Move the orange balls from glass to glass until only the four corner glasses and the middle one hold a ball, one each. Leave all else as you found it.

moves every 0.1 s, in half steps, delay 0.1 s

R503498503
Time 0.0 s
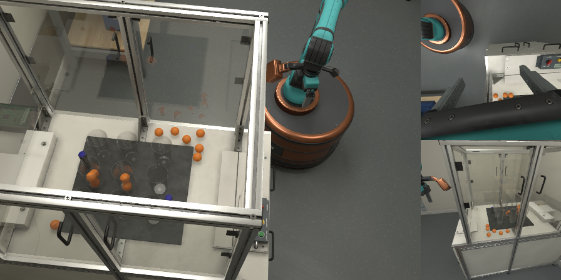C561 R602815478500600500507500400110

R506498498498494501500
R510498492492486503500
R514496485489476506500
R514496480486470507500
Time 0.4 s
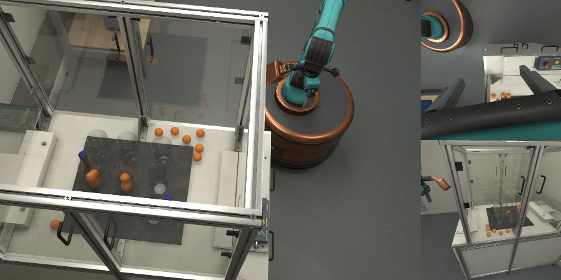C561 R603815477499600498512498401110

R511496477484464508500
R505498473483462511500
R497498473481460513500
R491496474479460514500
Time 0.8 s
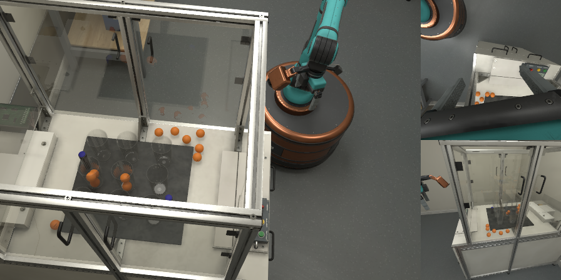C561 R604815472496599489533491406110

R481496477480460516500
R475496477479460518500
R470496477480460520500
R469494477480462522500
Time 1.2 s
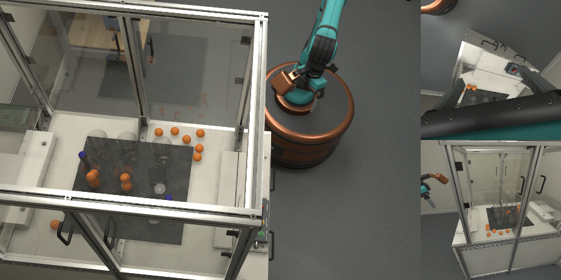C561 R600815468491596475556485419110

R467494478483462523500
R467496478483464525500
R469496479483464525500
R472494480484466527500
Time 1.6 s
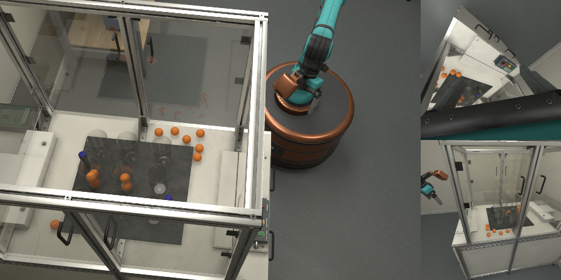C561 R594815463485592463576487436110

R476494481484468527500
R479494482486470526500
R484494485489474523500
R487496488492478518500
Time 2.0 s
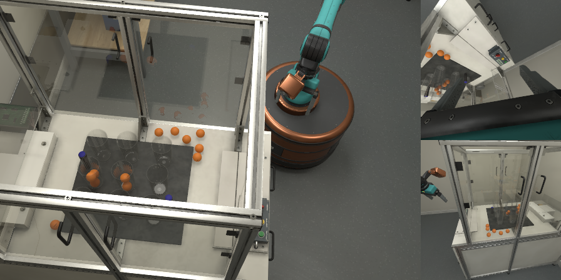C561 R590814460479585452588495453110

R493496492494486513500
hold
hold
hold
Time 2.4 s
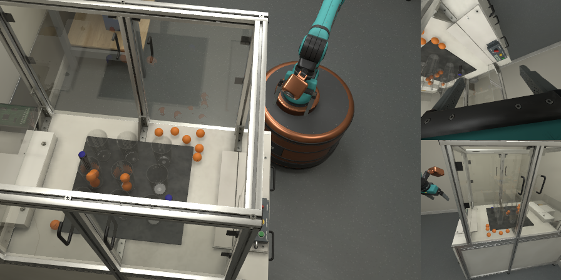C561 R588814458477582448592500460110

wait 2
R504496505
R504494505
hold
R503496503
hold
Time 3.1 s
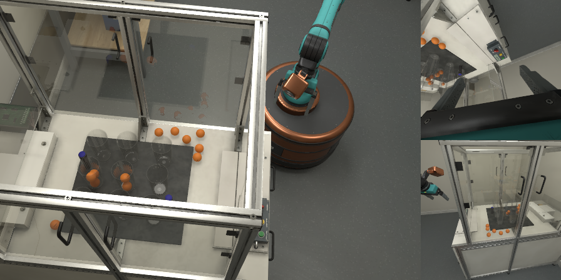C561 R588814458477582448592500460110

hold
B499501499
B497505495
B494512489
B491519483
B488526477
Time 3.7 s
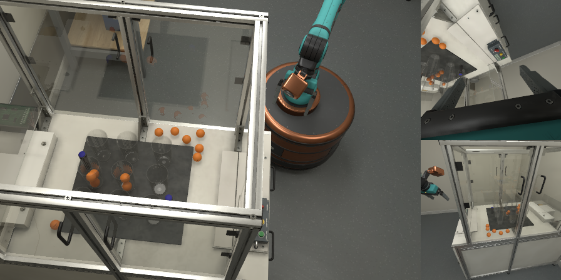C561 R588814458477582448591500460110

B485531471
B483538465
B480543460
B478549455
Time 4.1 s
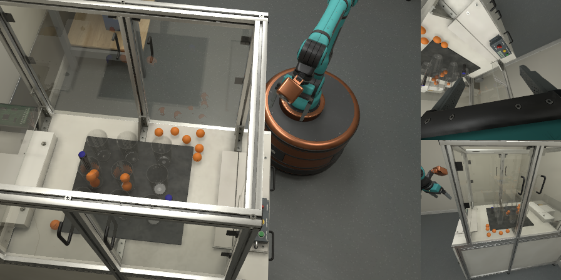C561 R583814453473582450588500452110

B475553451
B474558447
B472562444
B471566441
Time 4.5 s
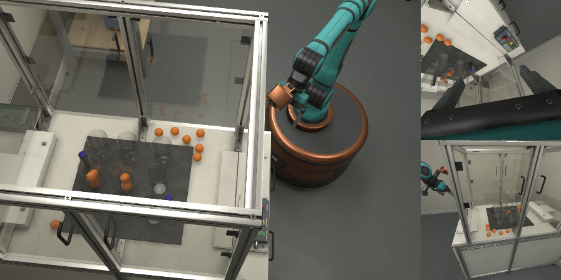C561 R576814445467582453582500443110

B470569438
B470571436
B469572434
B469572434
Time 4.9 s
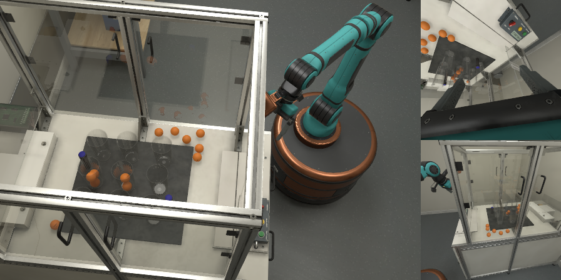C561 R562814435459582460570500428110

B468573434
B469573434
B469572435
B470569437
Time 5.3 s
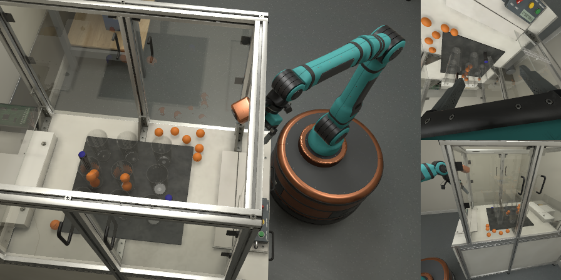C561 R547814429452582468555500417110

B470567439
B472564441
B473560445
B475556449
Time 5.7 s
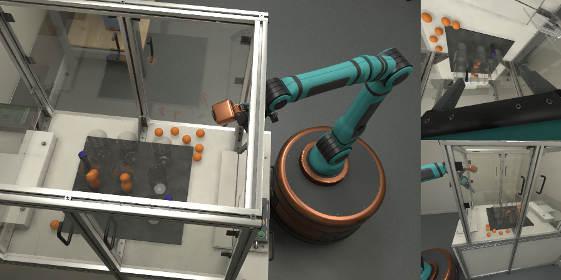C561 R531814425448582477540500408110

B477551453
B479546457
B481541463
B483535468
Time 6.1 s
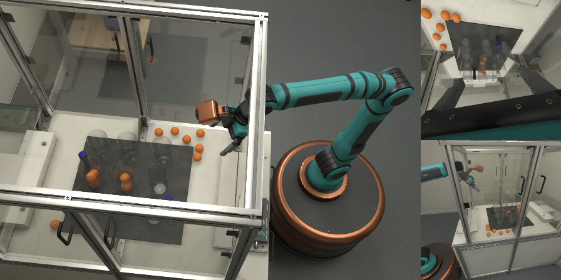C561 R519814424445582484528500404110

B486529474
B490522479
B493516486
B496509492
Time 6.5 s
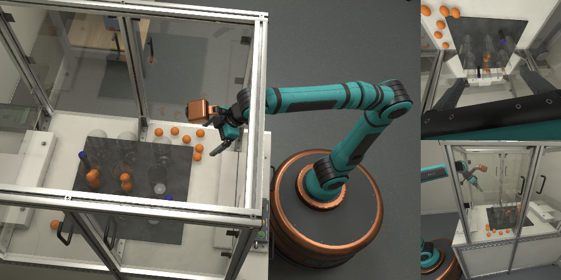C561 R512814424444582488520500402110

hold
hold
hold
hold
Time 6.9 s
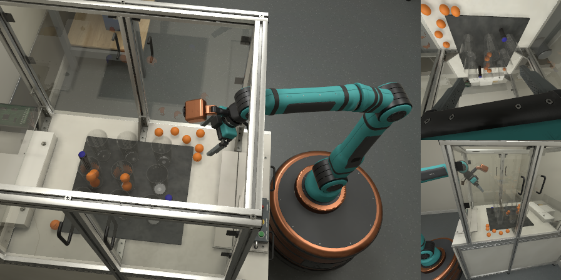C561 R511814425444582489519500402110

R482510498500500500491
R461522497
R432540495501502502500
R416550492
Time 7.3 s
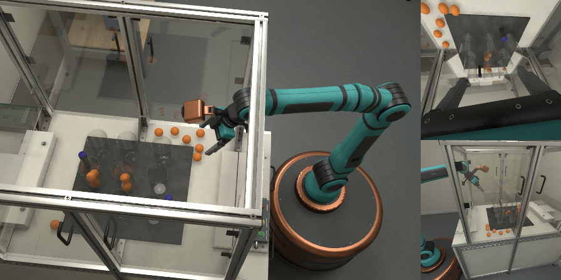C561 R508815424444582489519500402101

R403558490499502503500
R392564490499502503500
R386566490
R384566491499502504500
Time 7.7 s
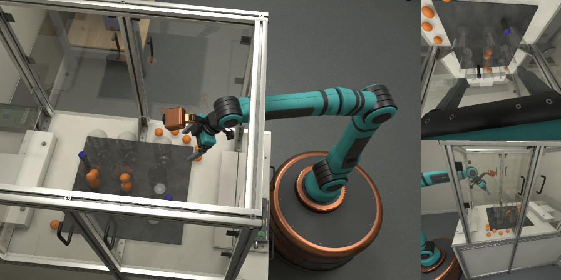C561 R492825423443582490518500402101

R387566492
R387566492
R386568490499500504500
R383568489
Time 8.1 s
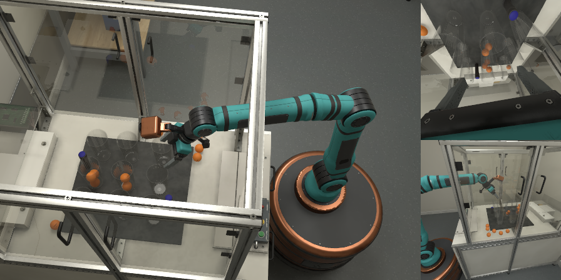C561 R471837421442581490517500401101

R385566488499502504500
R386564490
R392562490499502504500
R399558491
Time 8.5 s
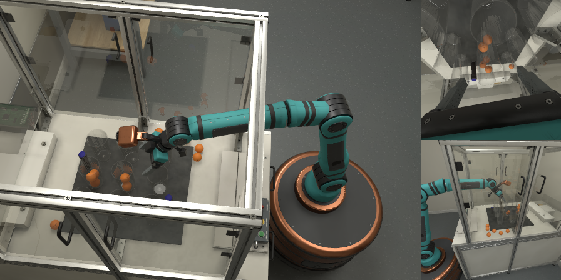C561 R451850419441580490516500401101

R416548492
R434536494
R461520497
hold
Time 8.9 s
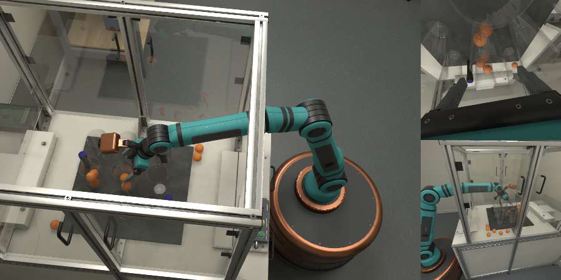C561 R434859418440579490516500401101

hold
hold
hold
R496508499
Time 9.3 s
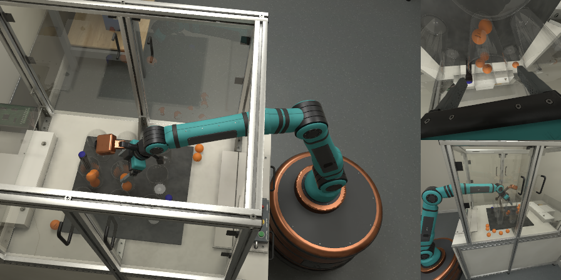C561 R432860418440579490516500401101

R489522498
R478538499501502502500
R472548499
R472550499
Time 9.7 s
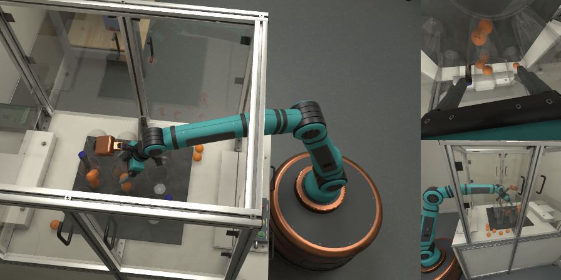C561 R430864418439579490516500401101

R474544499500500500494
R483532500
R489520500
hold
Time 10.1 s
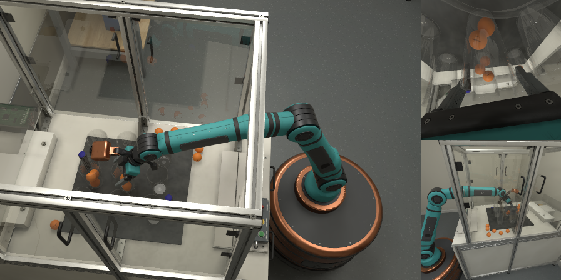C561 R425872418439579491515500401095

R500500500
hold
R503496501500500500460
R502496499500500500460
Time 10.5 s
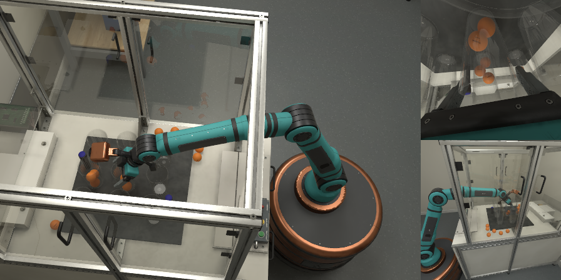C561 R424874418439579491515500401095

R502496499500500500460
R502496499501500502490
R504496499501500502490
R504496499500500500490
hold
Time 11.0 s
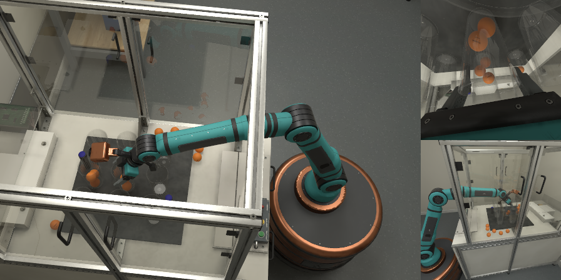C561 R424874418439579491515500401083

hold
R503496501
hold
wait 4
R504482499
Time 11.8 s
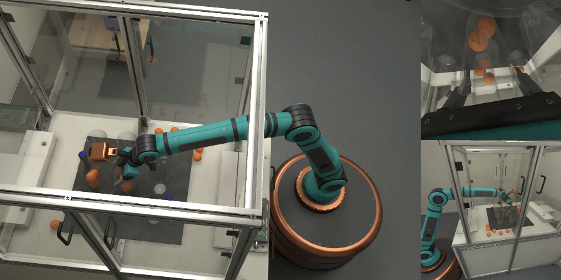C561 R424874418439579491515500401083

R504466501501500502500
R503446501502496506500
R504438505504494511500
R503430508509488518500
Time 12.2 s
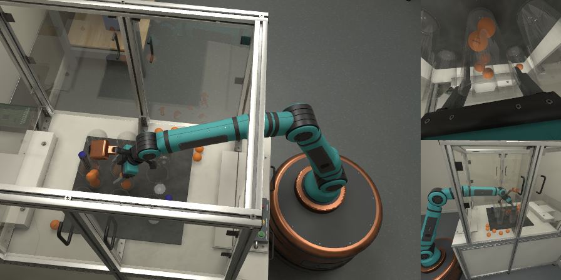C561 R424869418438578491516501401083

R501424510511486524500
R502418512514484527500
R503416514515482531500
R504416518518482534500
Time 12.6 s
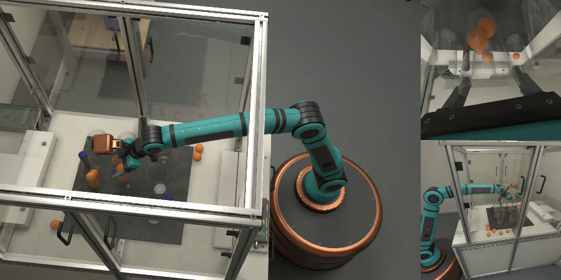C561 R424856420429569490524510403083

R505416520521482535500
R506418523524482536500
R508426523525484536500
R509434526526486537500
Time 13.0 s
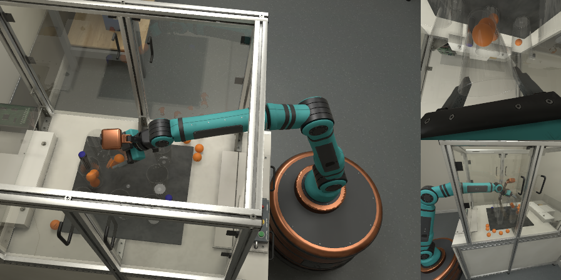C561 R424842423417555489530529409083

R513440529526488537500
R519452536527490539500
R527464539528492537500
R535478545528494537500
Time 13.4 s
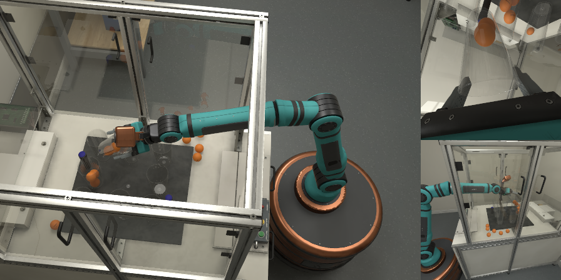C561 R426834428408539490529547416083

R540488545527496533500
R548500551529498532500
R554508555530500532500
R559518559531504533500
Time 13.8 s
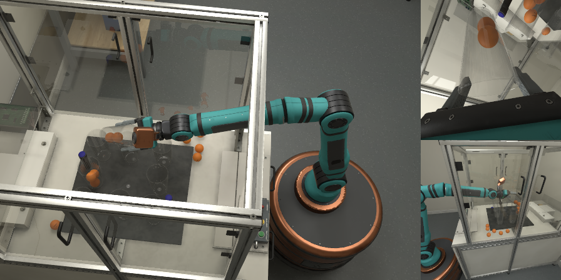C561 R433832437402518492518567428083

R561522559531506533500
R561528559530508532500
R561528557529508528500
R557530552527508527500
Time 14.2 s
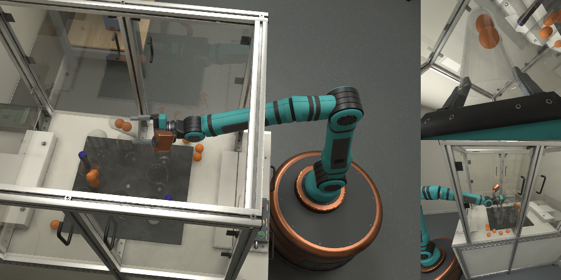C561 R443836447400499497501582442083

R552526545523508524500
R543526538520508520500
R534520530516508515500
R524512519510504511500
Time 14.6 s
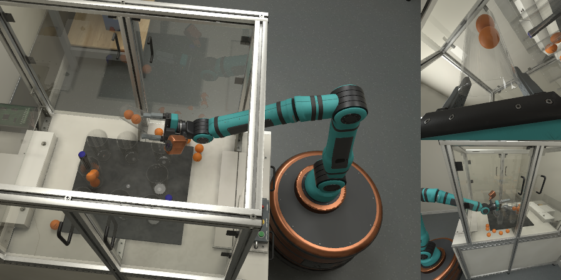C561 R452841455401485500487588455083

hold
hold
hold
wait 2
R502496499
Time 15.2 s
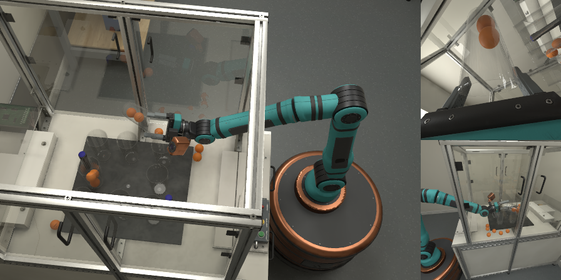C561 R454843456402482501483589458083

R502494499
hold
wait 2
R503482501498500511500
R504470501495500523500
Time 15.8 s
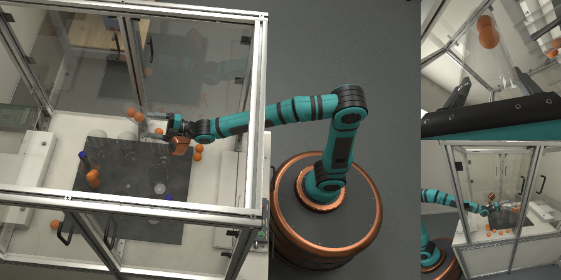C561 R453843456402482501483589458083

R504468501497500527500
R504476501500500523500
R504484501
hold
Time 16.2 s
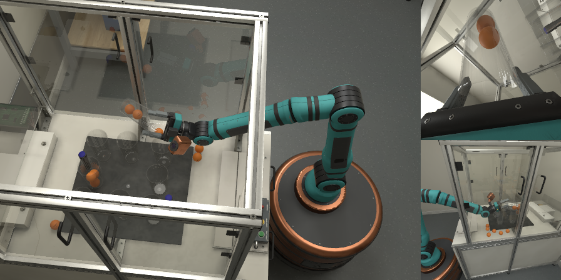C561 R454838457405469501472585456083

R504494499503500501500
R504498499504502499500
hold
R502500499505502496500
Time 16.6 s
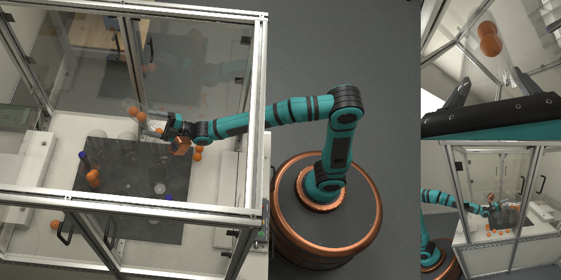C561 R454838457405468501471586457083

hold
R502500499505500496500
R503502501505502496500
R503506501507502491500
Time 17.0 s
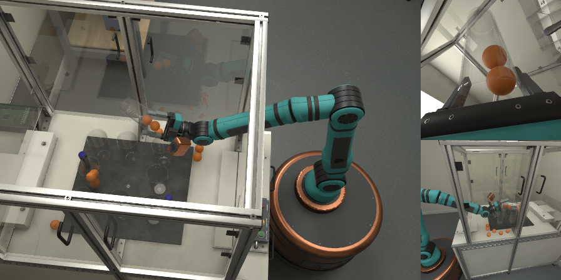C561 R454839457404470501473587460083

R503518501510502480500
R502528499512502468500
R504534499519504464500
R504532499526504465500
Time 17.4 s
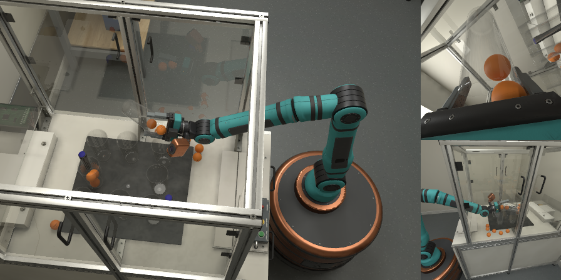C561 R453843457401483501484592465083

R504528501531502468500
R504522501534500471500
R504516501536498470500
R506510500537498472500
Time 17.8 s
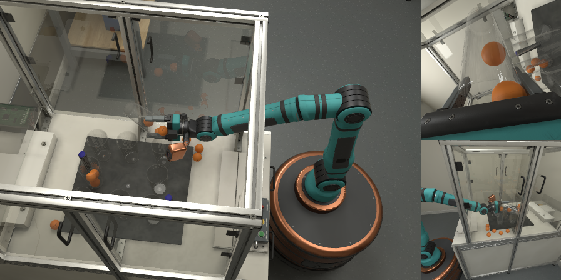C561 R454848457400502501502599483083

R506506500536496470500
R506504500534496471500
R504500499531494474500
R504498499528494477500
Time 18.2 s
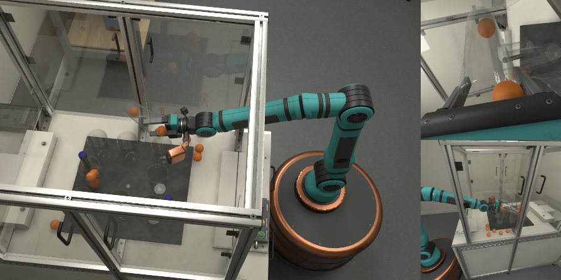C561 R454850457402519501519598505083

R504496499518496485500
hold
hold
hold
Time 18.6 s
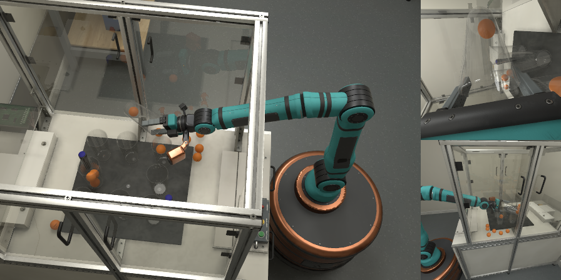C561 R454850457404528501527595515083

hold
hold
hold
hold
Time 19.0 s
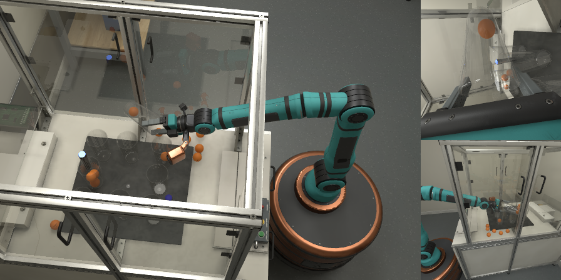C561 R454850457404528501527595515083

R500490494495502498500
R495482487487502494500
R491470476478504491500
R489464468473506489500
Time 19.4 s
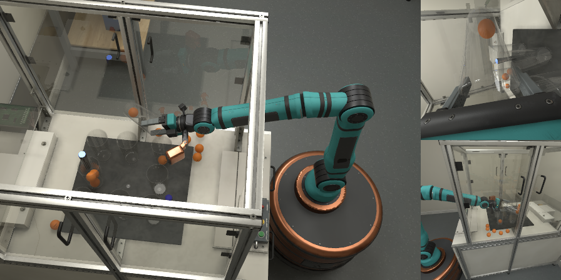C561 R453849456405530501530595511083

R485460459467508486500
R483458453464510483500
R480454445462510482500
R480454444460510483500
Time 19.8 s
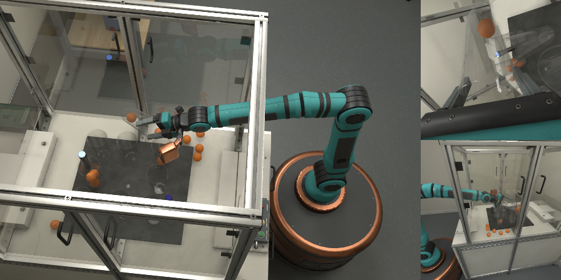C561 R450843449408539498538592490083

R478454438460510483500
R477456436460512483500
R475458435462514482500
R472464434462516482500
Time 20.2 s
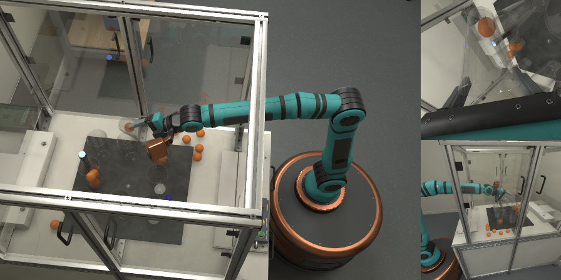C561 R446836438413548494547581465083

R473470435464516481500
R471478438464516481500
R470486441464518481500
R470496445465520481500
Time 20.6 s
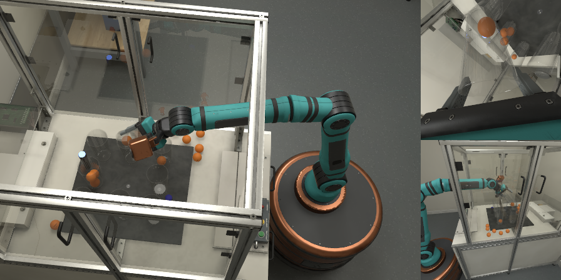C561 R441831427418557491551564443083

R470510451465522481500
R470520458467524480500
R471532468468526482500
R470542477470528481500
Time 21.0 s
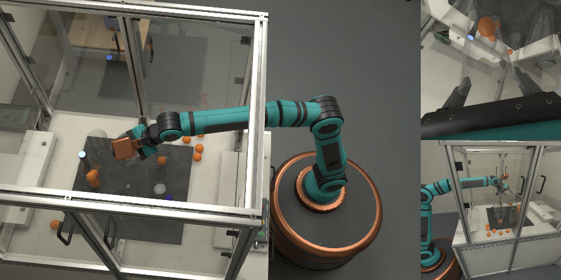C561 R436833420424564489550546427083

R471554483470528481500
R473562490472530480500
R475570496472532480500
R478574499474532482500
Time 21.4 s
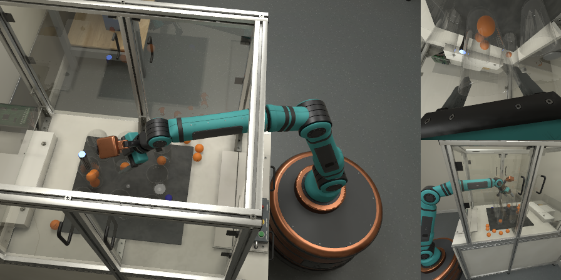C561 R429844416431572489538523410083

R480576503477530483500
R483576506480528486500
R486574509483524487500
R491572510486520490500
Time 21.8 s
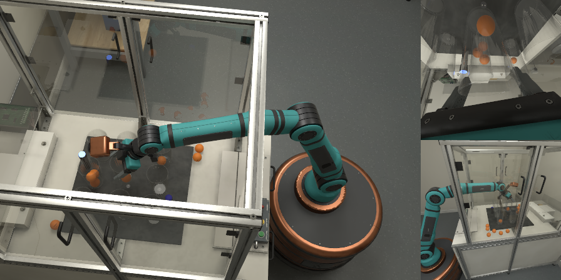C561 R425858417437577491522507403083

R496566506492512494500
R499560503497506497500
R503546501
R503532501
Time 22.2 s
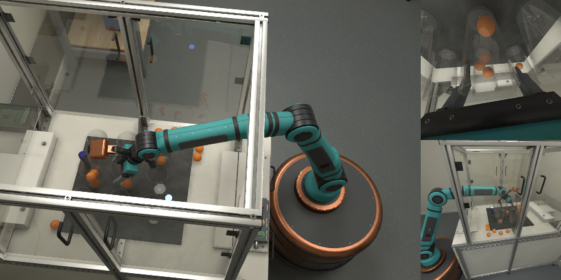C561 R424870418439579491515501401083

R504520501
R504510499
R502502499
hold
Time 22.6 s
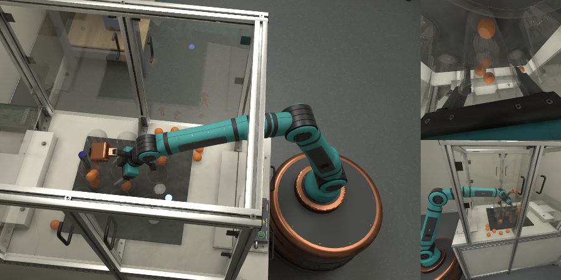C561 R424874418439579491515501401083

hold
R502498499498500501518
R504496499
R508486499
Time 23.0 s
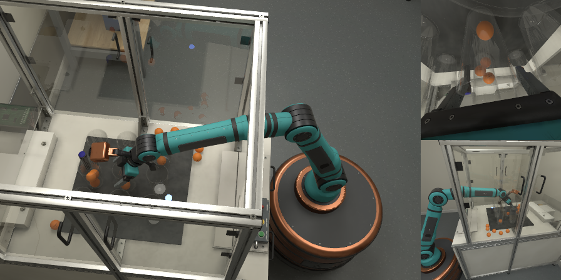C561 R424874418439579491515501401095

R513468502
R520444503
R523428505
R510428505500502500500
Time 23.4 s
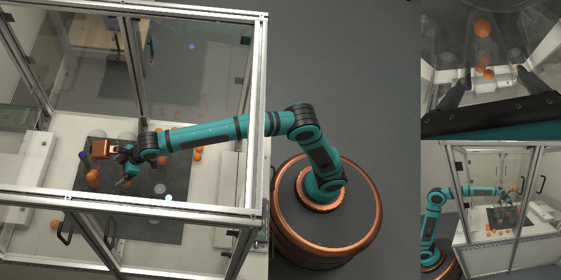C561 R426869418439579491515500401101

R487440507
R460458508
R439474509500502500500
R426486507
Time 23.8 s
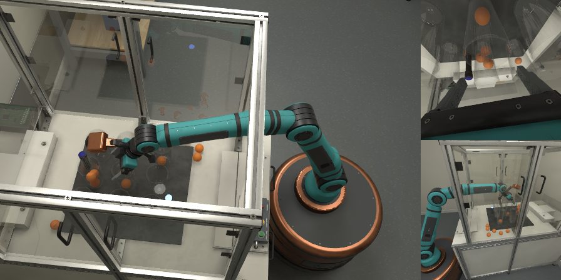C561 R423859419439579491515500401101

R418494508
R416502509501502502500
R420506507
R430508506
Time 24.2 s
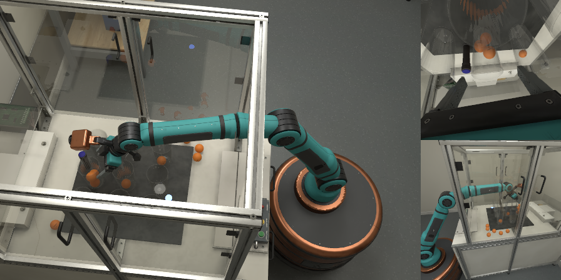C561 R408859421439579492513500401101

R444508503498502501500
R465504504
hold
hold
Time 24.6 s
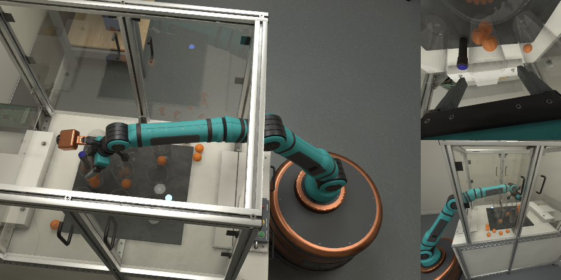C561 R399861422439579492512499401101

hold
R502498499
hold
hold
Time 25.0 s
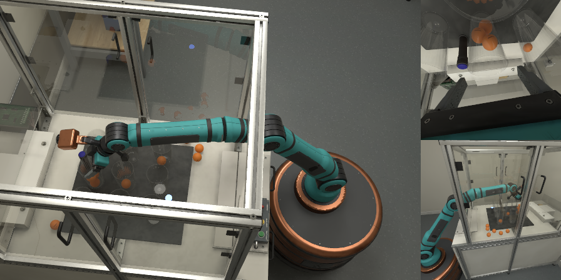C561 R399861422439579492512499401101

R496506499
R489520500503500501500
R480538499
R476548498
R476548498
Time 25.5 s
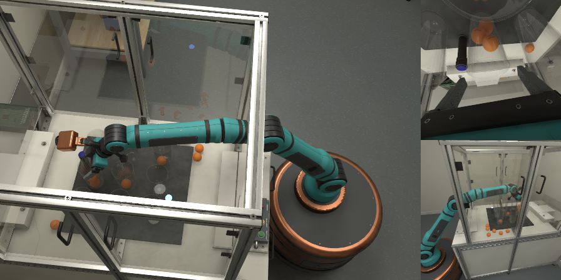C561 R397864422439579493512500401101

R477544500500502500493
R483532500
R489522500
hold
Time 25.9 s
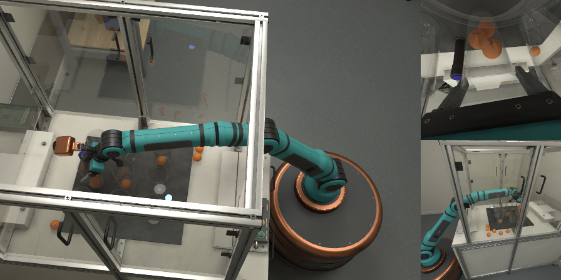C561 R392873422439579493511500401094

hold
R502496499
R502496499500498500460
R502496499500498500460
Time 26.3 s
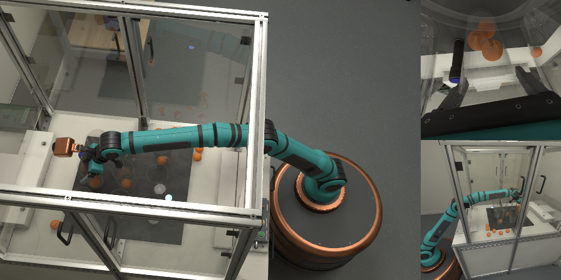C561 R391874421439579493511500401094

R503496501500500500460
R503496501500500500490
R502496499500500500490
R504496499501500502490
hold
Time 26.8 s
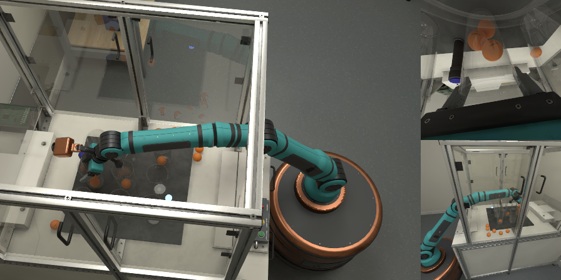C561 R391874421439579493512500401084

hold
hold
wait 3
R503482501
R500468500500498500500
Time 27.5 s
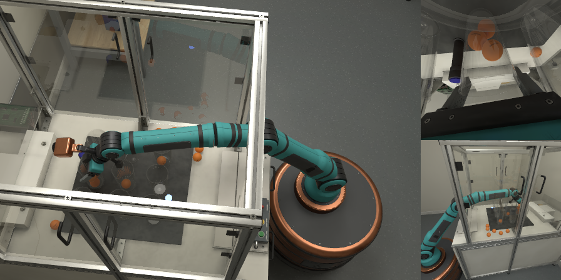C561 R391874421439579493512501401084

R492450496502494506500
R481440494505490513500
R469434490508486523500
R461432491512482528500
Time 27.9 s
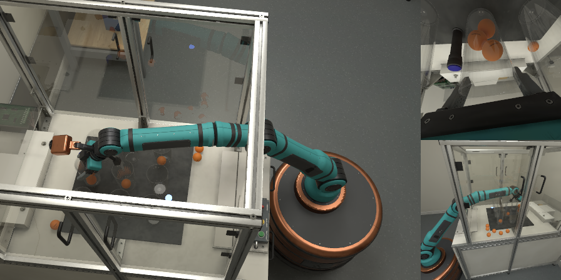C561 R389866421436576492516503401084

R456432495516480533500
R454430502519480536500
R458432513522480537500
R463434526524482538500
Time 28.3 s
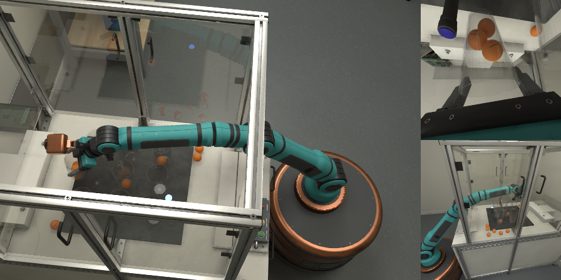C561 R381855420423564491525516405084

R472442540526484537500
R480448552526488537500
R491454558528490537500
R498462566530492536500
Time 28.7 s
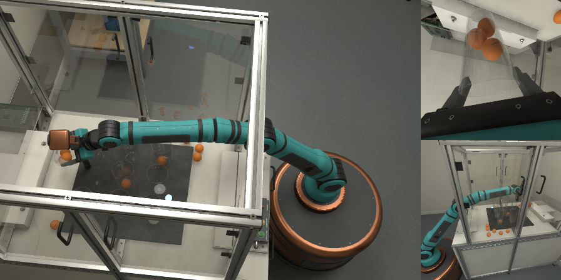C561 R375846427412547491528537411084

R507468572532494535500
R512474576534496535500
R521480575534498535500
R524484574534500535500
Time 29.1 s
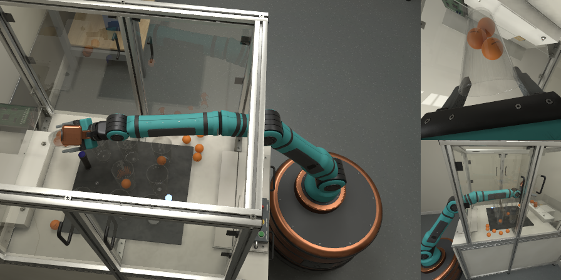C561 R376841440404528495521559422084

R530492572533500533500
R532494567533502533500
R534498564533504533500
R535500562533506533500
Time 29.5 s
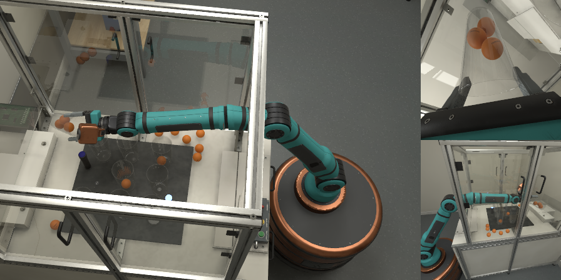C561 R381840452400508499507576436084

R532504552532506531500
R531502546530506530500
R527500535526506525500
R522500526520506520500
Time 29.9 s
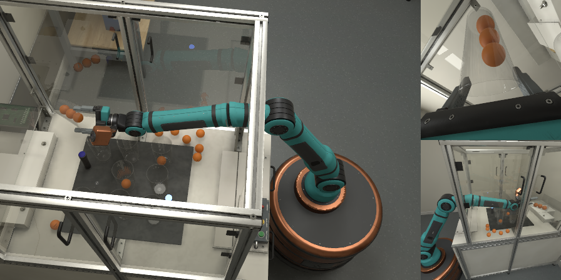C561 R386841461401490502490587451084

R514498514
hold
hold
hold
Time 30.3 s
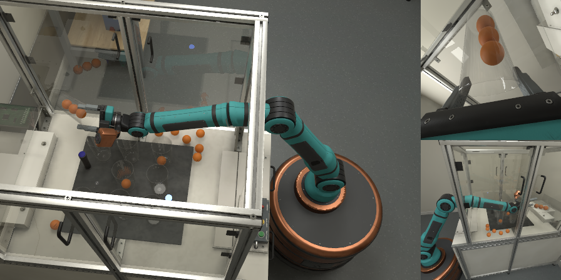C561 R388842464402483503483589458084

R504472499498500513500
R506450500496498525500
R506442500497498529500
R506454500502500523500
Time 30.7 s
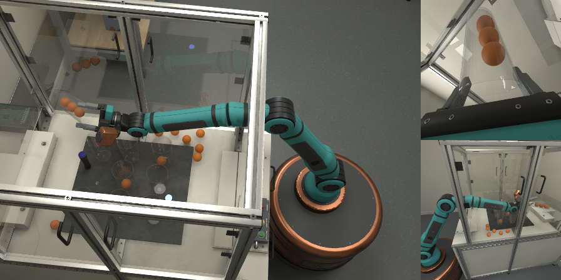C561 R388837464403475503476587456084

R506472500
hold
R504494501
R504498499504500499500
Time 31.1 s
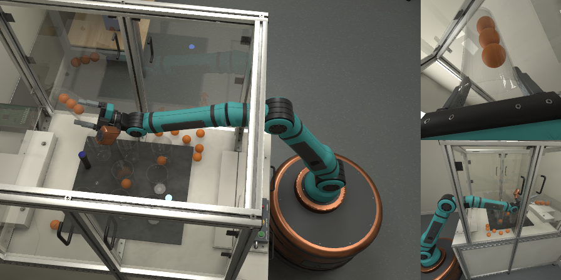C561 R388833464405468503470585457084

R502504499506502498500
R502506499509502495500
R503512501508504493500
R503518501507502489500
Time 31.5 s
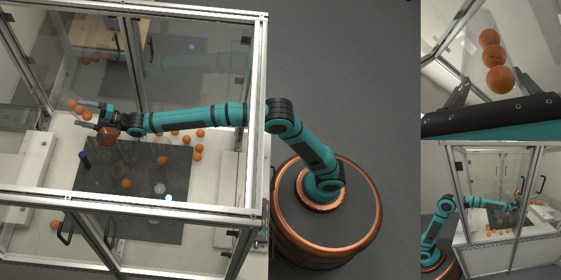C561 R388834464405470503471587460084

R503534501508502480500
R502548499510502469500
R502552499519504464500
R504546499525504463500
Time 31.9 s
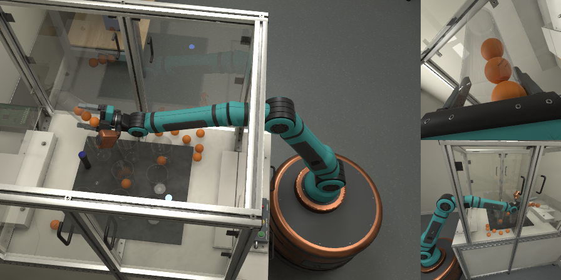C561 R388841464402482503482592465084

R504536501533502467500
R504526501533500469500
R506516500534498471500
R506510500534498471500
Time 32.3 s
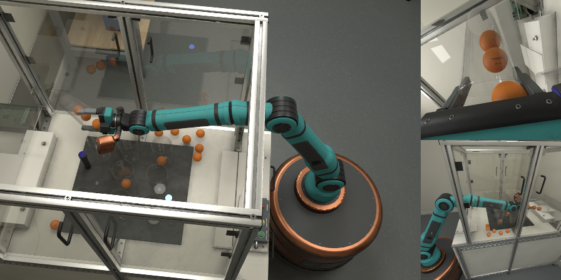C561 R388848464400502503501599484084

R506504500536496470500
R504502501534496471500
R504498501532496471500
R504498499527494475500
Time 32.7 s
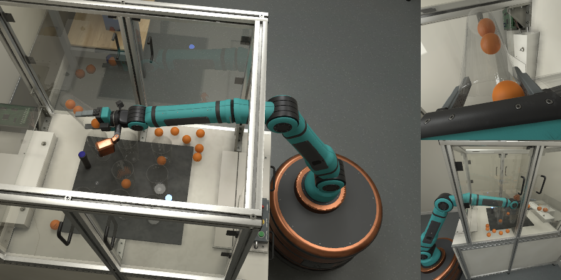C561 R389850464401517503517599502084

R504496499518496485500
hold
R504496499
R504494499500500500500
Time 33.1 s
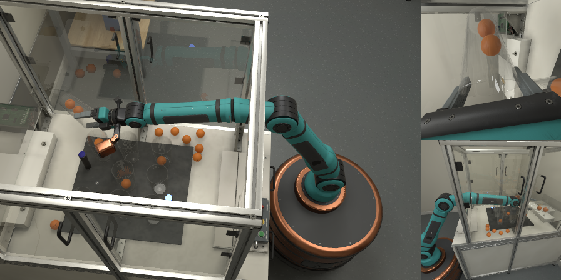C561 R389850464404527504528595515084

hold
hold
hold
hold
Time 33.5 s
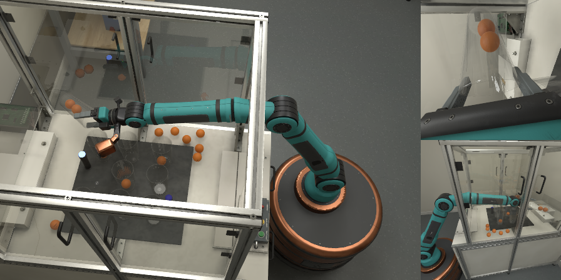C561 R389850464404528503528595515084

hold
hold
hold
hold
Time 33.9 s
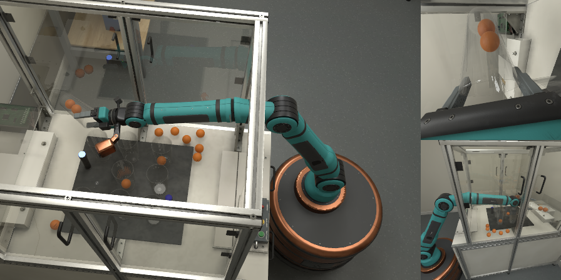C561 R389850464404528503528595515084

hold
hold
hold
hold
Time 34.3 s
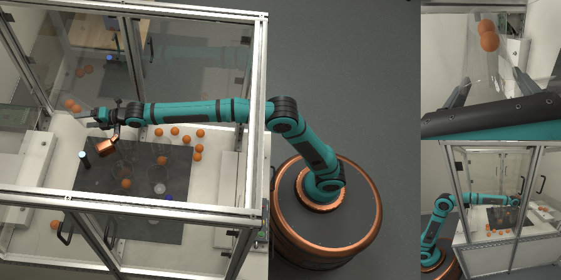C561 R389850464404528503528595515084

hold
R503496497
R498492484497498503500
R495490463493498505500
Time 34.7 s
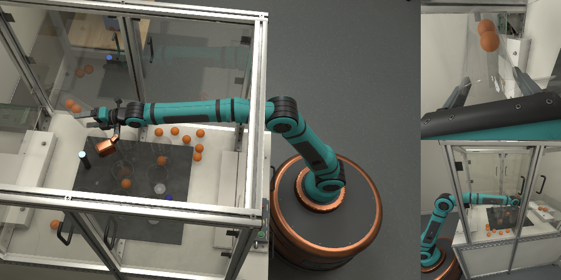C561 R389850464404528503528595515084

R491490439487496507500
R490492419484496508500
R488494402481494511500
R488496390477494513500
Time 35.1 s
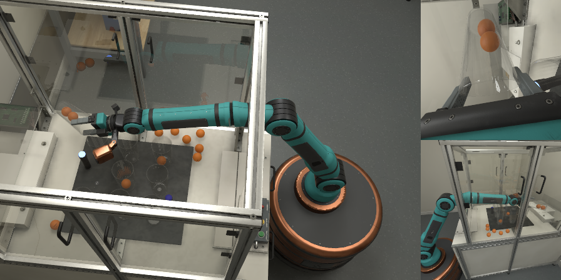C561 R387849455403525500525596509084

R488496377473494514500
R487496369471492515500
R486494365470490517500
R488492364469490520500
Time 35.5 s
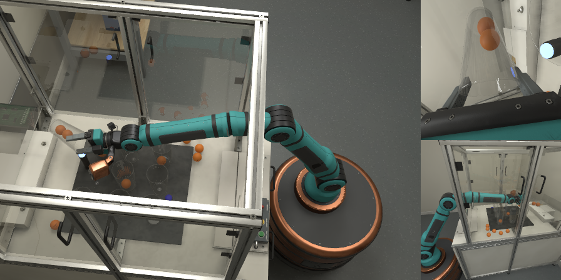C561 R385849436402517494518598495084

R489488368467488520500
R491484374468488522500
R492476388468488522500
R494470400468490524500
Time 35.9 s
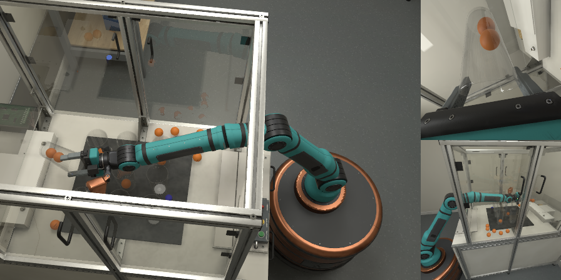C561 R382848410401502484507596474084

R496462418471490525500
R498456435474492528500
R501444461477494531500
R504436482482496532500
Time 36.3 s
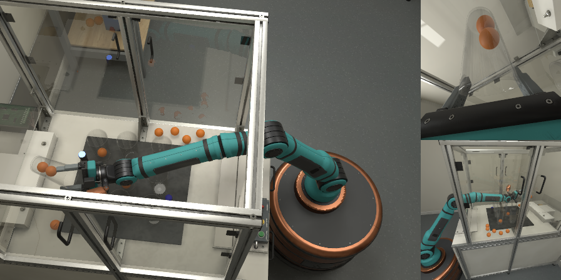C561 R380842397403485480495590457084

R505444496489498527500
R505456502495500521500
R504474501498500513500
R504484501
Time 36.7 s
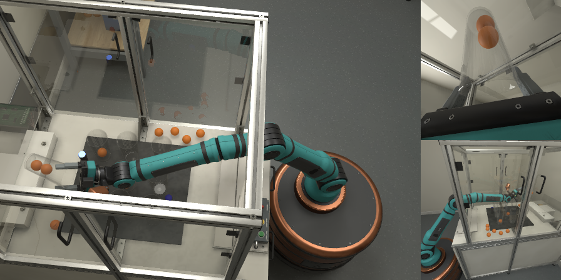C561 R381834395407470480483585451084

R504494499503500501500
R503498501
R503500501506502498500
R503502501506502498500
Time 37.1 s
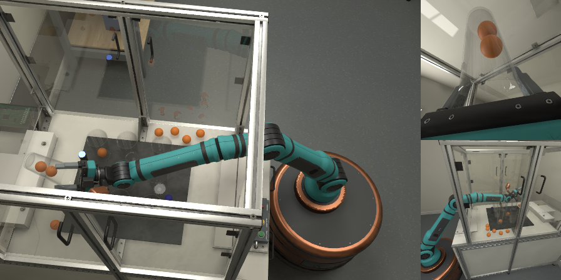C561 R381833395407468480481585452084

R504502499506502498500
R504502499506502498500
R504508499507502495500
R502514499508502493500
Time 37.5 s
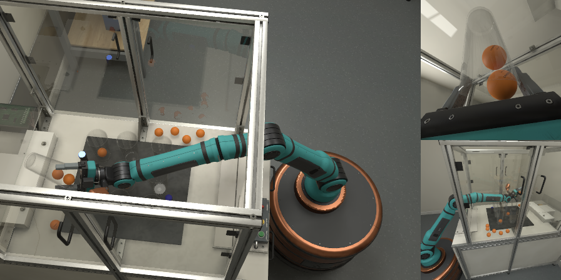C561 R381834395406470480482587455084

R502530499513502483500
R502544499518502472500
R503550501527502469500
R504548501532502471500
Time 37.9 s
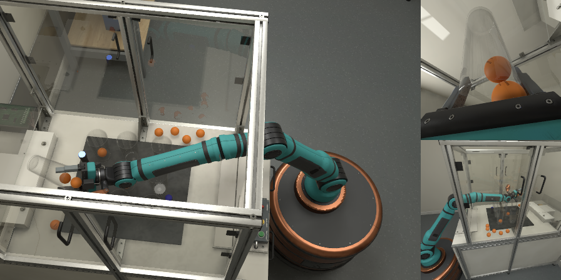C561 R381841395404483480491592462084

R503540501538502476500
R504530501541502477500
R504518501541500479500
R506512500541498479500
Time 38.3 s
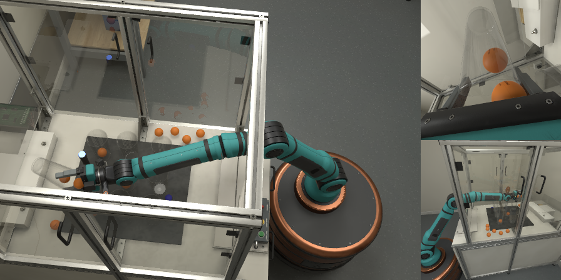C561 R381848396402500479504598481084

R504506501541496479500
R504502501539496480500
R506498500536494483500
R506498498533494484500
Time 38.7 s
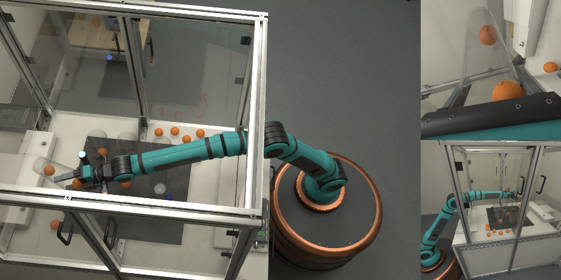C561 R381850396404519480518598509084

R506496498522494490500
hold
hold
hold
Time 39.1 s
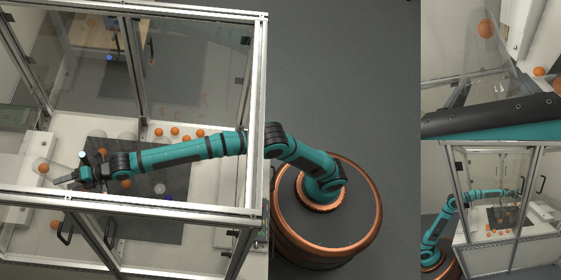C561 R381850396406527480523595521084

hold
hold
hold
hold
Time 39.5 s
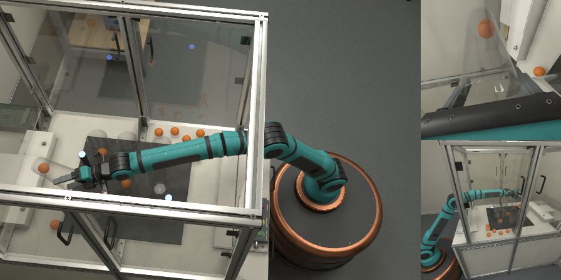C561 R381850396406527480523595521084

hold
hold
hold
R520488497502500499500
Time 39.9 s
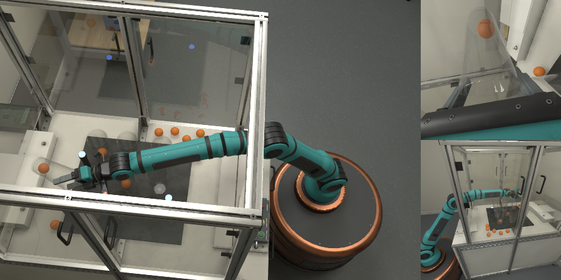C561 R381850396406527480523595521084

R542480493503498497500
R572474487506498494500
R594476483507496491500
R612488479509494490500
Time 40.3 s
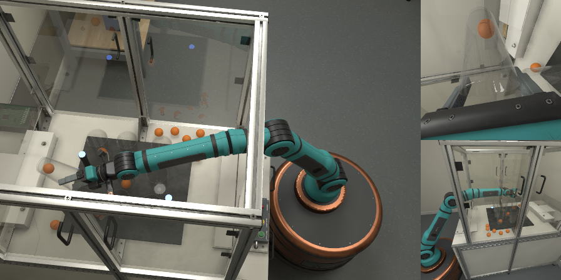C561 R389848394407530480525594523084

R623494477510492488500
R633498474510490488500
R636500470512490487500
R635504473515488488500
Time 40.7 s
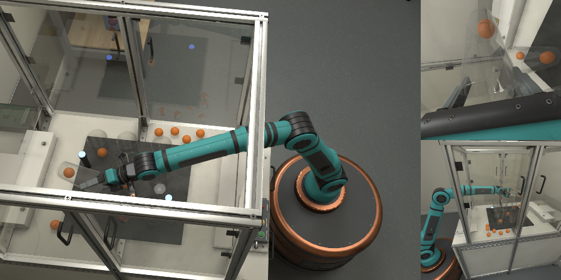C561 R407847391409536478529591529084

R632508472516488490500
R622510473516486492500
R612512475518486496500
R592512478519486500500
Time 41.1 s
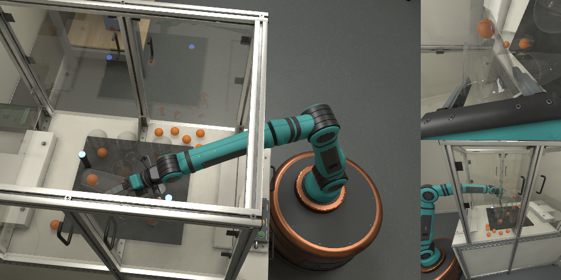C561 R429849386413543475531586539084

R572510481521484505500
R542506487524484513500
R518502491524484519500
R502500495523488522500
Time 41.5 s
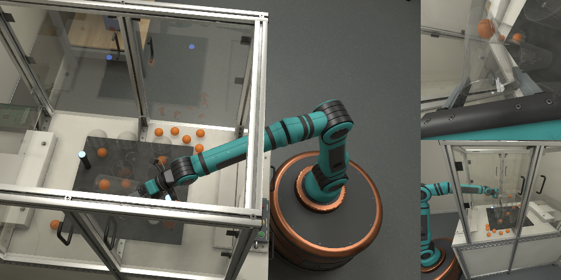C561 R443851383415544473525581552084

R499496496517490519500
R501496497511494513500
hold
R504496499501500504500
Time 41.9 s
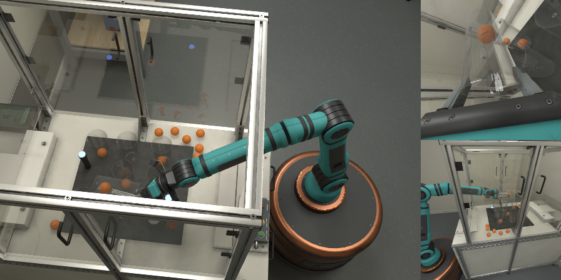C561 R443852382412538471513577563084

hold
hold
hold
hold
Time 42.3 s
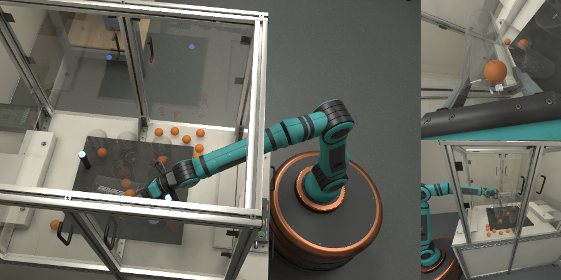C561 R443852382411537472512577563084

hold
hold
hold
hold
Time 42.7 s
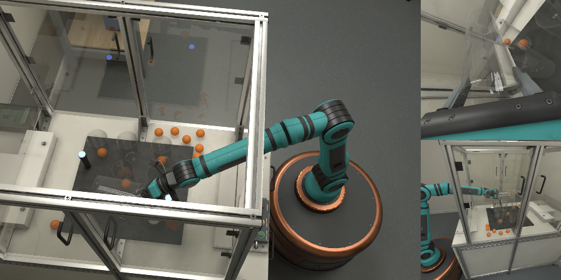C561 R443852382411537472512577563084

hold
hold
hold
R499490509493502498500
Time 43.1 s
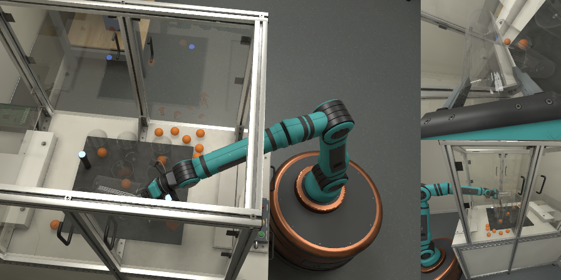C561 R443852382411537472512577563084

R495484517485508495500
R487480528477514489500
R481478535474518486500
R472480542469520484500
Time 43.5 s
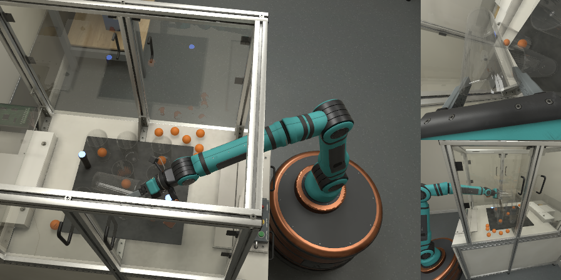C561 R442850384412538472516581557084

R466478546467522484500
R460478548465524485500
R456478550465526485500
R452480549465526485500
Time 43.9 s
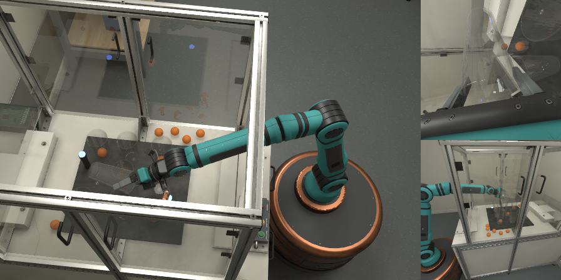C561 R435847393413542476533588534084

R449476548465526485500
R446478545467526484500
R443478544467526484500
R444478539467526486500
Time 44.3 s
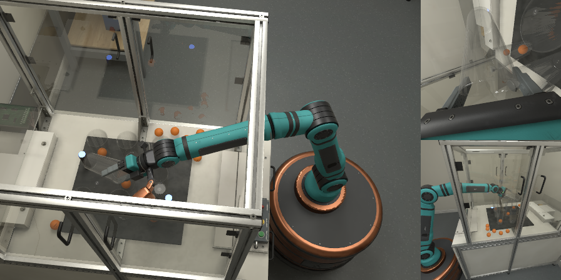C561 R425844401414547481546588509084

R443480537467526486500
R446482532469524485500
R446482528469524485500
R447484525469524485500
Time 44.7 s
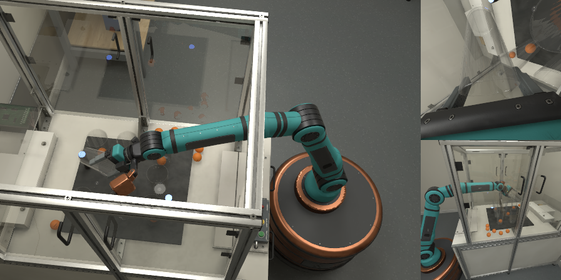C561 R415841407416552484554582484084

R449486523470526487500
R454490519470526487500
R457492515472526487500
R460494512471524485500
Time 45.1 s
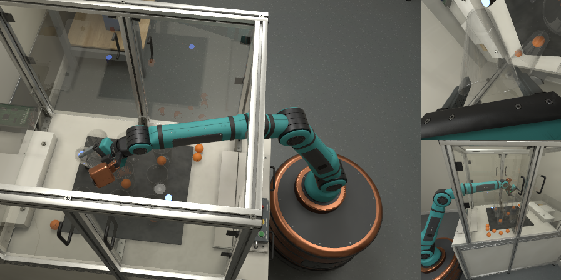C561 R406840411419557487557572460084

R464498511471524485500
R467504510469526485500
R471506508470528487500
R476510509471528485500
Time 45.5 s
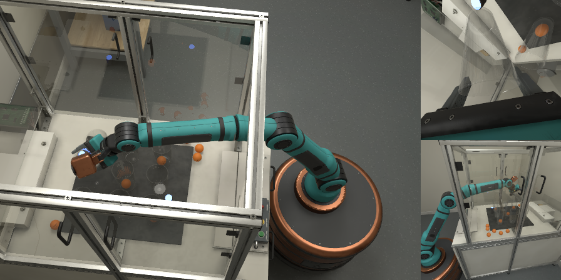C561 R399840413423562488556557439084

R477514508471528485500
R483522511471528485500
R485526512471530485500
R488532515471532485500
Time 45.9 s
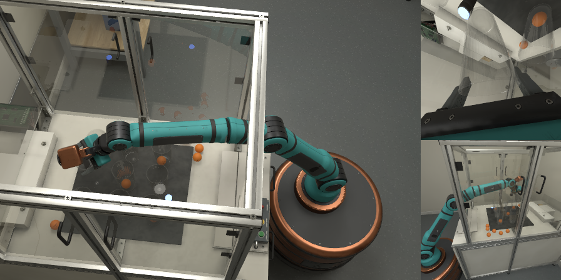C561 R394844415427567489548539422084

R490538514471534483500
R493546515472534482500
R495548517473534484500
R498552518476532485500
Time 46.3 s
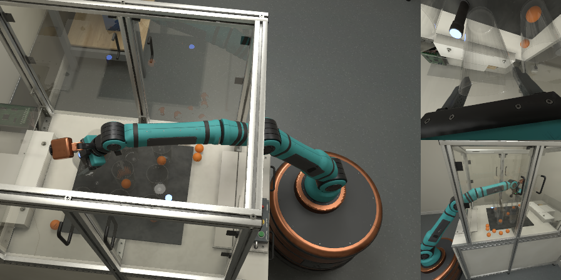C561 R392851418432573491534520408084

R498554518476532485500
R499556515480528486500
R500556513483524489500
R503558508
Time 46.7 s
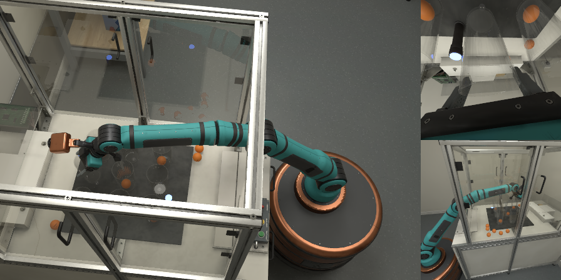C561 R391861421438578492517504401084

R503556503
R504544501
R504534501500500500500
R504520501
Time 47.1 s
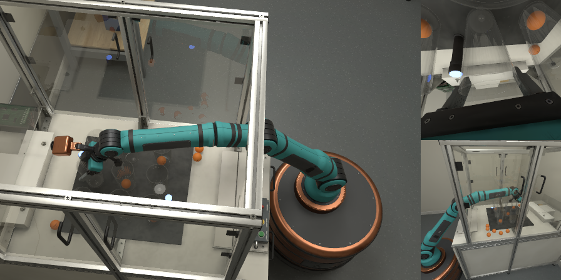C561 R391871421438579493513501401084

R503510501
R502502499
hold
hold
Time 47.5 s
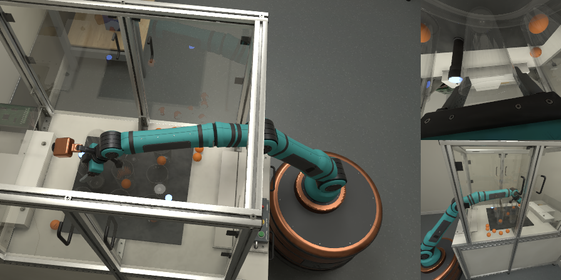C561 R391874421439579493513501401084

R504496501497502499518
R506494500
R509484501
R513470502
R520446501
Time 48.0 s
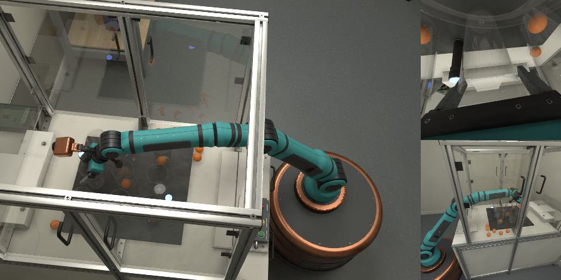C561 R392873421439579492512499401102

R529426503
R546420503
R561424504
R580434503
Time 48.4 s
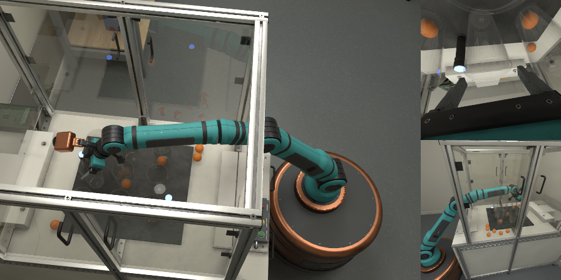C561 R396863422439579492512500401102

R592440503
R605446503499498498500
R614450504501498497503
R620452504
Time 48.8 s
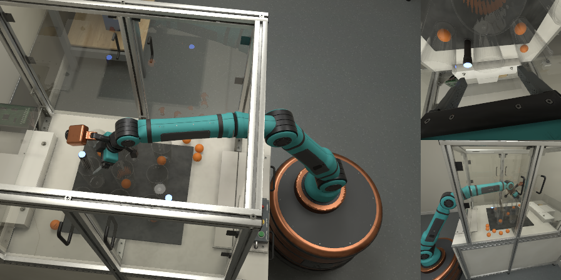C561 R410853422439579492512499401102

R624454502501498497500
R627454504
R629454505
R631454504499498498500
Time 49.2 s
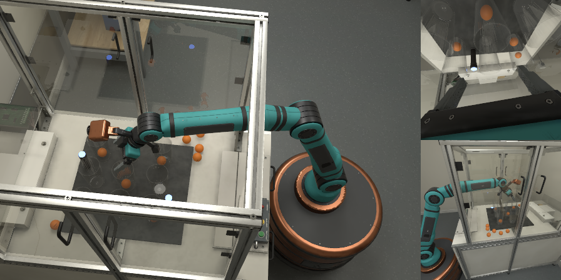C561 R431845423440579492513500401105

R633452503
R631450504501498496500
R631446504501498496503
R629446505
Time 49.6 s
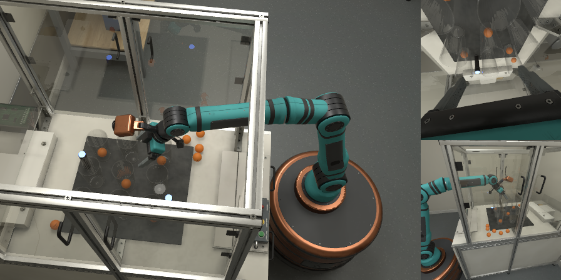C561 R451839424440580491514499401105

R631444504
R631444504501498497500
R629442505
R625444504501496497500
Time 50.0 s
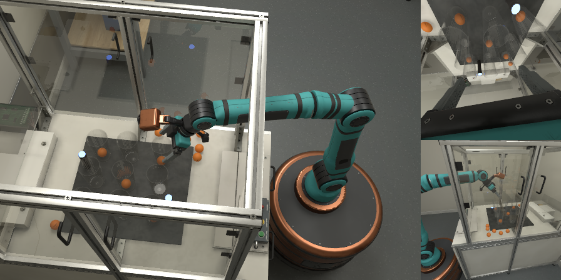C561 R473830425441580491515499401108

R621446506
R614450504
R603454503499498498500
R587460501
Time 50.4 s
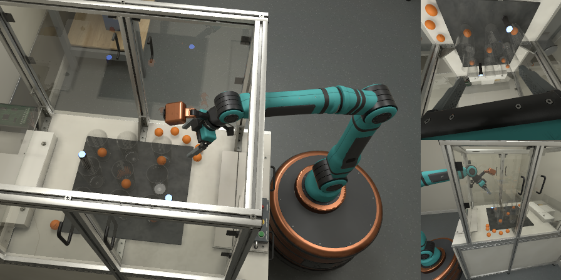C561 R494821426442581490517500401108

R568468501
R543480502
hold
hold
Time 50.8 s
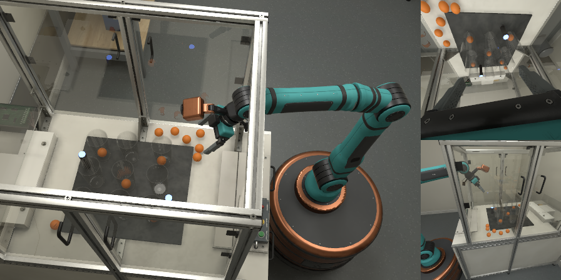C561 R509814426443581490517499402108

R502498499
R504496499
hold
hold
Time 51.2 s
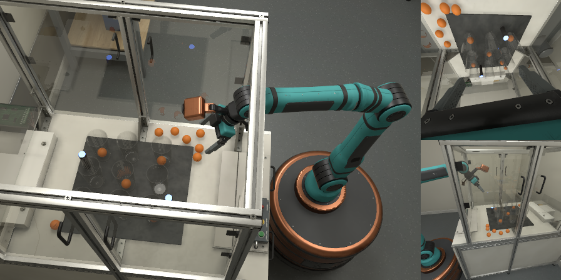C561 R510814426443582490517499402108

hold
hold
hold
hold
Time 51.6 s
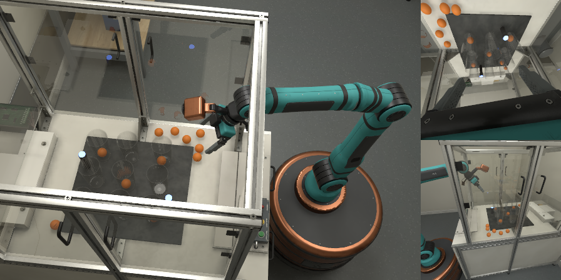C561 R510814426443582490517499402108

hold
hold
hold
hold
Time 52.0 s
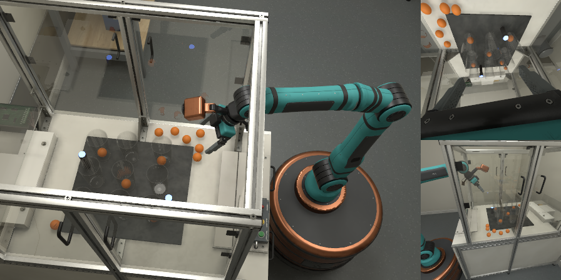C561 R510814426443582490517499402108

done
